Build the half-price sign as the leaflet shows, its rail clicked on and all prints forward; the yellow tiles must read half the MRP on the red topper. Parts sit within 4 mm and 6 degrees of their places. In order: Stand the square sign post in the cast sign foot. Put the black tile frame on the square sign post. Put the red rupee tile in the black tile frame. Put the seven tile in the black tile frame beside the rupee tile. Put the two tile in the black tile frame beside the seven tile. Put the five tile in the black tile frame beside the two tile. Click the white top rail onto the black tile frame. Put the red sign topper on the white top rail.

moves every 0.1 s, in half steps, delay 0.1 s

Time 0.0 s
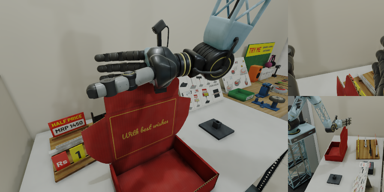C525 R477520322403507477478503597152t500408676i530590678m500590678r470590678e575408308

hold
Ri500503499r500503499
Ri500513494r500513494
Ri500520490r500520490
Ri500528482r500528482
Ri500522485r500522485
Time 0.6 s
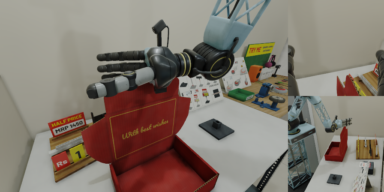C525 R477520322403507477478503597152t500408676i530605672m500590678r470605672e575408308

Ri500515489r500515489
Ri500508494r500508494
hold
hold
R498496504498498499500t500504500m500497500
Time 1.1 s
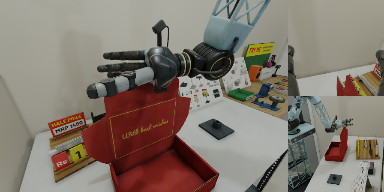C525 R477520322403507477478503597152t500407676i530624657m500590678r470624657e575408308

R493492510497498496500t500507500m500493500
R485486524493494492500t500510500m500490500
R478480538489490487500t500511500m500489500
R475482552483486480500t500510499m500490499
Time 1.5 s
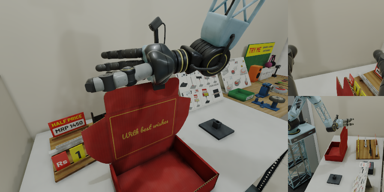C525 R475518325404509475475507597146t500414676i530623658m500583679r470623658e575407306

R472488562480484474500t500508499m500490499
R472496571479484467500t500507499m500490499
R476504577478484459500t500506500m500489500
R482516578479488453500t500507500m500489500
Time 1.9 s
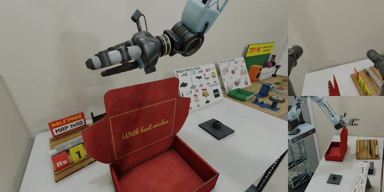C525 R469516337410522461467526591122t500425676i530623658m500570678r470623658e572408307

R487528577483492451500t500507500m500488500
R491536574487498451500t500508500m500488500e446530517
R494540573492502451500t500509500m500488500e441532514
R493540571496504451500t500509500m500488500
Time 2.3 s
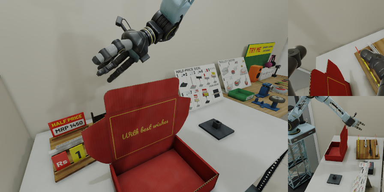C525 R467520352424543451473548584104t500431676i530623658m500558678r470623658e562415313

R494540569499508450500t500509500m500488500
R494540569504512453500t500509500m500488500
R494542569509516453500t500509500m500488500
R494542569512520455500t500509500m500495500
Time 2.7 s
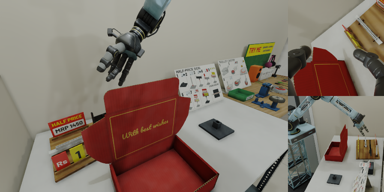C525 R465531370444568453499557582078t500441676i530623658m500542678r470623658e549423315

R493542566515522458500t500510500m500495500
R493542566519526463500t500511500m500497500
R494544567523528465500t500512500
R495542565525530470500t500512500e436524476
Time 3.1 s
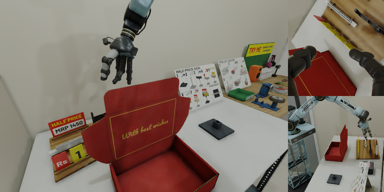C525 R464539383461585465526547584062t500450676i530623658m500536678r470623658e536430315

R494544564529530475500t500503499i500501499m500493499r500501499e438522472
R494544564532530478500t500512497i500498502m500478494r500498502
R496546563533532484500t500502500i500501498m500501500r500501498
R495546565535534489500t500504500i500502498m500499500r500502498
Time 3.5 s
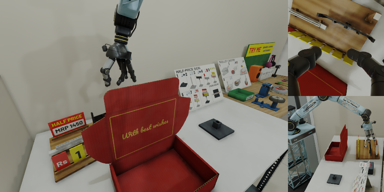C525 R463549399475596489552523582047t500460676i530623659m500531677r470623659e524436311

R496548563537532494500t500500501i500504497m500512503r500504497
R496546559535528498500
R496546556531524500500i500503497r500503497
R492546550525520504500
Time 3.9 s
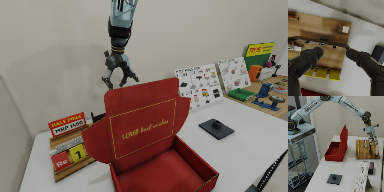C525 R462558414483597517572501570041t500464675i530623659m500529677r470623659e514442306

R490544540520514506500
R491534529514508503500
R493526517508504502500m500501500
R495516506504502502500
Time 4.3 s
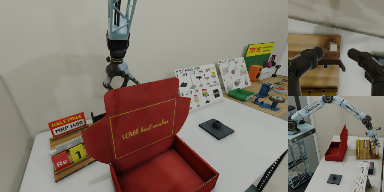C525 R460568425484592535580492559045t500465676i530625657m500533678r470625657e508449307

hold
hold
hold
R502502501
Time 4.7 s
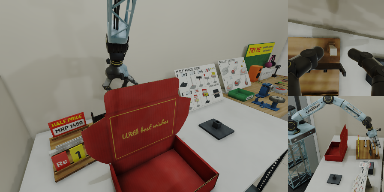C525 R459570426484592536581491558045t500465676i530625657m500533678r470625657e508451307

R500512500t500503500m500497500
R499524497t500504500m500496500
R499542497t500504500m500496500
R501556498502500501500t500504500m500496500
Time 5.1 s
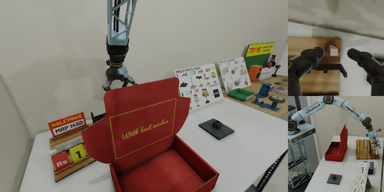C525 R459573426484592536581491558042t500466675i530625657m500531678r470625657e507452308

R503562499t500504500m500496500
R503558499t500504500m500496500
R501546498t500504500m500496500
R500532500t500504500m500496500
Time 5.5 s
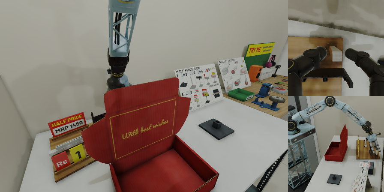C525 R459584426484592537581491558034t500470675i530625657m500528678r470625657e506459311

R502514501t500504500m500496500
Rt500504500m500496500
Rt500504500m500496500
Rt500504500m500496500
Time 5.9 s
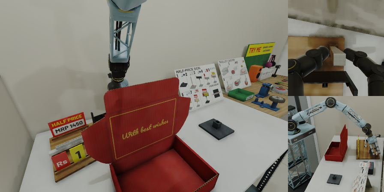C525 R459590426484592537581491558024t500475675i530625657m500522678r470625657e506461312

R500500500t500504500m500496500
Rt500504500m500496500
Rt500504500m500496500
Rt500504500m500496500
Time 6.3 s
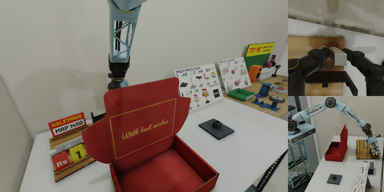C525 R459590426484591537581491558015t500479675i530625657m500518678r470625657e506461312

Rt500502499m500495498
R500498500t500509496i500494505m500484493r500494505
R500488500t500516493i500493506m500473487r500493506
R501476498t500519491i500493506m500471485r500493506
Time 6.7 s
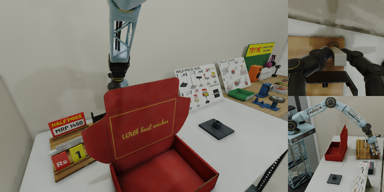C525 R459589426484592537581491558011t500481675i530622659m500515677r470622659e506461312

R501462498t500519492i500492506m500471486r500492506
R502454501i500492506r500492506
R502456501i500492506r500492506
R501470498i500492505r500492505
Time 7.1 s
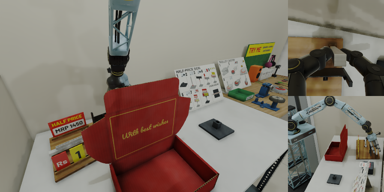C525 R459581426483591537581491558009t500482675i530613666m500515677r470613666e507457310

R500484500i500492505r500492505
R500494500i500492505r500492505
Ri500492505r500492505
hold
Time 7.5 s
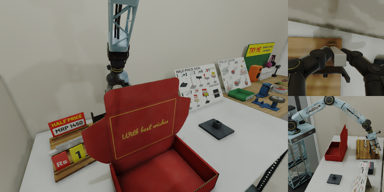C525 R459578426483591537581491558009t500482675i530605672m500515677r470605671e507455309

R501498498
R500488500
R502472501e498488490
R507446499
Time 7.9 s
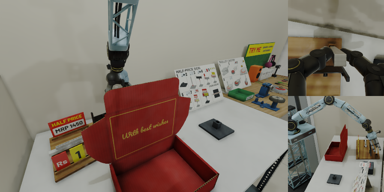C525 R459576426483591537581491558009t500482675i530599675m500515677r470599675e507454309

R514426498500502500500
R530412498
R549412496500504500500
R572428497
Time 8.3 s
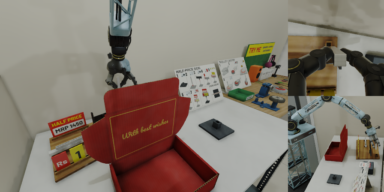C525 R464560425484591537582491557009t500482675i530599675m500515677r470599675e510445305

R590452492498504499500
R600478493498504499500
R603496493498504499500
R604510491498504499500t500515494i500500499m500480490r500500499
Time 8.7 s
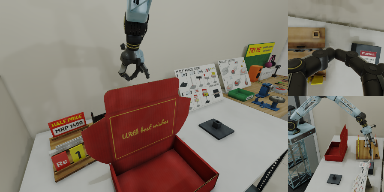C525 R483552424485591538583491555000t500488673i530599675m500505673r470599675e520431302

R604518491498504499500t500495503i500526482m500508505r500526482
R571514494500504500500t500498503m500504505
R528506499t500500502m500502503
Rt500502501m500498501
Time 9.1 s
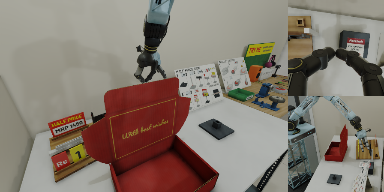C525 R501554423485591538585492552001t500485675i530621661m500509678r470621661e530425304

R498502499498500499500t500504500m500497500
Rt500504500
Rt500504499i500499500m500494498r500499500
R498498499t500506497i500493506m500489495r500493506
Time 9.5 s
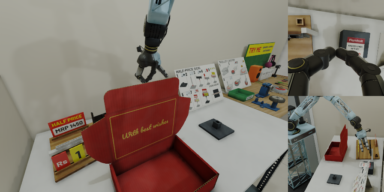C525 R501555423486592538585492552000t500488676i530624657m500508678r470624657e530425304

R500500500500502500500t500502499m500494498
R498502499496508500500t500495500i500497503m500503499r500497503
R494504499492516503500t500483501i500502498m500518501r500502498
R487504500487524502500t500475500i500506495m500528500r500506495
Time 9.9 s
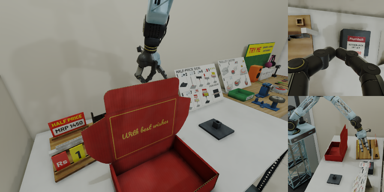C525 R501555422487592536587493549000t500486676i530619662m500509678r470619662e529425304

R484504501483530502500t500477500m500526500
R482506500482532504500
R484508501482532504500
R485508499483532502500m500502500
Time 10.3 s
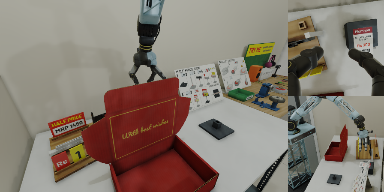C525 R497556422491596527596501528049t500463676i530625657m500535678r470625657e522432305

R485508499483534502500
R482506500482534504500
R484506501482532504500
R486508502482532504500
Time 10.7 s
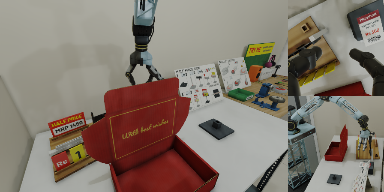C525 R493558422494599515600506503052t500461676i530625657m500537678r470625657e517440308

R485508499482532504500
R485508499482532504500
R485506499482532504500
R484508501482532504500
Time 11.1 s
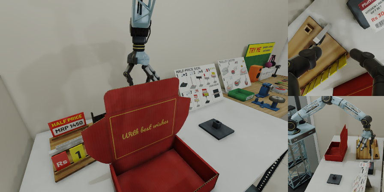C525 R490559421494600505598507480052t500461676i530625657m500537678r470625657e515448313

R487508500482532504500
R487508500482532504500
R485508499482532504500
R485508499481532506500
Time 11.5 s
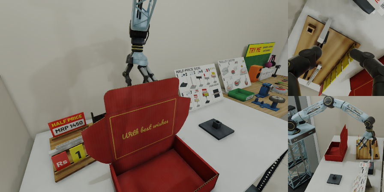C525 R487561421491599493589505456052t500461676i530625657m500537678r470625657e516455319

R487510500481532506500
R485508499481532506500
R484512501482532504500
R479522510484530505500
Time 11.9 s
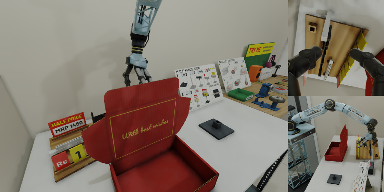C525 R483563420484597483575500434052t500461676i530625657m500537678r470625657e519462325

R477532518487526504500
R478532520491516504500
R485526517496506503500
R494514508
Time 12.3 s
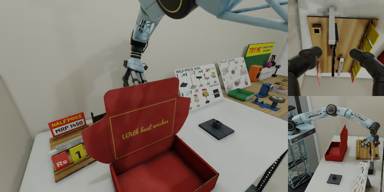C525 R478569424478595476562494422052t500461676i530625657m500537678r470625657e522473332

R499504502
hold
hold
R500508500t500502500m500499500
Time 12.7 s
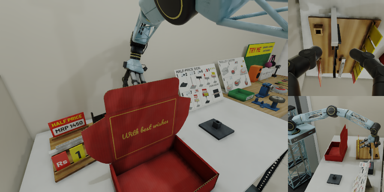C525 R477570424478595476562495422052t500461676i530625657m500537678r470625657e523476333

R500520500t500505500m500495500
R503536499
R501546498t500505500m500495500e492526503
R501552498t500505500m500495500e492530503
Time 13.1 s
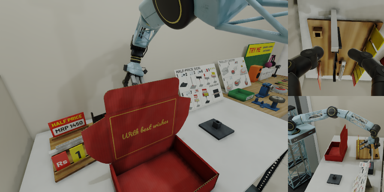C525 R477576424478595476562495422044t500465676i530625657m500533678r470625657e523478334

R500554500t500505500m500496500e495532504
R502554501t500505500m500496500
R502552501t500505500m500496500
R500538500501500503500t500505500m500496500
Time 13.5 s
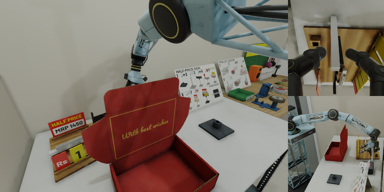C525 R477588424478595476562494422034t500470676i530625657m500528678r470625657e522486335

R501524498t500505500m500496500
R500510500t500505500m500496500
Rt500505500m500496500
Rt500505500m500496500
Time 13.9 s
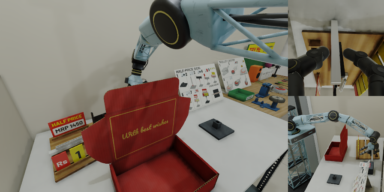C525 R477593424477594476562495422025t500475676i530625657m500524678r470625657e522489336

Rt500505500m500496500
Rt500505500m500496500
Rt500505500m500496500
Rt500505500m500496500
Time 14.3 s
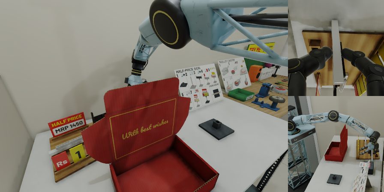C525 R477593424477594476562495422016t500480676i530625657m500519678r470625657e522489336

Rt500503499m500495499
Rt500510495i500497503m500483493r500497503
R501498498t500517491i500493506m500472486r500493506
R504488502t500519490i500491508m500470484r500491508
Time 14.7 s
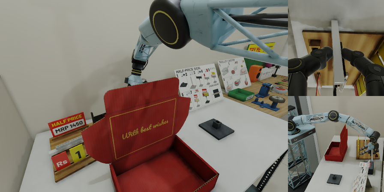C525 R477593424477594476562495422011t500483676i530624658m500517678r470624658e522489336

R506476505t500520491i500492507m500470485r500492507
R510464507i500492506r500492506
R512458508t500519492i500492506r500492506
R511462506i500494504r500494504
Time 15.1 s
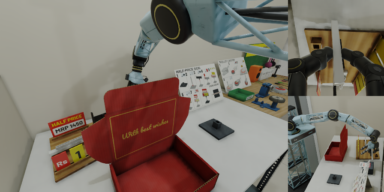C525 R479587425477594476562496422009t500484675i530613667m500517677r470613667e523486336

R509472505i500495504r500495504
R504486502
R502496501r500497502
hold
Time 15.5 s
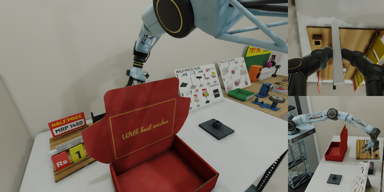C525 R480582426477594476562495422009t500484675i530607671m500517677r470607671e524483336

hold
R500488500
R503472499
R513446498
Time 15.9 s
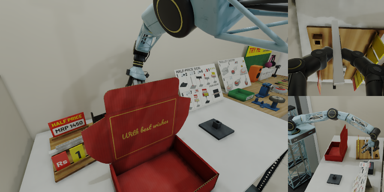C525 R480581426477594476562495422009t500484675i530605672m500517677r470606672e524483336

R525428495
R550428490497502501500e509434482
R575442485e514430482
R592466483496504503500e521434486
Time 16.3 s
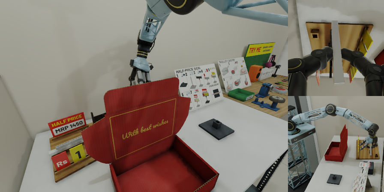C525 R488567425476594476561495421009t500484675i530605672m500517677r470606672e526471333

R600486480496504503500e526446493
R605502480496504503500e529458501
R607506481495504502500e533464501
R607508481495504502500e537470506
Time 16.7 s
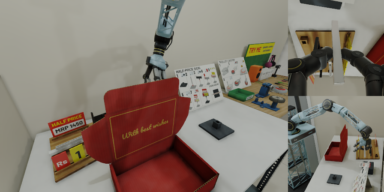C525 R510565421473593475559495419009t500484675i530605672m500517677r470606672e531458331

R605508480496504503500e537474508
R605506480496504503500e537478508
R605506480
R607508481496504500500
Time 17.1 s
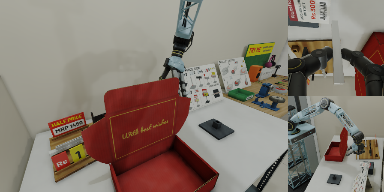C525 R533566416470592474556495417009t500484675i530605672m500517677r470606672e539452332

R604506482495504502500
R602508481496504503500
R603508479496504503500e542494515
R605506480496504503500e544498516
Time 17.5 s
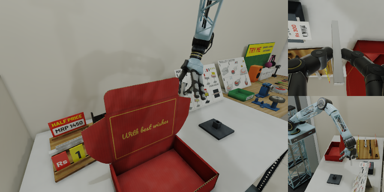C525 R556568412467590473554494416009t500484675i530605672m500517677r470606672e549448335

R604506482496504503500e548498516
R605508480496504503500e550500517
R603508479496504503500
R597512474497504501500
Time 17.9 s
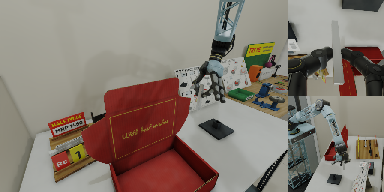C525 R579570408464589472551493414009t500484675i530605672m500517677r470606672e560448339

R590518466497502501500
R577522456
R562522454498502499500
R540518462
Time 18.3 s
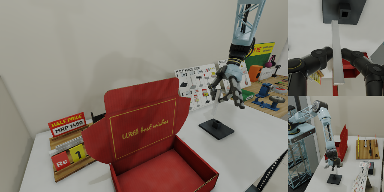C525 R597574400463588471550493414009t500484675i530605672m500517677r470606672e570448341

R522512475500500500500e502502501
R508506488
R502502496
hold
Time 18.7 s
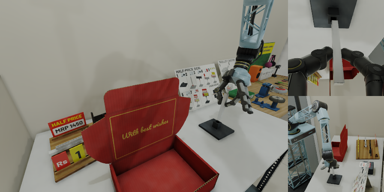C525 R601577396462588471549493413009t500484675i530605672m500517677r470606672e571447341

hold
R496508498501500498500
R495514497
R492516498
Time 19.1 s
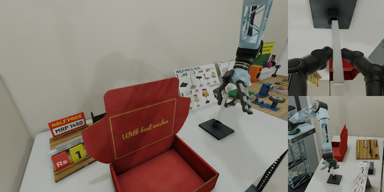C525 R601578395463589472549493413009t500484675i530605672m500517677r470606672e571447341

R494518499501500498500
R498516499
R499516497
R501520498
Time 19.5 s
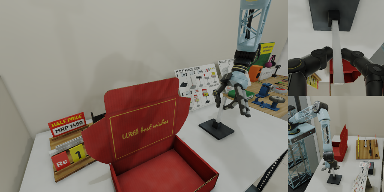C525 R600581395464589472549492413009t500484675i530605672m500517677r470606672e570449342

R500526500
R500530500502500501500
R502530501
R502526501
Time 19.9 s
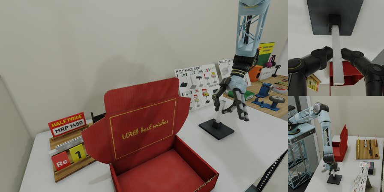C525 R600587395464589472549493413009t500484675i530605672m500517677r470606672e571452344

R500518500
R500508500
R501502498
hold
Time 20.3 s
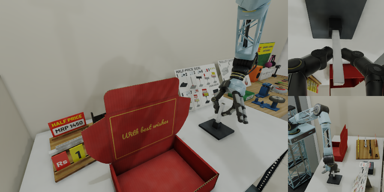C525 R600590395463589472549493413009t500484675i530605672m500517677r470606672e571454345

hold
R500502500t500514494m500477490
Rt500505498i500501499m500492497
R500500500t500499500i500501500m500500501
Rm500501500
R500498500t500499500i500502499
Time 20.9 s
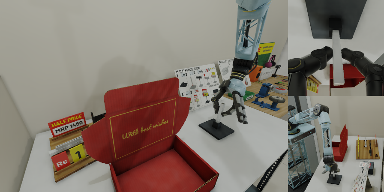C525 R600590395463589473549493413011t500483675i530603673m500518678r470606672e571454345

Rt500499500m500500499
R500496500t500496500i500501499m500502499r500501499
R500496500t500491500i500507495m500507500r500507495
R500490500500496500500t500487500i500511492m500511500r500511492
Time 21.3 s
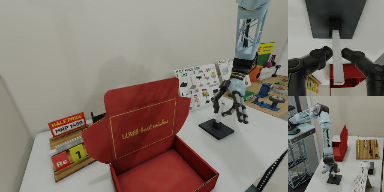C525 R600590395464589472549493413015t500481675i530605672m500519677r470605672e571454345

R500484500500492500500i500513491m500509500r500512491
R498464499500488500500t500494500i500512490m500504500r500512490
R496446500500484500500i500509492r500509492e484474483
R488432501501476498500i500507494r500507495
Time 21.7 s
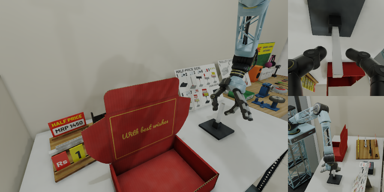C525 R600586395465589471554493416036t500470676i530618663m500529677r470618663e571452344

R477426501501466498500
R465428502500458500500
R452434502500454500500
R434448502502448501500
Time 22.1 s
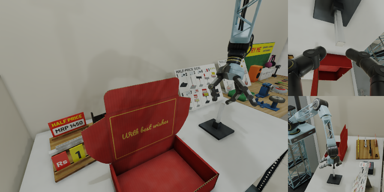C525 R596570395474590464572494431036t500469676i530625657m500529677r470624657e565444338

R419462501502444501500
R414482500500442500500e437494474
R410500500500442500500e435504478
R408508499502442501500e440506478
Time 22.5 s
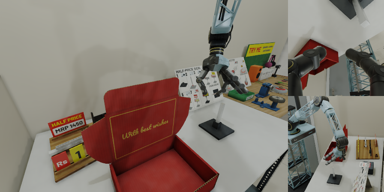C525 R582562395487590459592495460036t500469676i530625657m500529678r470624657e554439331

R411510499502444501500e443504475
R411510499502446501500r500501500e443506475
R408512499502446501500
R409512498502446501500
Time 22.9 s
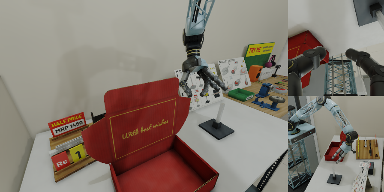C525 R560564395507591459600496508036t500469676i530625657m500529678r470625657e541440326

R410510496502444501500
R411510499502444501500
R411512499504444502500
R411512497502444501500
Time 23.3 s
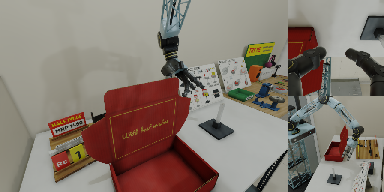C525 R540566395523591467587496549036t500469676i530625657m500529678r470624658e530442320

R411510497502444501500
R410510496502446501500
R410512496502446501500
R411512497502446501500
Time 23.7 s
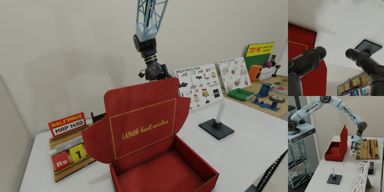C525 R523569395533592478563496577036t500469676i530625657m500529678r470624658e521443314

R411512497503446499500e456510464
R411512497503444499500e455510461
R411512494503444499500
R412510495504446497500
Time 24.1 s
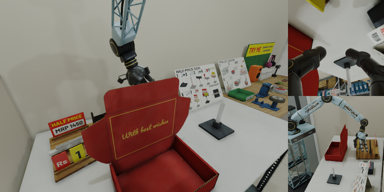C525 R501572394540592497521494598036t500469676i530625657m500529678r470624658e511446307

R414510496505446498500
R412512495505446498500
R414512496504450497500
R416514501504452497500
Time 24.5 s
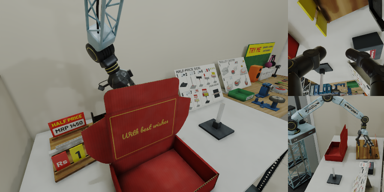C525 R482574393539591516480492598036t500469676i530625657m500529678r470624658e504448300

R420518506506454497500
R424520512505462498500
R434522520505470498500
R445524528504478500500
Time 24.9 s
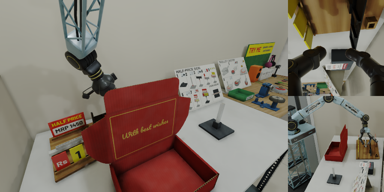C525 R466577394534589529451490587036t500469676i530625657m500529678r470624658e498453296

R454524528503484499500
R469518525502492501500
R485514519502496501500
R496506512
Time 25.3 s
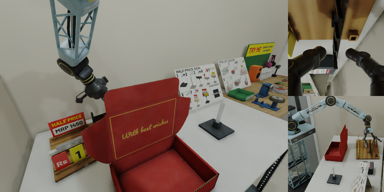C525 R454582400531588536438490578036t500469676i530625657m500529678r470624658e495462299

hold
hold
hold
hold
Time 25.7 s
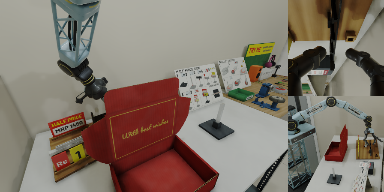C525 R453583402530588537438489577036t500469676i530625657m500529678r470624658e495464300

R501510498t500501500
R501524498t500504500m500496500
R503542499501500503500
R503550499t500504500
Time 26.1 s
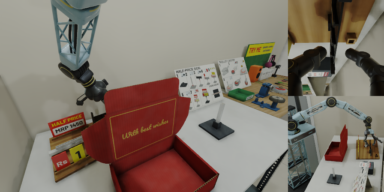C525 R453587402530588537438489577033t500471675i530625657m500527678r470624658e494465300

R503544499t500504500m500496500
R500530500t500504501m500496501
R501516498t500504501
Rt500504500m500496500
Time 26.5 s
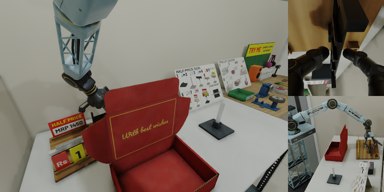C525 R453595402529588537438488577024t500475676i530625657m500523678r470624658e493471301

Rt500505500m500495500
Rt500506500m500494500
Rm500495500
Rt500505500m500495500
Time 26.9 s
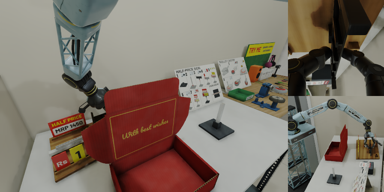C525 R453596402529588537438488577015t500480676i530625657m500518678r470624658e493471301

Rt500506500m500495500
Rt500501500m500499500
Rt500509496i500498501m500486494r500499501
R502498501t500517492i500495504m500472486r500496504
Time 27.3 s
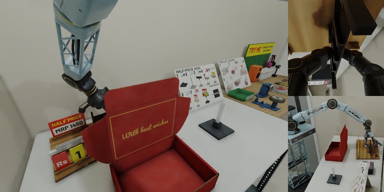C525 R453595402529588537438488577009t500483677i530625657m500516679r470624658e493471301

R502488501t500524488i500493506m500464479r500492507
R500472500t500523488i500492506r500491507
R500458500t500524488i500492506m500464480r500492506
R501452498i500492506r500492506
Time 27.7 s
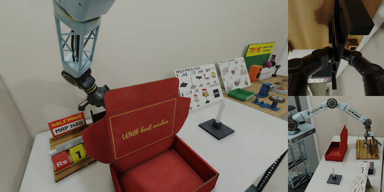C525 R453592402529588537438488577005t500485675i530616664m500513678r470616665e493469301

R502458501i500492505r500492505
R502468501i500492505r500492505
R502484501i500492505r500496503
Ri500492505r500495503
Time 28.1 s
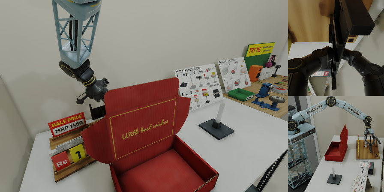C525 R453584402529588537438488577005t500485675i530607670m500513678r470606671e495463299

R501498498i500492505r500496502
Rr500501499
hold
hold
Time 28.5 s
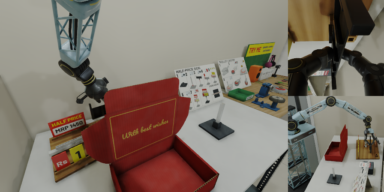C525 R453583402529588537438488577005t500485675i530599675m500513678r470600675e495463299

R512496499
R527492500
R553486503500502500500
R576480501500504500500
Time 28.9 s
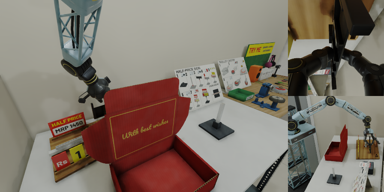C525 R456583402529588537438488577005t500485675i530598675m500513678r470603673e496460299

R591476502500504500500
R599474500
R601474501498504499500
R603472502
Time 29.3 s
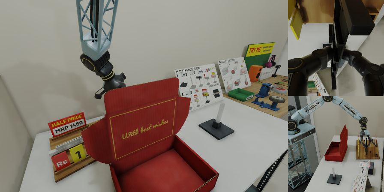C525 R477578402530588537440488579005t500485675i530598675m500513678r470603673e502448298

R605472503498504499500
R603474502500504500500
R603474502501506498500
R603474502
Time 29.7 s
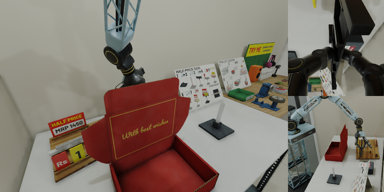C525 R500572403531588536442487580005t500485675i530598675m500513678r470603673e511436298

R600472502498504499500
R603472502498504499500
R605474503498504499500
R603474502500504500500
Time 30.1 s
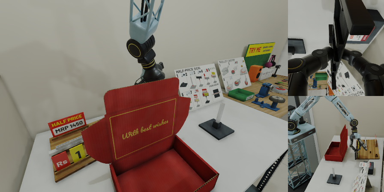C525 R522566403532588535444488582005t500485675i530598675m500513678r470603673e521427299

R600474502500504500500
R603474502499506497500
R603474502
R602474503500504500500
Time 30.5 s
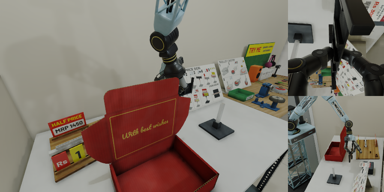C525 R545561404534588534447488584005t500485675i530598675m500513678r470603673e531420299

R602474503500504500500
R603474502498504499500
R601474501498504499500
R601476501501504498500
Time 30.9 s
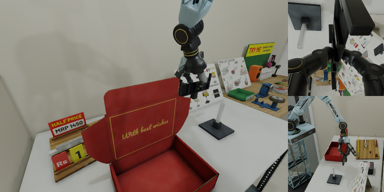C525 R567555405535588532449489585005t500485675i530598675m500513678r470603673e542414300

R600482493501504498500
R595490482500504500500
R582504468
R566514460
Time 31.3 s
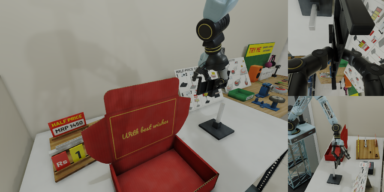C525 R589553402536588532451489586005t500485675i530598675m500513678r470603673e553409301

R542516463
R523512474
R509506487
hold
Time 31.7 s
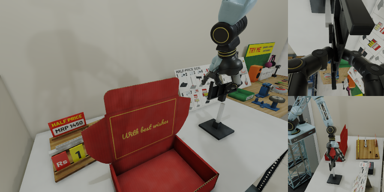C525 R597556395536588532451489586005t500485675i530598675m500513678r470603673e555408300

hold
R505504496
R508508488
R508510488501500503500
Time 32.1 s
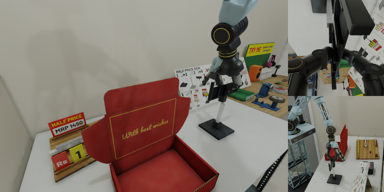C525 R597556395536588532451489586005t500485675i530598675m500513678r470603673e555408300

R507510490
R505512496
R501514498
R498516499
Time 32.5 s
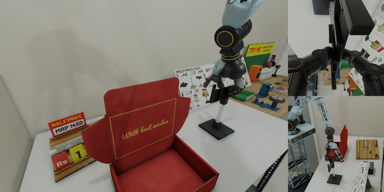C525 R599559393535588532451488586005t500485675i530598675m500513678r470603673e555408301

R500520500
R500524500
R500528500
R500524500
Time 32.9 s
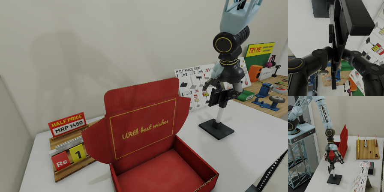C525 R598564393535588532451488586005t500485675i530598675m500513678r470603673e553411304

R500516500
hold
hold
hold
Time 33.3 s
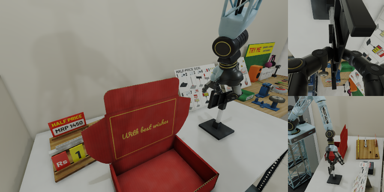C525 R598566393535588532451488586005t500485675i530598675m500514678r470603673e551413306

hold
Rt500517492m500472486r500504498
Rt500506498m500490496r500501499
R500504500t500499500m500500501r500500499
R500502500m500501500r500499501
Rt500499500r500496503
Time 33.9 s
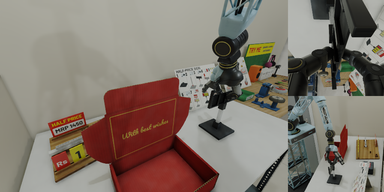C525 R598566393535588532451488586006t500485675i530598675m500514678r470604673e551413305

R503500499t500499500m500500499r500498502
Rt500497500i500503498m500502500r500502499
R500496500t500492500i500511494m500506500r500510493
R500490500t500488500i500515491m500510500r500513491
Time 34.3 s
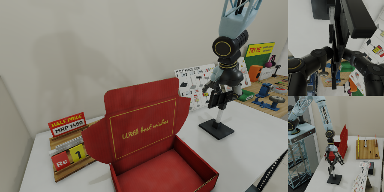C525 R599566393535588532451488586011t500482676i530598675m500517678r470602674e552413305

R498478499t500492500i500515490m500507500r500516488
R496450500i500511492
R485426503499500502500i500511491r500509493
R456428506i500510492r500505496
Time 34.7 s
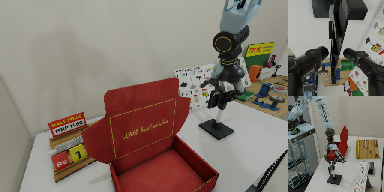C525 R598561393535588532451488586028t500473676i530615665m500525678r470615665e554409302

R426444511499498502500r500505496
R401470516496498503500
R396490518496498503500r500505496
R396500514498498504500r500504496
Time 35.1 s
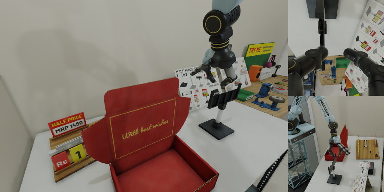C525 R586549395533589532450487586028t500473676i530624657m500525678r470619662e555404294

R393502510498498504500
R391502502497496505500r500504496
R394506497497496505500r500503497
R396510491498496504500
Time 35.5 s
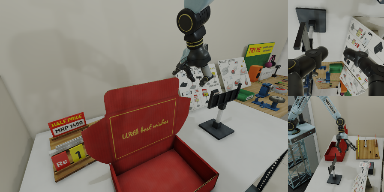C525 R560548397530590531449488585028t500473676i530625657m500525678r470621661e548406293

R396510484498496504500
R395514477497496505500r500503497
R398516470497498505500
R402518463498498504500r500503497e457514482
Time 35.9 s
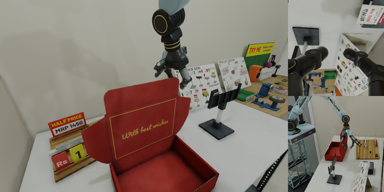C525 R539550395527592530447488584028t500473676i530625657m500525678r470620661e541409292

R404520459498496504500r500503497e456512480
R407524454497496505500r500503497
R410524451497496505500r500503497
R409524450r500503497
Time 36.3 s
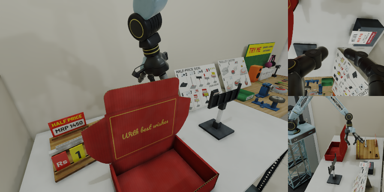C525 R518555386524593529446488583028t500473676i530625657m500525678r470618663e531412288

R407524449498498504500
R407524449497496505500r500505496
R411524449497496505500r500506495
R411524449497498505500
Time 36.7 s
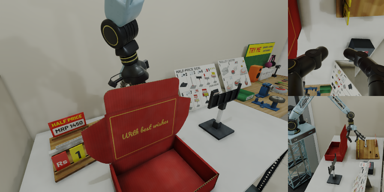C525 R495561374520594528444488582028t500473676i530625657m500525678r470616665e523415284

R407524449497498505500r500505496
R409524450498496504500r500505496
R410524451498496504500
R410524449497496505500r500503497
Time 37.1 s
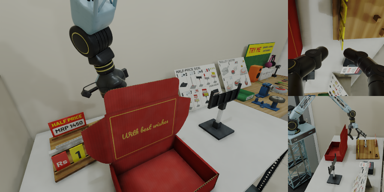C525 R475566363517595526443488581028t500473676i530625657m500525678r470621660e515420280

R407524449
R409524450498498504500r500503497
R409524450497496505500r500504496
R409524450497496505500
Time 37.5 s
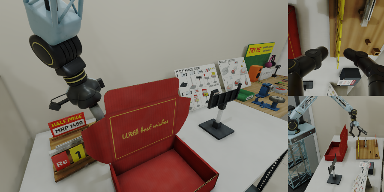C525 R457571353515596525442488580028t500473676i530625657m500525678r470621660e506427276

R410524451497496505500
R409524450r500503497
R410526451498498504500
R422534455498498504500
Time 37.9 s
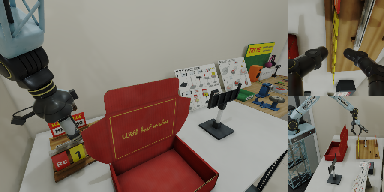C525 R437576342511597524440488579028t500473676i530625657m500525678r470622660e497435273

R437540465499496506500
R465538480r500503497
R488530492
R498516499
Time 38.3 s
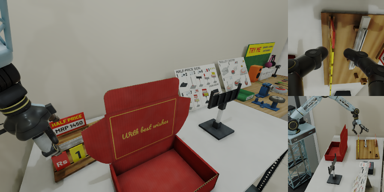C525 R420585333509597523439487578028t500473676i530625657m500525678r470621661e490444271

Rr500503497
hold
Rr500503497
Rr500503497
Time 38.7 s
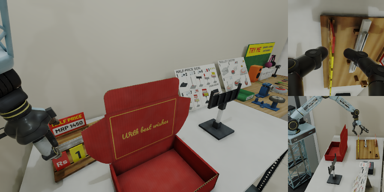C525 R420587333508597523439486578028t500473676i530625657m500525678r470619662e490445271

Rr500506494
R503504499t500503500m500496500
R503512499t500504500m500495500
R501524498t500504500m500495500
R500536500498500499500t500504500m500495500
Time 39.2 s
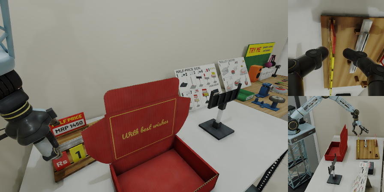C525 R420588333508597523439486578026t500474676i530625657m500523678r470619662e489446271

R500538500t500504500m500495500
R502530501t500504500m500495500
R500516500t500504500m500495500
Rt500504500m500494500
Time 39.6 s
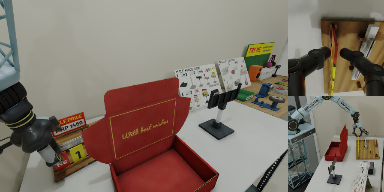C525 R420595333508597522439488578014t500479676i530625657m500517678r470619662e487451272

Rt500504500m500494500
Rt500504501m500494500
Rt500504500m500495499
Rt500505500
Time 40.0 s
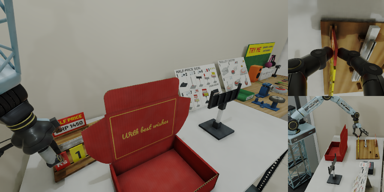C525 R420596333508597522439487578004t500483676i530625657m500510678r470619662e487451272

Rt500504498m500492496r500505495
Rt500512494i500496503m500479489r500502498
R503496499t500520490i500493506m500467481r500498501
R503488499t500522489i500492507m500466480r500495504
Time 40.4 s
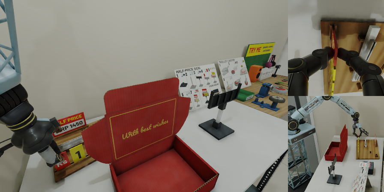C525 R420596333508597522439487578000t500485676i530624658m500509678r470618662e487451272

R500476500i500492506r500495504
R500466500i500492506r500496503
R500464500i500492506
R500472500i500492505r500498502
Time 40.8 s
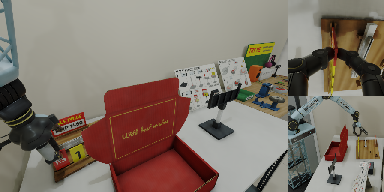C525 R420592333508597522439487578000t500486675i530614666m500508677r470611668e488448272

R502484501
hold
Ri500495503r500497502
Ri500494503r500495503
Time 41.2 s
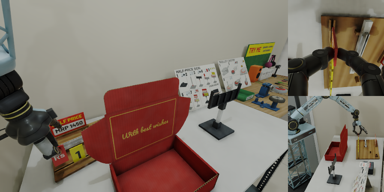C525 R420588333508597522439487578000t500486675i530605671m500508677r470608670e490446272

hold
R499494502
R496482507i500496502r500498501
R494464520
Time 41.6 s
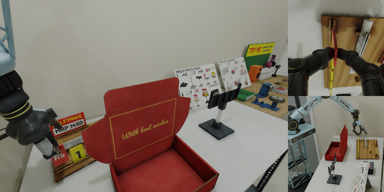C525 R420588333508597522439487578000t500486675i530600674m500508677r470604673e490446272

R494442533
R508430545500502500500i500497501r500498501
R535426550
R558432548500502500500
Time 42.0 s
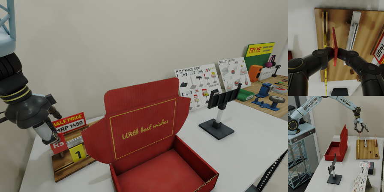C525 R420576339508597522439487578000t500486675i530596676m500508677r470602673e493442274

R579446543
R588458539500504500500
R592460539e547450504
R593460537499504497500e547452504
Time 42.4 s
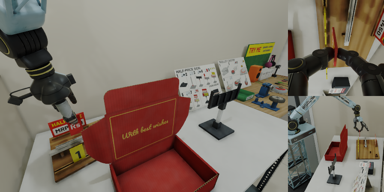C525 R435564349508597522441487579000t500486675i530595676m500508677r470601674e504429277

R594462535r500498501e552454509
R593462537
R592462539500504500500
R592462539
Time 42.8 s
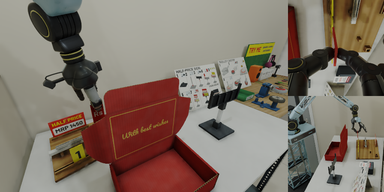C525 R453557356509597522442487580000t500486675i530595676m500508677r470600674e516419279

R593462537499504497500
R592462536
R592462536498504499500
R593462537
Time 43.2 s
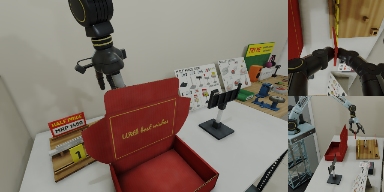C525 R476548366510597522444487582000t500486675i530595676m500508677r470599675e528410280

R593462537500504500500
R593462537
R594464535501502498500
R595466534499504497500
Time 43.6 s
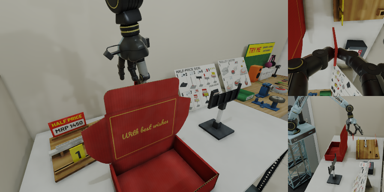C525 R496540374510597522446487583000t500486675i530595676m500508677r470599675e540404282

R597466530
R600468525500504500500
R600468520
R602472517501504498500
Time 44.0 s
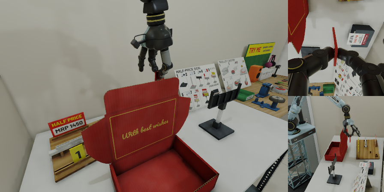C525 R518532381511597521448487584000t500486675i530595676m500508677r470599675e552399281

R601476514
R604478509498502499500
R606478503498504499500
R606482499e537484481
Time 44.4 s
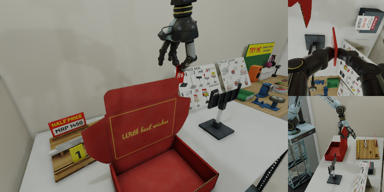C525 R540527384511597521449487585000t500486675i530595676m500508677r470599675e562394279

R604486495501504498500
R603490493
R605494494498502499500
R599512493498502499500
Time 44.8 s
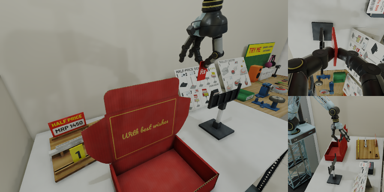C525 R563524383512597521451487586000t500486675i530595676m500508677r470599675e571391275

R585534492500504500500
R565556493
R540570496
R519566499
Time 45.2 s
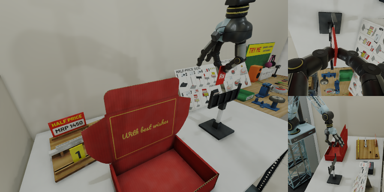C525 R580528382512597521453487587000t500486675i530595676m500508677r470599675e576391278

R504546500t500522489m500468482r500499500
R499524497
R501508498
R500502500m500468481r500498501
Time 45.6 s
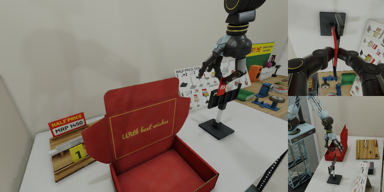C525 R584541381513597520453488588000t500486675i530595676m500508677r470598675e575394284

hold
hold
R495500504
R490502511
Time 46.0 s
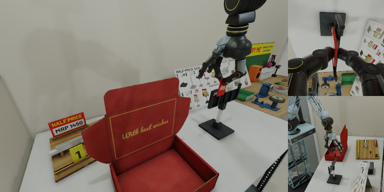C525 R584541381513597521453488587000t500486675i530595676m500508677r470597676e575394284

R487504516
R487506516501502498500
R491508509
R495510504
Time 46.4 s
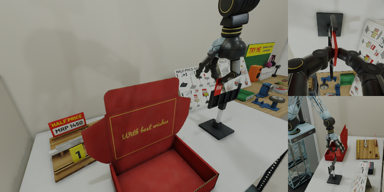C525 R581543385514597521454488588000t500486675i530595676m500508677r470596676e573396287

R499510502
R502510501
R500510500
R500508500
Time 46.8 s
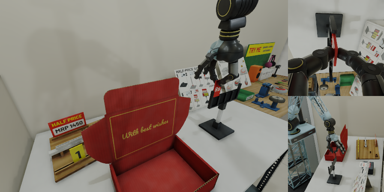C525 R581545385514597521454488588000t500486675i530595676m500508677r470596676e572397289

R500506500
hold
hold
hold
R501508498
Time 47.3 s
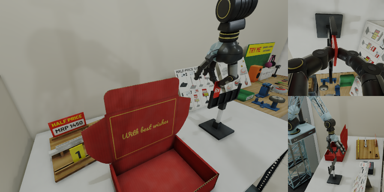C525 R581546385514597521454488588000t500486675i530595676m500508677r470596676e571397289

R500516500
R500526500
R500530500
R500532500
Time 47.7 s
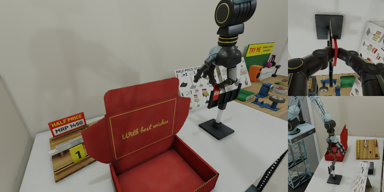C525 R581550385514597521454488588000t500486675i530595676m500508677r470596676e571398292

R500530500
R501526498
R501518498
R500508500
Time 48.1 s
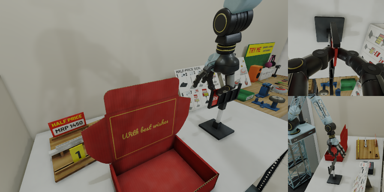C525 R581556385514597521454488588000t500486675i530595676m500508677r470596676e569401296

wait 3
Rt500511495m500483492
R500498500t500501500m500499500
Rt500499500m500501500
R500496500
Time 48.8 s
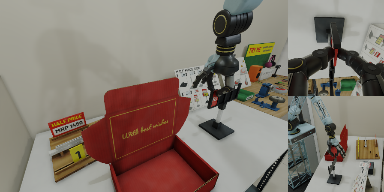C525 R581557385514597521454488588000t500486675i530595676m500509678r470596676e569402297

Rt500499499m500500499
R500496500m500500499
R500488500t500495499i500502499m500504499r500502499
R497478501t500490500i500515492m500512500r500515492
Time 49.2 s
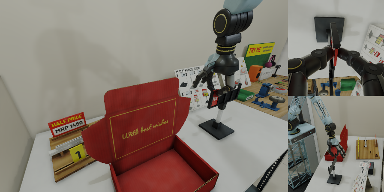C525 R581556385514597521454488588003t500484675i530595676m500510678r470596676e569401296

R478464504500498500500t500487500i500520489m500515500r500517490
R452458509501496498500t500490501i500522486m500512501r500516490
R423476514502496496500t500495501i500516489m500506501r500511492e451504486
R400500518503496495500t500500501i500511491r500512491e431518498
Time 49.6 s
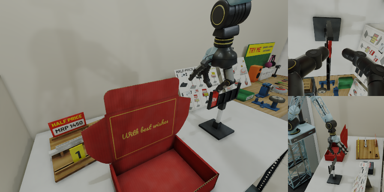C525 R578550386514597521453487587024t500475675i530610668m500522678r470610669e568399292

R391514518504496493500r500510492
R391516515504496493500t500501500i500503498
R392518509503494495500i500505496
R391522506505494496500i500504496
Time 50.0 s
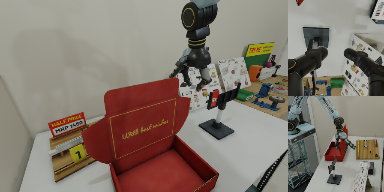C525 R553551390517596524450488586029t500473676i530621661m500525678r470624658e553404292

R394528501505494496500
R395532493505496496500i500501499
R398536488505496496500i500502498
R398540483505494496500
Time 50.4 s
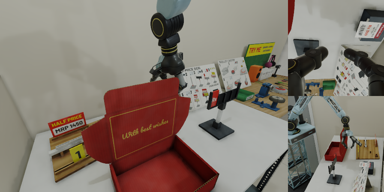C525 R533556390519594526446488583029t500473676i530622660m500525678r470624657e537411292

R399544477505494496500i500503497
R401546473504494497500i500504496
R404546473504494497500
R407548472505496496500
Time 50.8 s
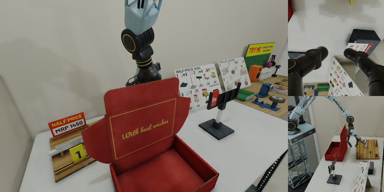C525 R507566385522593530442487581029t500473676i530622660m500525678r470624657e521420289

R405548471505496496500
R407548472505496496500
R420552476504496497500
R436554480501496498500
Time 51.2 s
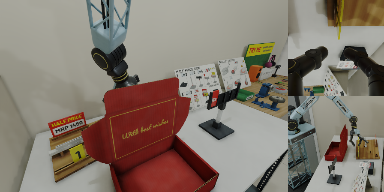C525 R487576379524591533440487579029t500473676i530622660m500525678r470624657e506431284

R464548488501496498500
R487534495
R498516499
hold
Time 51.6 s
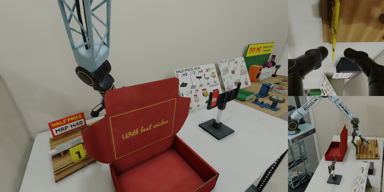C525 R477587376525590534438488577029t500473676i530622660m500525678r470624657e498441283

hold
hold
hold
R502508501t500502500i500503497m500497500
R504518502t500505500m500494500
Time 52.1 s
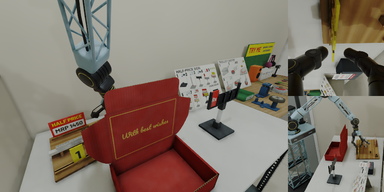C525 R477587376525591535438488577029t500473676i530622660m500525678r470624657e498441283

R504530502
R502538501t500505500m500494500
R500534500t500505500m500494500
R500522500t500505500m500494500
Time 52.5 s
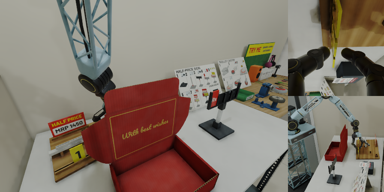C525 R478593377525591534438488577019t500477676i530621660m500520679r470624657e496445284

R500510500t500505500m500494500
Rt500505500m500494499
Rt500505500m500494499
Rt500505500m500494500
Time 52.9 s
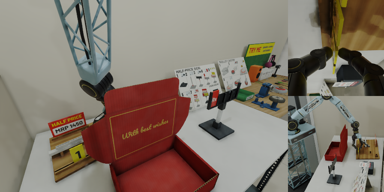C525 R477596377525590535438488577007t500483676i530621661m500513678r470624657e495447285

Rt500505500
Rt500504498i500503497m500493497
Rt500512494i500500499m500480489r500497503
R502498501t500520489i500497503m500468480r500493506
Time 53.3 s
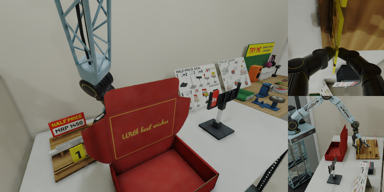C525 R477596377525591535438488577001t500486676i530621661m500510679r470624657e495447285

R503492499t500522488i500494505m500467479r500491508
R503482499t500522489i500494505m500467480r500492507
R500472500i500493505r500492506
R500464500r500493505
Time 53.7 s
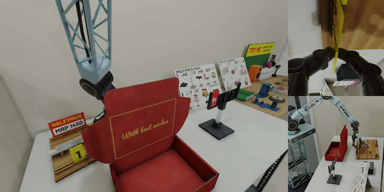C525 R478595377525591535438488577000t500487675i530615666m500508677r470616664e496446285

R500468500i500496503r500494504
R500478500i500496503r500494504
R500488500
Ri500499501r500496502
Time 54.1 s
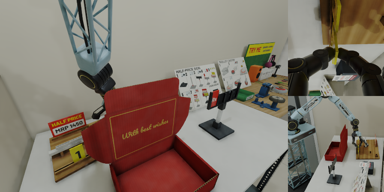C525 R478588377525591535438487577000t500487675i530609670m500508677r470609670e498442283

hold
Rr500498501
R499498502r500496502
R497488505
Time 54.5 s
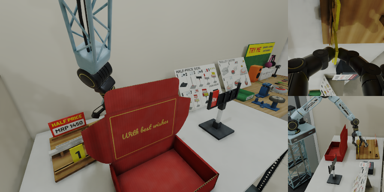C525 R478588377525591535438488577000t500487675i530606671m500508677r470604672e498441283

R495476513
R496452525r500496502e512482499
R501432532500502500500e520472501
R525424533
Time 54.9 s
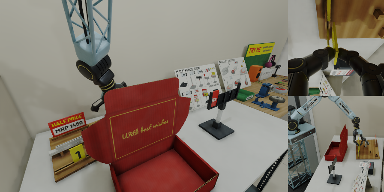C525 R477580381525590535438487577000t500487675i530606671m500508677r470600674e499439283

R552424534500502500500r500497501
R577436526501504498500
R590448517501506498500
R597456512r500498501
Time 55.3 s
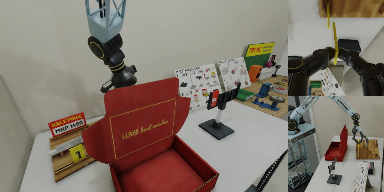C525 R489565387526590534440487579000t500487675i530606671m500508677r470596676e508429284

R600456511501504498500
R599458509501504498500
R596458507499506497500
R597458505
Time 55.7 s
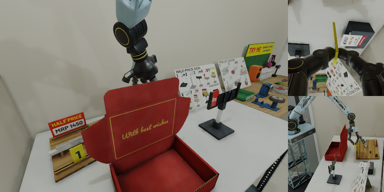C525 R511556389527590534442487580000t500487675i530606671m500508677r470595677e519419284

R599456504501504498500
R599456500501506498500
R598458499
R598458499499504497500
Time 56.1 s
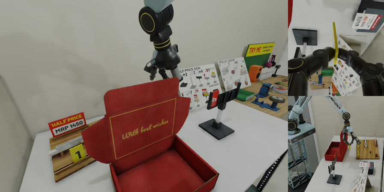C525 R532547390529590534444487582000t500487675i530606671m500508677r470594677e531409283

R599458495499504497500
R599458493501504498500
R597458492501504498500
R599456493499506497500
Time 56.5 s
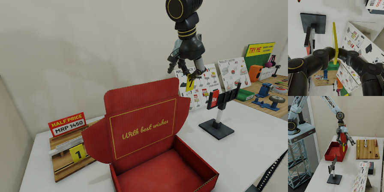C525 R554538389531589533446487583000t500487675i530606671m500508677r470594677e543401280

R599458493499506497500
R599462493
R599466493501504498500
R594490493501504498500e525492495
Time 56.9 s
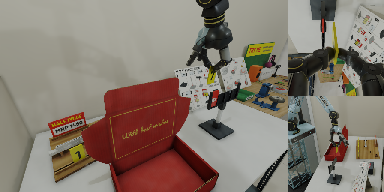C525 R573530387532589532449488585000t500487675i530606671m500508677r470594677e555395276

R585518492501504498500e510504512
R558548496499504497500
R534564500
R513556498501502498500
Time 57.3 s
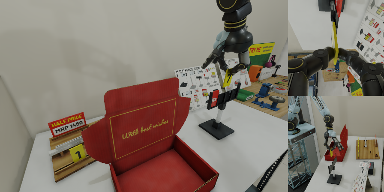C525 R591535386534589531451488586000t500487675i530606671m500508677r470594677e559395278

R502536496
R499516497
hold
hold
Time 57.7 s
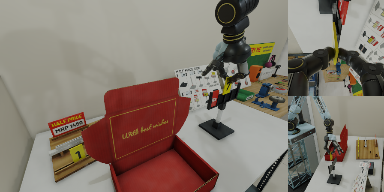C525 R592542386535588532452488587000t500487675i530606671m500508677r470594677e554399284

hold
R497500505
R495502513
R493506519
R492506516
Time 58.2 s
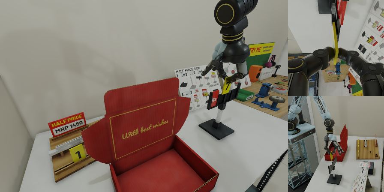C525 R592542386535588532452488587000t500487675i530606671m500508677r470594677e554399285

R494508511
R497510505
R499510502
R500510500
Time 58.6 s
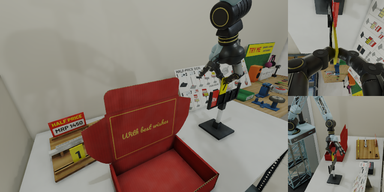C525 R591544390535588532452488587000t500487675i530606671m500508677r470594677e553401288

R502510501
R502508501
R500504500
hold
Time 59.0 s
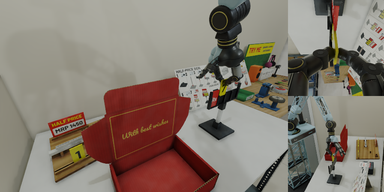C525 R591546390535588532452488587000t500487675i530606671m500508677r470594677e552402289

hold
hold
R502508501
R502518501
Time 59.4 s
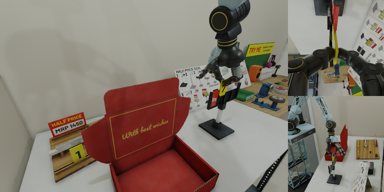C525 R590546390535588532452488587000t500487675i530606671m500508677r470594677e552402289

R502526501499498502500
R502530501
R503532499
R501532498
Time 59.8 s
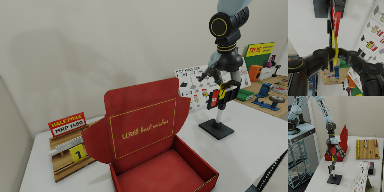C525 R591551390534588532451488586000t500487675i530606671m500508677r470594677e551405293

R500526500
R500518500
hold
R501502498
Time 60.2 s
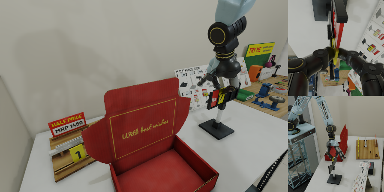C525 R591557390534588532451488586000t500487675i530606671m500508677r470594677e549408296

hold
hold
hold
Rt500516493i500501499m500474486
R502500501t500506498m500491496
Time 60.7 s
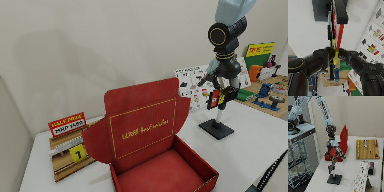C525 R591557390534588532451488586000t500487675i530606671m500508677r470594677e549408296

R502498501t500499500i500501500m500500501
R500498500m500501500
R500498500t500499500i500503498
R500496500t500499499m500500499
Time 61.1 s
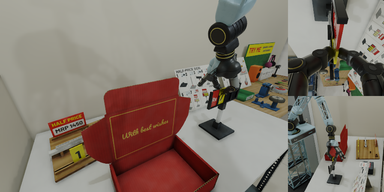C525 R591557390534589532451488586002t500485676i530605672m500510678r470594677e549408296

R500488500t500497499i500500501m500502499
R500476500t500493499i500506496m500508499r500510495
R491452500t500488500i500510493m500513500r500517491
R478434500t500489501i500508494m500513501r500521487
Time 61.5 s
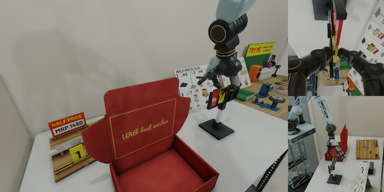C525 R591554390534588532451488586007t500482675i530607671m500513677r470596676e550406294

R445444501t500493501i500512491m500508501r500519487
R415470503500498500500i500509492r500513490
R396494505498496499500i500509492r500509493
R393506503i500509492r500505496
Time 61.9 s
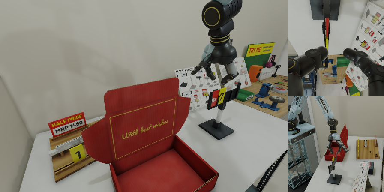C525 R580543390533589532450487586028t500473676i530616664m500524678r470619662e550401286

R394510504500496500500i500507494r500503497
R395512502i500507494
R395514497499496502500r500501499
R394514497i500504496
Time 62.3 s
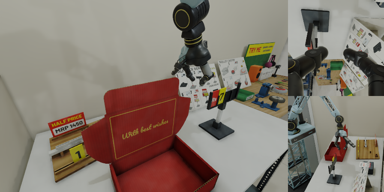C525 R559545391533589532448488585028t500473676i530621661m500525678r470623658e540405284

R396516491499496502500r500503497
R396518489r500504497
R398522483501496503500i500504497
R397524481i500503497
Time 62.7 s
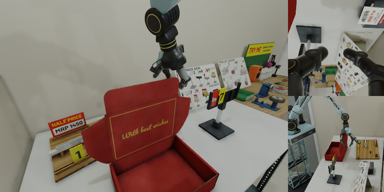C525 R536548389531589532446488584028t500473676i530622659m500525678r470622660e530410283

R402524476500496500500i500503497r500501499
R402526472500496500500i500501499
R403530465499496502500e450528479
R406532465501496503500
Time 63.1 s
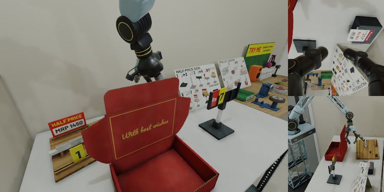C525 R511554384530589533444488582028t500473676i530625657m500525678r470625657e520416280

R408532461501496503500
R409534457499496502500
R412534457
R411536454500496500500
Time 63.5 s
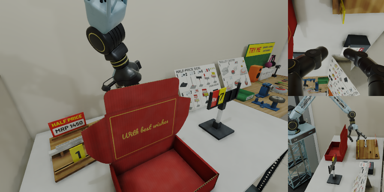C525 R490561375528590534442488581028t500473676i530625657m500525678r470625657e510422275

R409536453
R414536453499496502500
R413536455
R411536454501496503500
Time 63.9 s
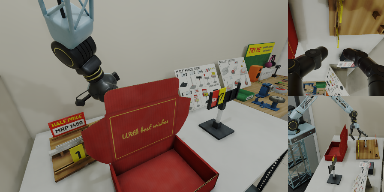C525 R471569365528590534440488579028t500473676i530625657m500525678r470625657e500430270

R411536454
R413538455499496502500
R427542462
R441546470
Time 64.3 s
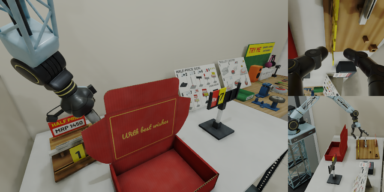C525 R454576356526590535439487578028t500473676i530625657m500525678r470625657e491440266

R467542481
R490532493
R500516500501498503500
hold
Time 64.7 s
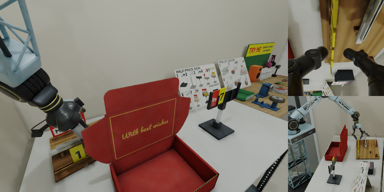C525 R443586350526590535438488578028t500473676i530625657m500525678r470625657e486448265

hold
hold
R500508500t500501500m500498500
R501518498t500505500m500495500
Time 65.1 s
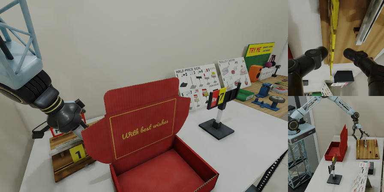C525 R443587350525590535438487577028t500473676i530625657m500525678r470625657e486448264

R501532498498500499500
R501538498m500495500
R502536501t500504500m500495500
R500524500t500504500m500495500
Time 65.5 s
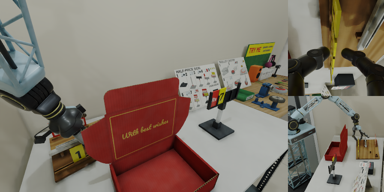C525 R443593350525590535438488577020t500477676i530625657m500520678r470625657e484452266

R501510498t500504500m500495500
Rt500504500m500495500
Rt500504500m500495500
Rt500504500m500495500
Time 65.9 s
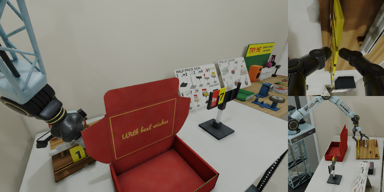C525 R443596350525590535438488577011t500480676i530625657m500515678r470625657e483454266

Rt500504500m500495500
Rt500504500m500495500
Rt500500501m500498499
R502498501t500508496i500496503m500486493r500497503
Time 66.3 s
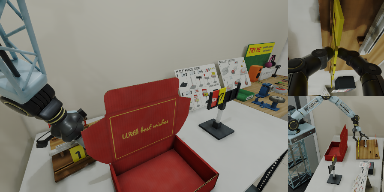C525 R443596350525590535438488577002t500485676i530625657m500510679r470625657e483454266

R502492501t500516492i500493506m500474485r500493506
R502484501t500523488i500493506m500466479r500493506
R500472500t500521489i500492506m500467480r500492506
R500464500i500492506r500492506
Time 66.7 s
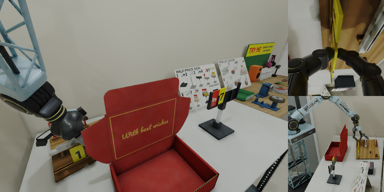C525 R443595350525590535438488577000t500486675i530619661m500508677r470619662e484453266

R500466500i500492506r500492506
R501478498i500492505r500492505
R500488500i500492505r500492505
Ri500492505r500492505
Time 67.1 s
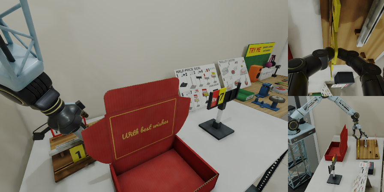C525 R443588350525590535438488577000t500486675i530610668m500508677r470610668e486449265

Ri500492505r500492505
Ri500492504r500493504
R500498500
R497490505
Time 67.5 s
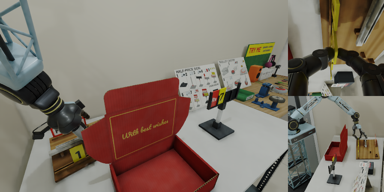C525 R443588350525590535438488577000t500486675i530599674m500508677r470600674e486448265

R494476512i500496501
R495452527
R504434540
R526428550500502500500
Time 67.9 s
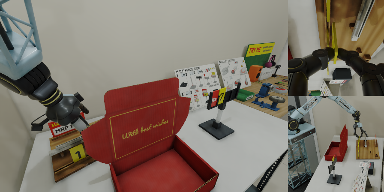C525 R442580354525590535438488577000t500486675i530594676m500508677r470599675e488446267

R553432550
R575446546501504498500
R589458542e537456508
R597466539501504498500
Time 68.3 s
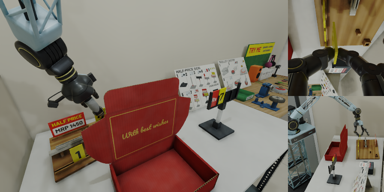C525 R454567365526590534439488578000t500486675i530594676m500508677r470599675e495437271

R598466537
R598466537501504498500
R598468537
R596470536
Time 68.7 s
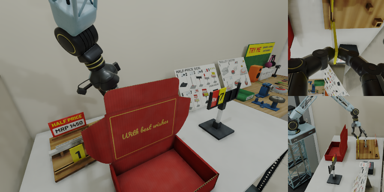C525 R476560373527590534441487580000t500486675i530594676m500508677r470599675e504427273

R596468536499504497500
R597466535
R598468533501504498500
R599468531501504498500
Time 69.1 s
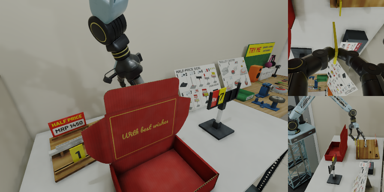C525 R494554380529590534442488581000t500486675i530594676m500508677r470599675e514419277

R599468527501504498500
R600466525
R602466521501504498500
R603468518
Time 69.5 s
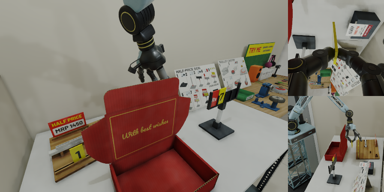C525 R519546387530589534444488582000t500486675i530594676m500508677r470599675e525412279

R602468517499504497500e544474502
R603468515e543474500
R601468510501504498500
R603466506501504498500
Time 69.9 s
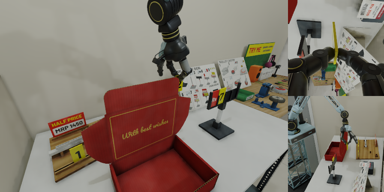C525 R538540390532589533446488583000t500486675i530594676m500508677r470599675e535406280

R602468503
R605468503501504498500
R606468501
R604468500499504497500
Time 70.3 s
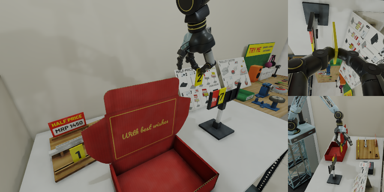C525 R564532391533588533448488585000t500486675i530594676m500508677r470599675e547400279

R603470502
R603472502500504500500
R602478499501504498500
R598500499501504498500
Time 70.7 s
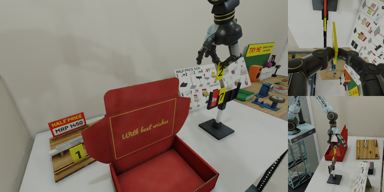C525 R587526392535588532450488586000t500486675i530594676m500508677r470599675e558395278

R585528501
R558556501501502498500
R532568499
R512556499
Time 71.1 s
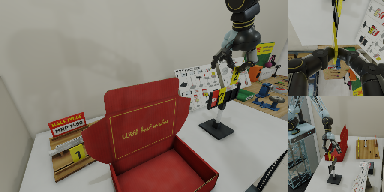C525 R602532392536588532451489587000t500486675i530594676m500508677r470599675e562396283

R503538499
R501518498
Rt500521490m500468482r500498500
hold
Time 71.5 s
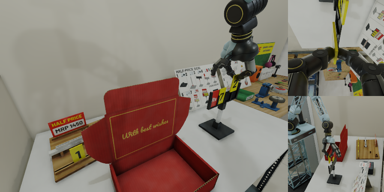C525 R604541392536588532452489587000t500486675i530594676m500508677r470599675e559400289

hold
R499500506499500502500r500498501
R494502512
R493506517
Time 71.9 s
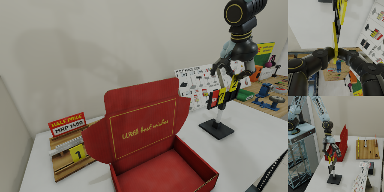C525 R603541392536588532452489587000t500486675i530594676m500508677r470596675e560400290

R492508516
R494508511
R499508506
R501510503
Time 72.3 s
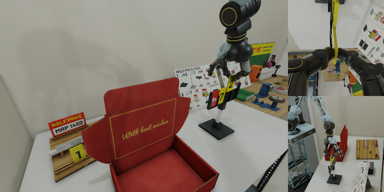C525 R602543395536588531452489587000t500486675i530594676m500508677r470595676e559402292

R500512500
R500510500
R500508500
hold
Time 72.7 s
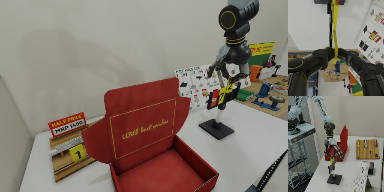C525 R602545396536588532452489587000t500486675i530594676m500508677r470595676e558403294

R501502498
hold
hold
R502508501
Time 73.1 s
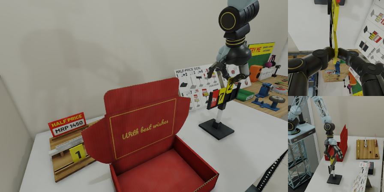C525 R602546396536588532452489587000t500486675i530594676m500508677r470595676e558403294

R502518501
R502526501499498502500
R502530501
R503532499
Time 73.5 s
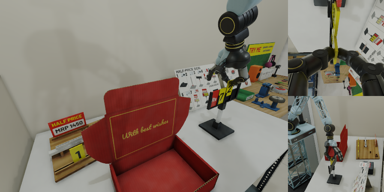C525 R602550396535588531451489586000t500486675i530594676m500508677r470595676e558405297

R500532500
R499524502
R500516500
R501508498
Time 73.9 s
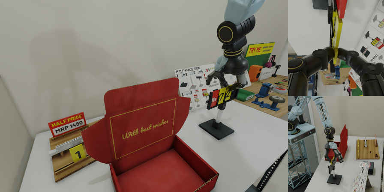C525 R602556396535588531451489586000t500486675i530594676m500508677r470595676e556408301

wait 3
Rt500511495m500483492
Rt500499500m500499500
R502498501m500501500
hold
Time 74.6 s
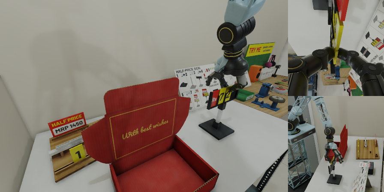C525 R602556396535588532451488586000t500486675i530594676m500509678r470595676e556409301

R500498500t500500499
R500496500t500499500i500502499m500501500r500502499
R500488500t500495500i500506498m500505500r500505497
R500476500t500489501i500518491m500513500r500516491
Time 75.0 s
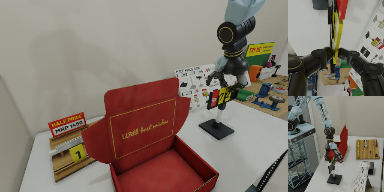C525 R602556396535588531451489586003t500484675i530594676m500510678r470595676e556408301

R493452501t500487501i500518490m500515500r500517490e503478468
R479434501t500491500i500516490m500511500r500516490e502470456
R445446501500498500500t500496500i500514489m500505500r500513491
R417472504500498500500i500511491r500511492
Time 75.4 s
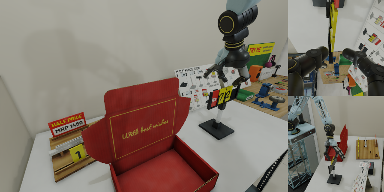C525 R600546396534588532451488586027t500473676i530612666m500524678r470612667e557404295

R398498506500498500500t500501500i500508493r500509493
R393510506499496502500
R397514503
R399516504500496500500i500501499
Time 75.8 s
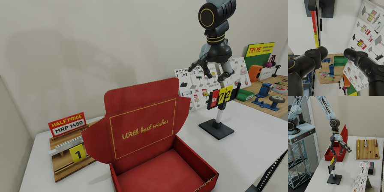C525 R579544397533589533449488585029t500472676i530623658m500525678r470623658e549404290

R395516502500496500500r500501499
R394518499499496502500i500501500
R396518496499496502500
R400522493499496502500
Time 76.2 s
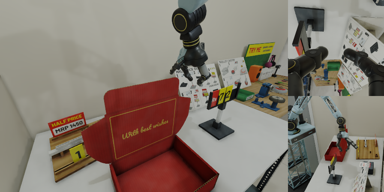C525 R557547397532589533447488584029t500473676i530625656m500525678r470624657e539408289

R397524489499496502500
R400526484499496502500
R402528481499496502500
R404530477499496502500
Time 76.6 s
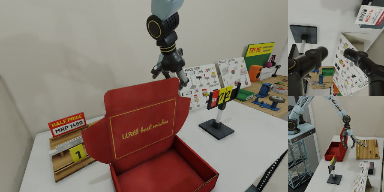C525 R537552395530589533445488583029t500473676i530625657m500525678r470625657e529413288

R404532473499496502500
R405534471501496503500
R409536466502496501500
R411538463500496500500e448534478
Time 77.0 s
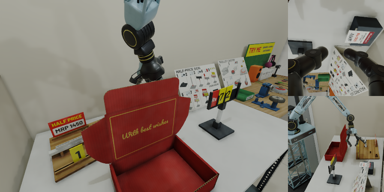C525 R515559390529590533443488581029t500473676i530625657m500525678r470625657e519419285

R410538460499496502500e451534477
R411540458499496502500
R413540459499496502500
R413540459499496502500
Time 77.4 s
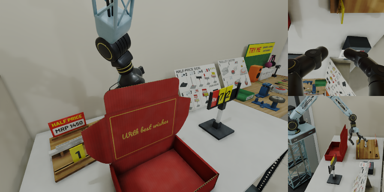C525 R493568380527590534441488580029t500473676i530625657m500525678r470625657e508427280

R413540459501496503500
R416542458501496503500
R428546465
R444550473499498502500
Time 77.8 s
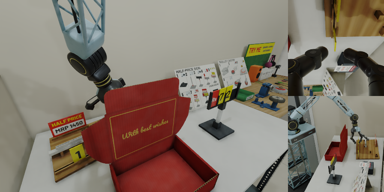C525 R476576373526590534439488578029t500473676i530625657m500525678r470625657e498435275

R467544485
R489530494
R500514500
R502504501
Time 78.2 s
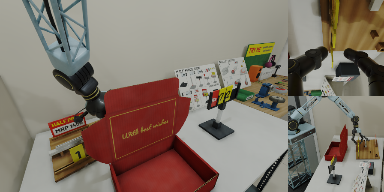C525 R466586368525590534438488578029t500473676i530625657m500525678r470625657e493443275

hold
hold
R502508501t500501500m500499500
R502518501t500504500m500495500
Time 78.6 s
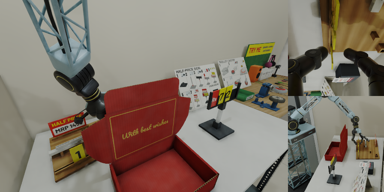C525 R466587368525591534438487578029t500473676i530625657m500525678r470625657e493443275

R502532501
R500538500t500504500
R501534498t500504500m500495500
R501524498500498500500t500504500
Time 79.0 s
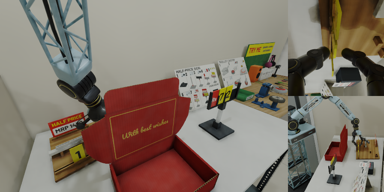C525 R466593368525591534438488578021t500476676i530625657m500521678r470625657e491447277

Rt500504500m500495500
R502502501t500504500m500495500
Rt500504500m500495500
Rt500504500m500495500
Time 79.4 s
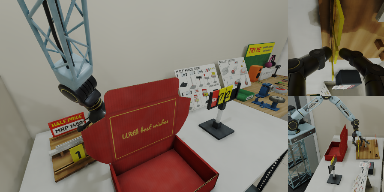C525 R466596368525591534437488577010t500481676i530625657m500515678r470625657e490449277

Rt500504500m500495500
Rt500504500m500495500
Rt500504500m500495500
R501498498t500503499m500494497r500499501
R501492498t500511495i500496503m500481490r500494505
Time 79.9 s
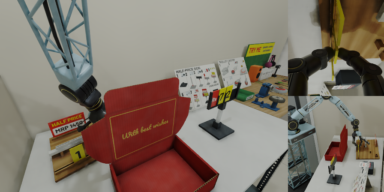C525 R466596368525591534437488577002t500485676i530625657m500510679r470625657e490449277

R500482500t500519490i500493506m500469482r500493506
R500470500t500522488i500492507m500467480r500492506
R500464500t500522489i500492506r500492506
R500470500i500492506r500492506
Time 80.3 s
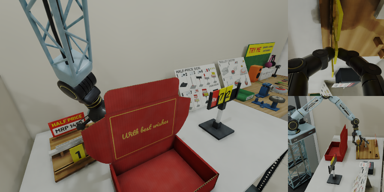C525 R466593368525591535437488577000t500487675i530619662m500508677r470618662e491447276

R500478500i500492506r500492505
R500488500i500492505r500492505
Ri500492505r500492505
R502500501i500496502r500492505
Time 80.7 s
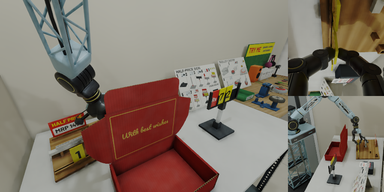C525 R466588368524591535437488577000t500487675i530612668m500508677r470610668e493443275

Ri500495503r500492505
Ri500495503r500492504
hold
R500492500
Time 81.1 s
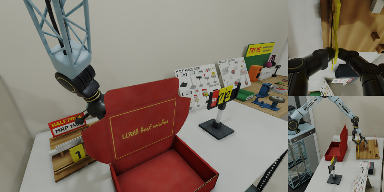C525 R466588368525591534437488577000t500487675i530603673m500508677r470600674e493443276

R500480500r500497501
R508458502
R520432508500502500500
R541420517
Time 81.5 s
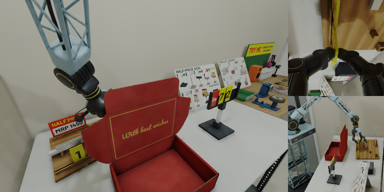C525 R467584368525591535437488577000t500487675i530601674m500508677r470595676e495440275

R567428523501502498500
R585442531501504498500
R592454535
R598460537499504497500
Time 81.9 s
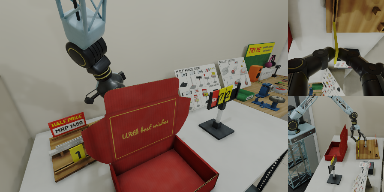C525 R477570372525590535438487578000t500487675i530601674m500508677r470595676e504428275

R598462537
R599464536501504498500e541468512
R599464536501504498500e539470511
R598462533501504498500
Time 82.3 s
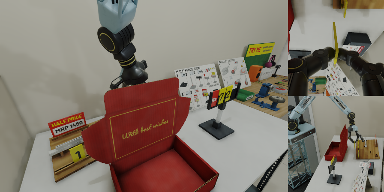C525 R501560381527590534441488579000t500487675i530601674m500508677r470594676e514420279

R601462532501504498500
R600462529501504498500
R602464526499504497500
R601464523499504497500
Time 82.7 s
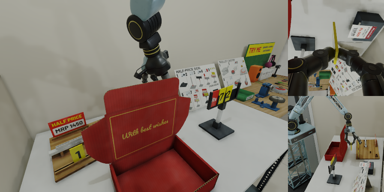C525 R523552388529590534443488581000t500487675i530601674m500508677r470594676e525413282

R602464521501504498500
R603462518501504498500
R603462515501504498500
R604462513501504498500
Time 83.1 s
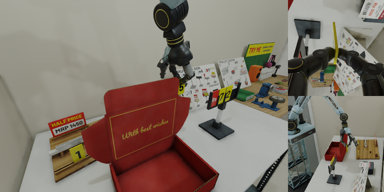C525 R545544393531589533445488582000t500487675i530601674m500508677r470594676e537407284

R604464509501504498500
R605462507500504500500
R605462507500504500500
R605464505499504497500
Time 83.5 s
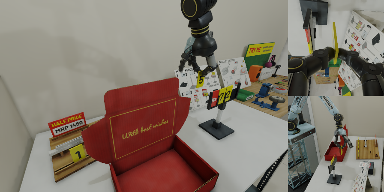C525 R568536395532589533447488584000t500487675i530601674m500508677r470594676e549401283

R604464504499504497500
R604464504501504498500
R605466505501504498500
R602482503501504498500e536494505
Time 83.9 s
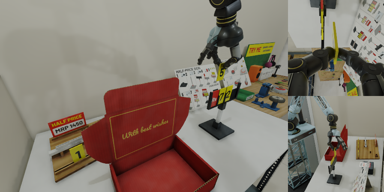C525 R588529396533589532449489585000t500487675i530601674m500508677r470594676e560396283

R596506502501504498500e527502518
R578536502e514512534
R550562503501502498500e498524546
R522566500e488526545
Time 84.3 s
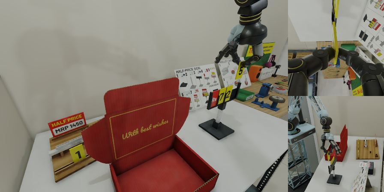C525 R610527397535588532451489586000t500487675i530601674m500508677r470594676e567397287

R505550498e486520531
R501528498e489512517
Re496506507
hold
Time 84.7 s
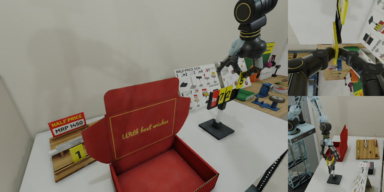C525 R615540397536588532451489587000t500487675i530600674m500508677r470594676e565401294

hold
hold
R499502506499500502500
R495504513
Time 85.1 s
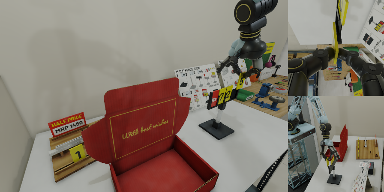C525 R615540397536588532451489587000t500487675i530600674m500508677r470594676e565401294

R495506518
R495506518501500503500
R496508512
R501508507
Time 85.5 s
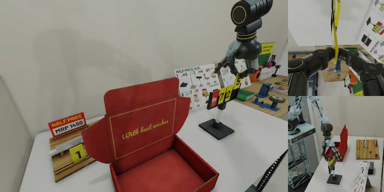C525 R613542401534588531452488587000t500487675i530600674m500508677r470594676e566402297

R500510504
R499512502
R501510498
R501508498
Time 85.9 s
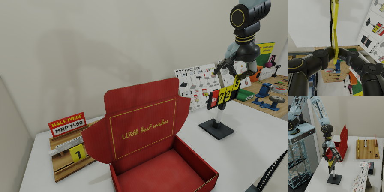C525 R613544401534588532452488587000t500487675i530600674m500508677r470594676e566404299

hold
hold
R500500500
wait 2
R500508500
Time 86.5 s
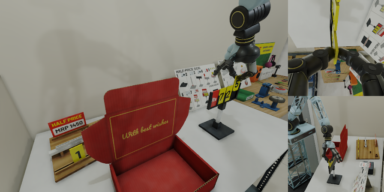C525 R613545401534588532452488587000t500487675i530600674m500508677r470594676e565404300

R502518501
R502526501
R502530501
R500532500
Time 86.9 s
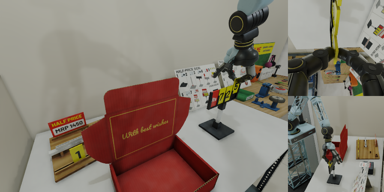C525 R614549402534589532452488587000t500487675i530600674m500508677r470594676e565406302

R500532500499498502500
R503526499
R503518499
hold
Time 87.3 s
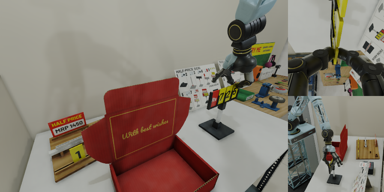C525 R614555402534589531451488586000t500487675i530600674m500508677r470594676e564409306

hold
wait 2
Rt500516492i500499500m500474486
Rt500508498i500498500m500487494
Rt500478509i500495502m500514506r500498501
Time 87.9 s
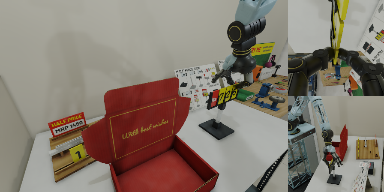C525 R614556402533589531451488586000t500487675i530600674m500508677r470594676e564409307

Rt500444509i500493503m500546509r500497502
Rt500435504i500493503m500574503r500496502
Rt500443496m500561498
Rt500464492i500497501m500536494
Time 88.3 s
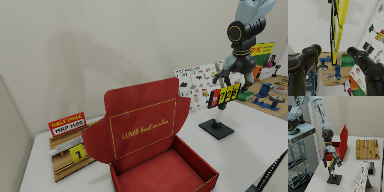C525 R614556402533589531451488586076t500447685i530593677m500547687r470592678e564409307

Rt500478492m500520493
Rt500489496m500512496
R502498501t500494497i500498500m500505497r500498500
R502486501t500501498i500494500m500497499r500495500
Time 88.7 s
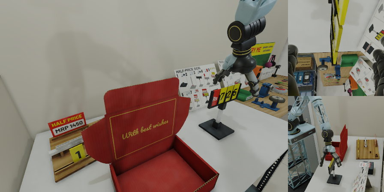C525 R614556402533589531451488586152t500412677i530591678m500587679r470591678e564409307

R498470499t500506499i500492500m500492499r500492500
R488444498t500509500i500490500m500491500r500490500
R474428498t500510500i500490500m500490500r500489500
R442442495497500501500t500509500i500489500m500490500r500489500
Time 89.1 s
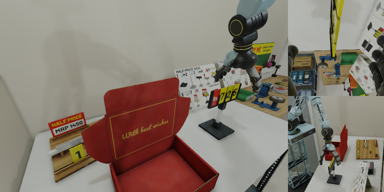C525 R613549402533589531451488586141t500416676i530582678m500581678r470582678e565406302

R410472491495498502500t500507500i500489500m500489500r500489500e466490466
R392494491495498502500t500506500i500489500m500489500r500489500e455500479
R387504491496498503500t500506500i500489500m500489500r500489500e456504484
R390506490495498504500t500507499i500489500m500489500r500489500e459506488
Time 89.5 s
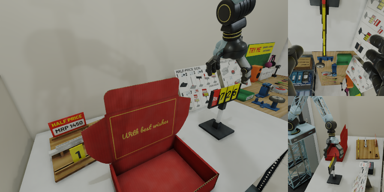C525 R595541400532590530450489586120t500425677i530569678m500568678r470568678e560403294

R391508488494498503500t500508499i500489500m500489500r500489500
R390508490494498503500t500508499i500488500m500488500r500489500
R390508490495496504500t500509500i500488500m500488500r500489500
R392510487495496504500t500510500i500488500m500488500r500489500
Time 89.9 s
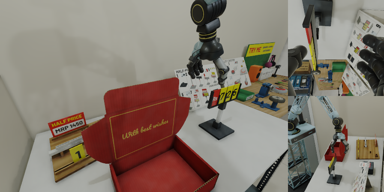C525 R571543397529592527449491586098t500433676i530555678m500555678r470555678e551404292

R390512486495498504500t500511500i500489500m500489500r500488500
R390514486495498504500t500511500i500488500m500488500r500488500
R393514485495498504500t500510500i500489500m500489500r500488500
R395516481495498504500t500510500i500495500m500495500r500495500
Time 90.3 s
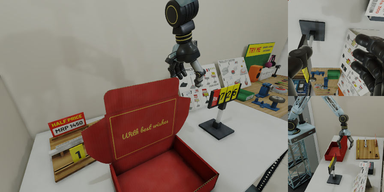C525 R547546394526593524447492585074t500444676i530542678m500541678r470542678e543407290

R393518480495496504500t500511500i500495500m500496500r500495500
R394522479495496504500t500512500
R395522477495498504500t500512500
R397524476495498504500t500505499i500496499m500496499r500496499e453528496
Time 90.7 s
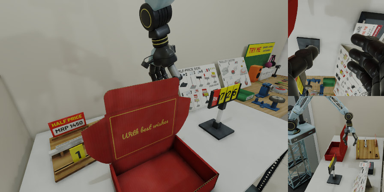C525 R526549391523595522446494584058t500454676i530535678m500535678r470536678e534411290

R396526475495496504500t500501500i500499500m500499500r500499500e453530496
R395528472t500502500e457530500
R398528474496498503500t500505500i500499500m500498500r500498500e459532501
R398530474495498504500t500513498i500495499m500494499r500494499e459534501
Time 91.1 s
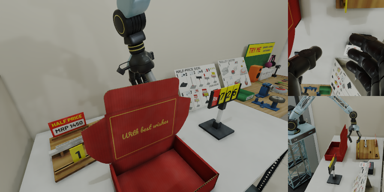C525 R503554385521596519445495583048t500461676i530532678m500533678r470533678e524418289

R398530472495498506500t500502500i500501500m500501500r500501500e459536501
R397528473495496504500m500502500e460536499
R398528472495496504500
R397530473497498505500
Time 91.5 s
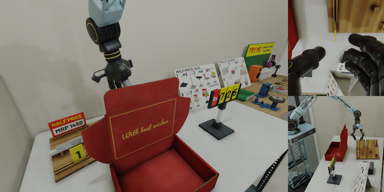C525 R480561379518597516444497583039t500468675i530531678m500531678r470531678e515426289

R398530474497498505500
R398530472495498504500
R398530472495496504500
R397530473495496504500
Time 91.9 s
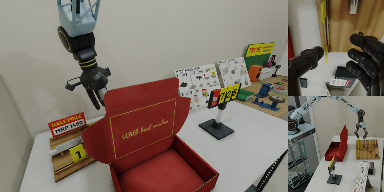C525 R455568372515598513442498581045t500465676i530533678m500533678r470533678e505436290

R399530473497498505500
R403534474497498505500
R409542475495498504500
R431558482
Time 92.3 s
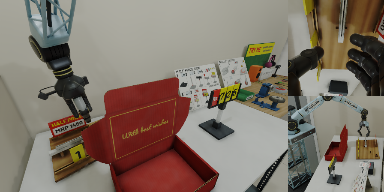C525 R432575366513599510440499580045t500465676i530533678m500533678r470533678e496449290

R456570489498498504500
R479558493
R494536499
R502516501
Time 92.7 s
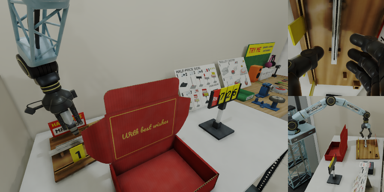C525 R421588363512599508439501580045t500465676i530533678m500533678r470533678e490464292

hold
R502500501
hold
R502502501t500502500i500498500m500499500r500498500
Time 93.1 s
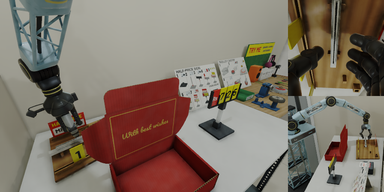C525 R421590363511599508439500579045t500465676i530533678m500533678r470533678e490465293

R503508499t500505500i500495500m500495500r500495500
R503518499
R501534498t500505500i500495500m500495500r500495500
R501548498t500505500i500495500m500495500r500495500
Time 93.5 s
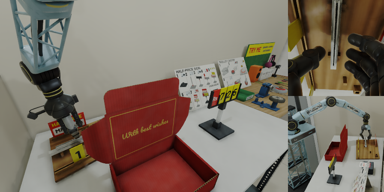C525 R421593363511599508439500579037t500469676i530529678m500529678r470529678e490466293

R503554499t500505500i500495500m500495500r500495500e488534498
R502550501t500505500i500495500m500495500r500495500
R500538500t500505500i500495500m500495500r500495500
R500524500t500505500i500495500m500495500r500495500
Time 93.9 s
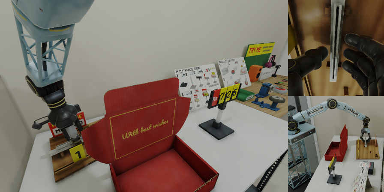C525 R421604363511599508439500579026t500474676i530524678m500524678r470524678e488473294

R501512498t500505500i500495500m500495500r500495500
Rt500505500i500495500m500495500r500495500
Rt500505500i500495500m500495500r500495500
Rt500499500i500499500m500499500r500494500
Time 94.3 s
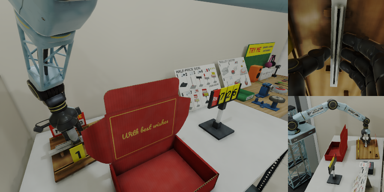C525 R421607363511599508439500579017t500478676i530519678m500519678r470519678e487475294

Rt500506498i500497499m500498499r500497499
Rt500518492i500491496m500492496r500492496
Rt500529486i500486494m500486494r500487494
R502496501t500530485i500484493m500485494r500485493
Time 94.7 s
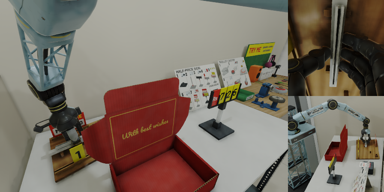C525 R421607363511599508439500579014t500480675i530517678m500517677r470517678e487475294

R502488501m500485494
R499478502r500484493
R499466502
R499460502
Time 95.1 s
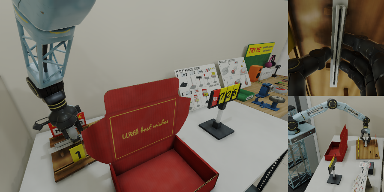C525 R421604363511599508439500579013t500481675i530517678m500517677r470517678e487474294

R499464502
R498472504
R499486502
hold
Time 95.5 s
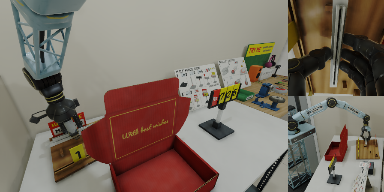C525 R420597363511599509439500579013t500481675i530517678m500517677r470517678e489469293

hold
hold
R512494502
R528488508
R552478513500502500500
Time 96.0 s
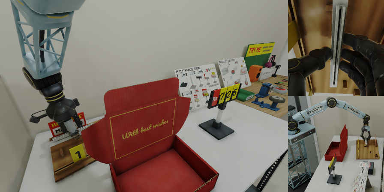C525 R421597363511599508439500579013t500481675i530517678m500517677r470517678e489468293

R571470519
R588462521502502501500
R595460525502504501500
R597458526
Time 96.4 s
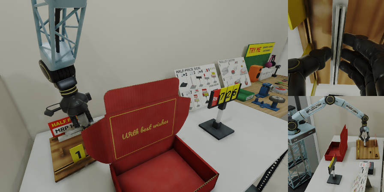C525 R436591367510599509440499580013t500481675i530517678m500517677r470517678e495456294

R597460526500502500500
R600460525500504500500
R600460525
R599460527
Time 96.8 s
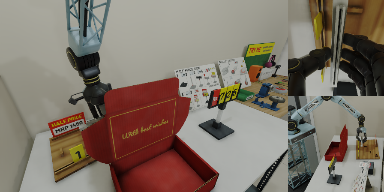C525 R457582373510599510442498582013t500481675i530517678m500517677r470517678e507441296

R597460526501504498500
R597460526e546454502
R597460526500504500500e547458504
R597460526
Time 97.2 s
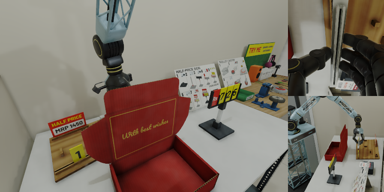C525 R479574379510599510444497583013t500481675i530517678m500517677r470517678e518429298

R599460527
R600460525500504500500
R598462524
R598462524
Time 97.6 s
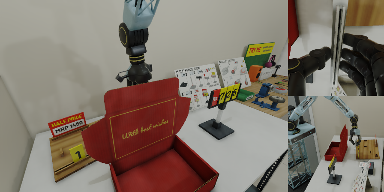C525 R497566384509599510445496584013t500481675i530517678m500517677r470517678e530420299

R598464524501504498500
R599466522
R600466520500504500500
R603468519
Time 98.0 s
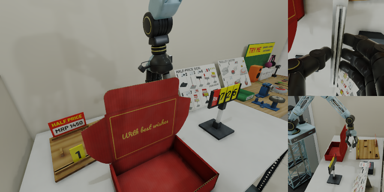C525 R519558389510599511448496585013t500481675i530517678m500517677r470517678e542413300

R603470518500504500500
R604474513e546480499
R604476513500502500500e544482498
R605480510500504500500
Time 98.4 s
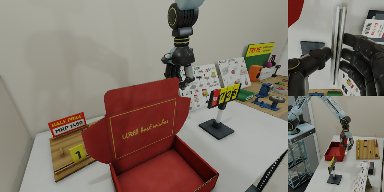C525 R544551394509599511450495586013t500481675i530517678m500517677r470517678e554408300

R607480511
R606482508500504500500
R607484506
R608486504502504501500
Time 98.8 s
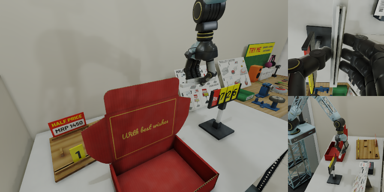C525 R567547396509599511452495587013t500481675i530517678m500517677r470517678e565404300

R605488505
R597494505501502498500
R581504504501502498500
R548518503
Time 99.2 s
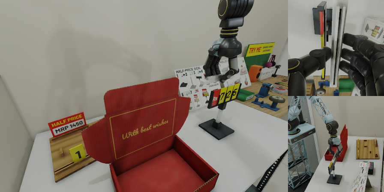C525 R590544397509599512453494588013t500481675i530517678m500517677r470517678e576403300

R520524501
R503516499
hold
Rt500527487i500483493
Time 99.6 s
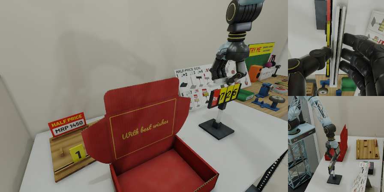C525 R597548397510599512454494589013t500481675i530517678m500517677r470517678e579404303

hold
R500500500
R503502495
R508506488
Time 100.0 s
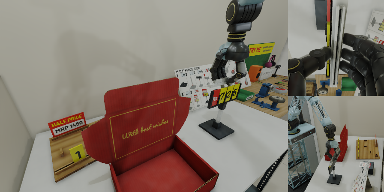C525 R597548397510599512454494589013t500481675i530517678m500517677r470517678e578404303

R510508485
R508510484
R506510489
R504510497
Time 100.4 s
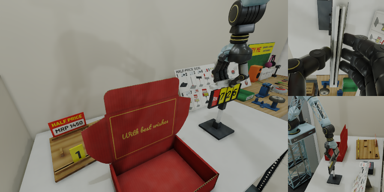C525 R599550394510599512454494589013t500481675i530517678m500517677r470517678e579403302

R502512501
R500512500
R500510500
R500510500
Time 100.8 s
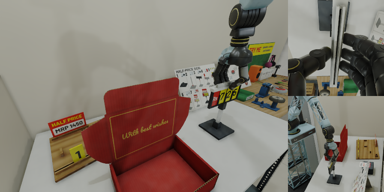C525 R599553394510599512454494589013t500481675i530517678m500517677r470517678e579404304

hold
hold
hold
R500506500
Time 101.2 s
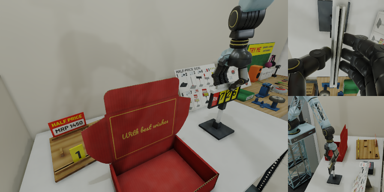C525 R599554394510599512454494589013t500481675i530517678m500517677r470517678e579405304

R500512500502500501500
R500518500
R501524498499500502500
R501528498t500528486i500484494r500484494
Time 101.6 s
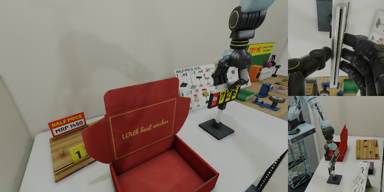C525 R599554394509599513454493589012t500481674i530517677m500517677r470517678e580405305

R501532498
hold
hold
R500524500
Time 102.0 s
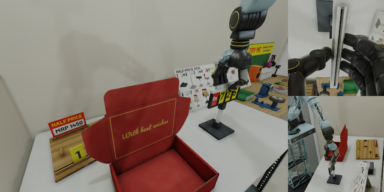C525 R599555394509599513454492589012t500482674i530518677m500518677r470517677e580405305

R501516498e491508509
R501508498
R500498500
R503492499
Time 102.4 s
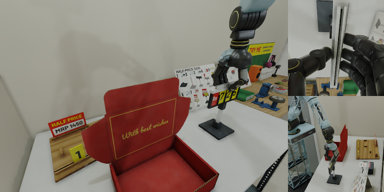C525 R599554394509599513454492588012t500482674i530518678m500518677r470517678e579405305

R500486500
hold
R500494500
hold
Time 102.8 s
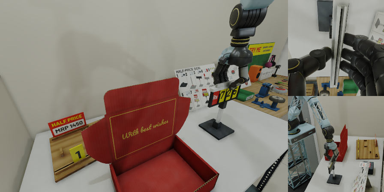C525 R599552394509599512454493589012t500482674i530518678m500518677r470518678e579404304

hold
hold
hold
R501502498502500501500
R500506496504500502500
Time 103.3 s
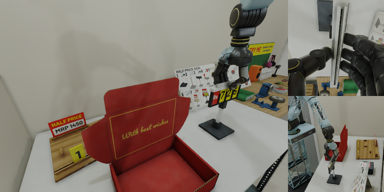C525 R599552394509599512454493589012t500482674i530518678m500518677r470518678e579404304

R500508496505500503500
R500508496505500503500
hold
hold
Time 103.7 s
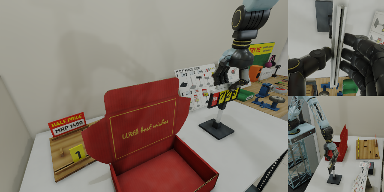C525 R599554394508599515454490588012t500482674i530518678m500518677r470518678e581404303

hold
hold
Rt500521491i500487496m500488496r500487496
R500498500t500507498i500496499m500496499r500496499
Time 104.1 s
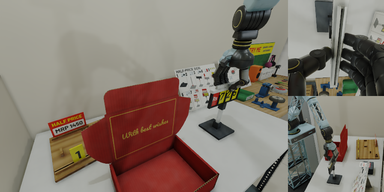C525 R599554393507598516454489588012t500482674i530518678m500518677r470518678e581404303

Rt500499500i500501500m500501500r500501500
R500496500
Rt500500499
R500496500t500500499i500500499m500501499r500501499
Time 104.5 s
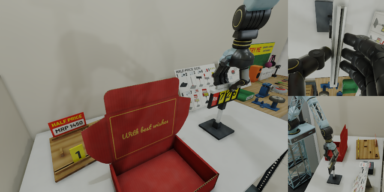C525 R599554393507598516454489588016t500480675i530520679m500520678r470519678e581403303

Rt500498499i500503499m500503499r500503499
R500494500t500494500i500507500m500506500r500507500
R500488500t500492501
R500478500t500494501
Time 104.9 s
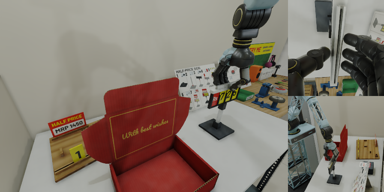C525 R599553394507598516454489588021t500478674i530522678m500522677r470522678e581403302

R494452499t500497501
R480432499499498502500
R446446495497498505500
R415478494495498506500
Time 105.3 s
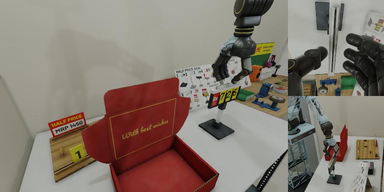C525 R596542393506599516454488588030t500472675i530526678m500525678r470526678e581399296

R398504497494498508500
R394516497494498508500
R395518495495498509500
R395520493495496509500
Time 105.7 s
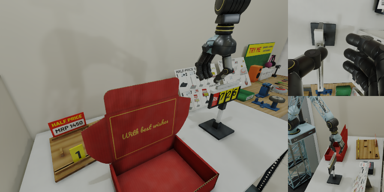C525 R573543392500599512453490588030t500472675i530526678m500525678r470526678e576399295

R394520492494496511500
R395518495494498511500e468516515
R395518495495498509500
R395520493495496509500
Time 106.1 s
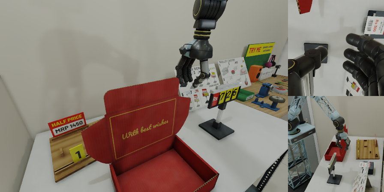C525 R550547391494599508452490587030t500472675i530526678m500525678r470526678e569402298

R396520496494496511500
R397520494494498511500
R396518496497498510500
R393518494497496510500
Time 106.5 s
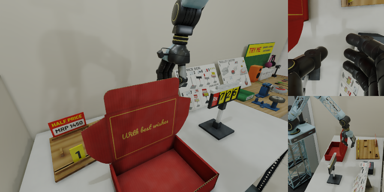C525 R530551390488599504451490586030t500472675i530526678m500525678r470526678e562407302

R395518495494496511500
R397520494494498511500
R395520493495498509500e461530518
R395520493495498509500e459532519
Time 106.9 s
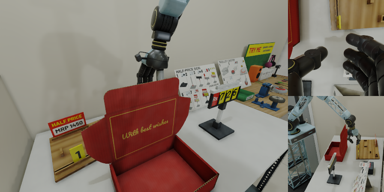C525 R506555388481598500449490586030t500472675i530526678m500525678r470526678e555413307

R395520495497498510500e462534521
R396520496496498512500e465536520
R395518493494496511500
R395518495495496509500
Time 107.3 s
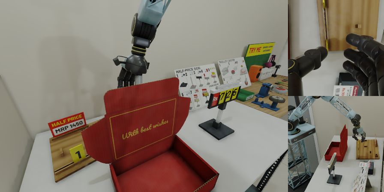C525 R480560386474597495448490585030t500472675i530526678m500525678r470526678e546421311

R395520497497498510500
R396520496496498512500
R397520494496498512500
R395520493495498509500
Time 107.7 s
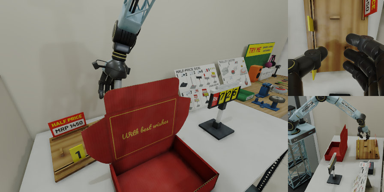C525 R457564385468594491447490584030t500472675i530526678m500525678r470526678e537431316

R395520495495498509500
R395520495496498512500
R396520496496498512500
R396518496496498512500
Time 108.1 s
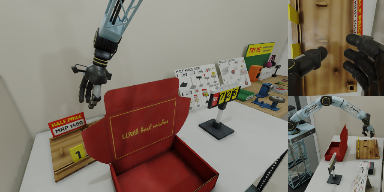C525 R436568384464592487446490583030t500472675i530526678m500525678r470526678e527444320

R393520494496498512500e450572505
R397522498497498510500
R411530506498498508500
R428538517499500506500
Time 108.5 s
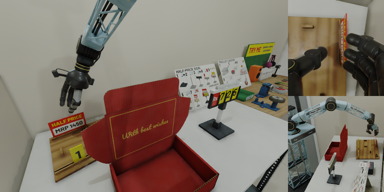C525 R410573383458589483444490582030t500472675i530526678m500525678r470526678e516460321

R456536520499500506500
R477526518
R494510511
hold
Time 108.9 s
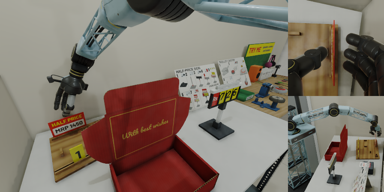C525 R401579386456588481444489582030t500472675i530526678m500525678r470526678e510478324

hold
hold
R502500501
hold
R500504500t500502501i500496500m500498501r500496500
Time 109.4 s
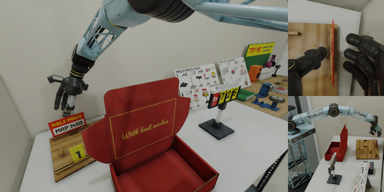C525 R401579386455588482444488582030t500472675i530526678m500525678r470526678e510478324

R502512501t500504501i500495500m500496501r500495500
R502524501t500504500i500495500m500496500r500495500
R502536501t500505500i500495500m500494500r500495500
R502546501t500506500i500495500m500494500r500495500
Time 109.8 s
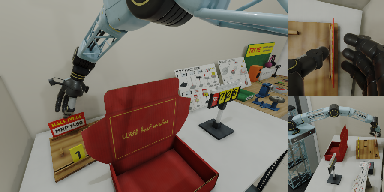C525 R402583387455588482444489582024t500475676i530522678m500522678r470522678e510480324

R502550501i500495500r500495500
R501542503500500500500t500505500i500495500m500494500r500495500
R502530501t500506500i500495500m500494500r500495500
R500516500i500495500m500494500r500495500
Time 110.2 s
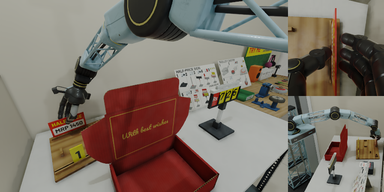C525 R402593387456588481444489582012t500481676i530516678m500516678r470516678e509487326

Rt500505500i500495500m500494500r500495500
Rt500505500i500495500m500494500r500495500
Rt500505500i500494500r500495500
Rt500501500i500499500m500498500r500499500
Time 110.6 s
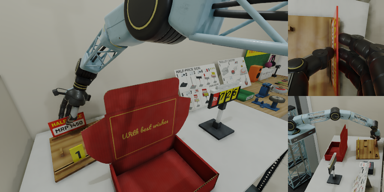C525 R402594387455588482444489582001t500486676i530511678m500510679r470510678e509489326

Rt500507496i500497498m500495497r500497498
Rt500514493i500494497m500492496r500494497
Rt500519490i500491496m500490495r500491496
R501494498
R501486498i500491496m500489495
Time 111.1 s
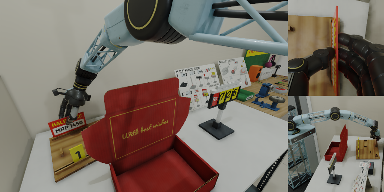C525 R402594387455588482444489582000t500488675i530509678m500509678r470509677e509489326

R500474500
R502464501
R502462501
R502470501
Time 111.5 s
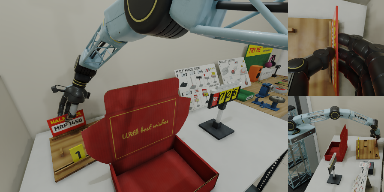C525 R402590387455588482444489582000t500488675i530509677m500508678r470509677e510485325

R500484500
R500492500
hold
hold
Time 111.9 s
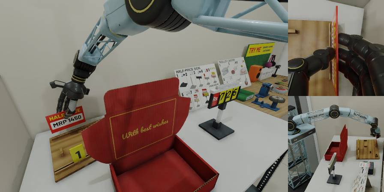C525 R402585387455588482444489582000t500488675i530509677m500508678r470509677e510482325

hold
R512496502
R529490501
R552480504500502500500
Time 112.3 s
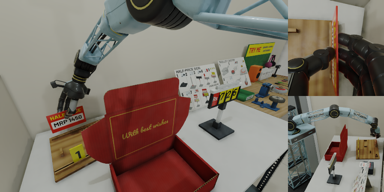C525 R403585387456588482444489582000t500488675i530509677m500508678r470509677e511481325

R574474505
R590466509500502500500
R599464509500502500500
R601464510e559422504
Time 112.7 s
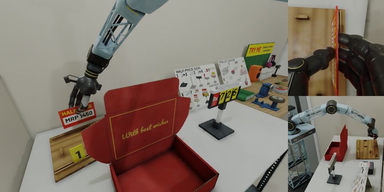C525 R420579389455588483446488583000t500488675i530509677m500508678r470509677e520466327

R601464510498502499500
R601466510
R603466511499502497500
R601464510499502497500
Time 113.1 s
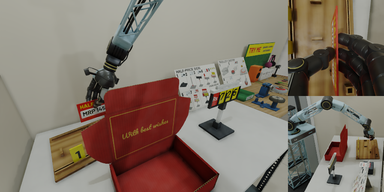C525 R439573391454587484447488584000t500488675i530509677m500508678r470509677e534449328

R600464507498502499500
R601466510498502499500
R602466512498502499500
R601466510498502499500
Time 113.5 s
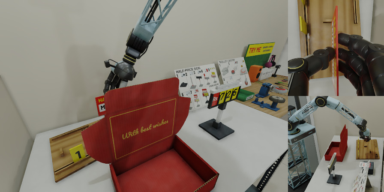C525 R464564393454588486450488586000t500488675i530509677m500508678r470509677e549437328

R601464510498502499500e553458485
R601464510500502500500
R601466510500502500500
R603466511498502499500
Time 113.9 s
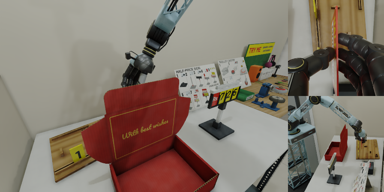C525 R486557395453588487452487587000t500488675i530509677m500508678r470509677e562427325

R602466512498502499500
R600466511499502497500
R601466510499502497500
R601466510500502500500
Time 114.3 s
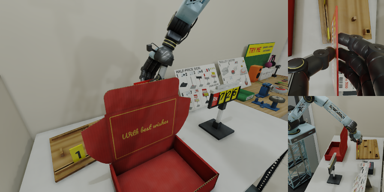C525 R509549397454588488453488588000t500488675i530509677m500508678r470509677e574420321

R601466510500504500500e543476482
R600466511498504499500e539478482
R598466510e540482485
R600466511498502499500e540484485
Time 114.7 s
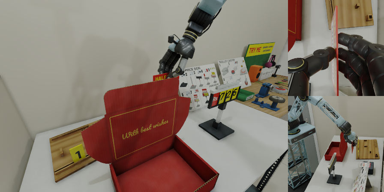C525 R531542400454588489456487589000t500488675i530509677m500508678r470509677e584414317

R603466511500502500500e540486485
R601466510500502500500
R601466510500502500500
R601466510498504499500
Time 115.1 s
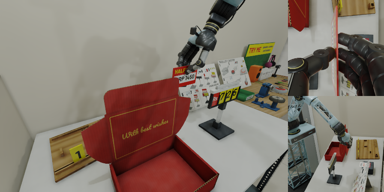C525 R553535402453588490457487589000t500488675i530509677m500508678r470509677e593411313

R601466510
R600466511500502500500
R599470509500502500500
R599474500
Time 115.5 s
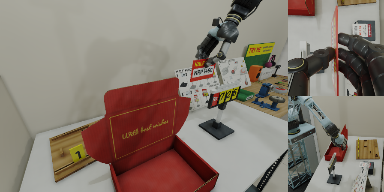C525 R575527404453588491459487590000t500488675i530509677m500508678r470509677e602409310

R596484489500502500500
R584498474
R568510461
R543514464
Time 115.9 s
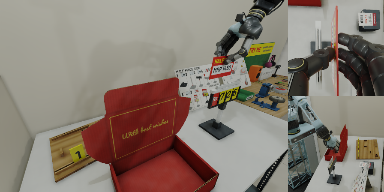C525 R593525402453588492460487591000t500488675i530509677m500508678r470509677e610408307

R524512476
R508508488498500499500
hold
R501500498
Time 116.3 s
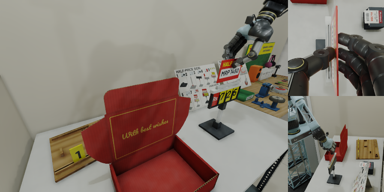C525 R599527396453588492460487591000t500488675i530509677m500508678r470509677e612406305

hold
hold
R503504495e494498499
R505508491
R505512491
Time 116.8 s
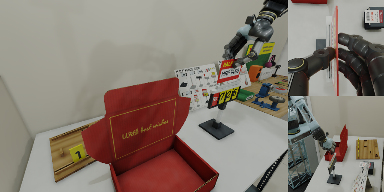C525 R600528395453588492460487591000t500488675i530509677m500508678r470509677e612406305

R502512496
R500512500
R500512500
R501512498
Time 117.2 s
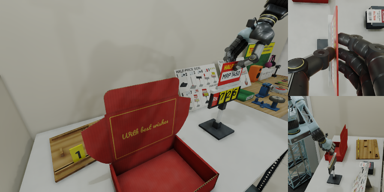C525 R600530394453588492460487591000t500488675i530509677m500508678r470509677e612407306

R501512498
R500510500
R499510502
R500506500
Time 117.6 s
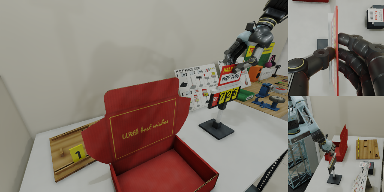C525 R600533394453588492460488591000t500488675i530509677m500508678r470509677e612408307

hold
hold
hold
R500500500t500513494i500494497m500491496r500494497
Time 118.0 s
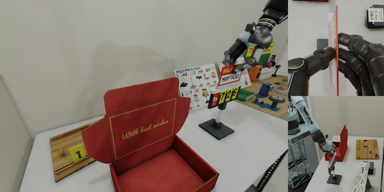C525 R600533394453588492460488591000t500487675i530509677m500509678r470509677e612408307

Rt500504498i500498499m500497499r500498499
R500498500t500499500i500501500m500501500r500501500
hold
R500496500i500501500m500501500r500501500
Rt500499500i500501500m500501500r500501500
R500490500t500497500i500503500m500503500r500503500
R500480500t500492500i500507500m500509500r500508500
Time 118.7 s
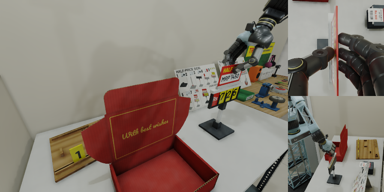C525 R600533394453588492460488591002t500485675i530511678m500511678r470511678e612408307

R499456497t500489500i500511500m500511500r500511500
R500436491t500488500i500513500m500513500r500513500
R500426470t500487500i500513500m500512499r500513500
R498428447t500487500i500512500m500512499r500512500
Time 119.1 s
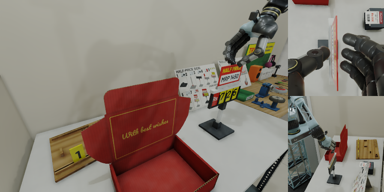C525 R600522393453588492461487591024t500475676i530522678m500522678r470522678e611404302

R496440426t500487500i500512500m500512500r500512500
R495454414t500489500i500510500m500511500r500510500
R495464419t500494500
R496470430m500504500
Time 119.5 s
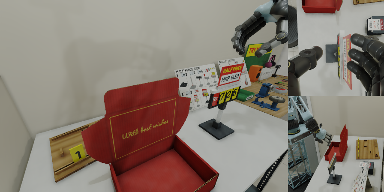C525 R599510377453588493461487591051t500461676i530535678m500536678r470536678e608395286

R499480450498500499500
R500490470
R500496487
hold
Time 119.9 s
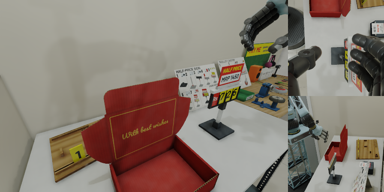C525 R599506367454588493461487591054t500460676i530537678m500538678r470538678e605390275

hold
hold
hold
hold
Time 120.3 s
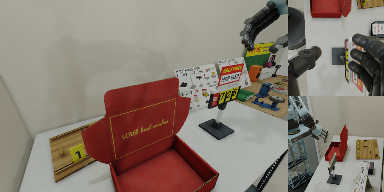C525 R599506367454588492461487591054t500460676i530537678m500538678r470538678e605390275

hold
hold
hold
hold
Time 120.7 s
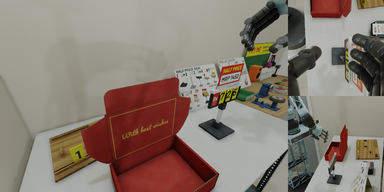C525 R599506367454588492461487591054t500460676i530537678m500538678r470538678e605390275

done
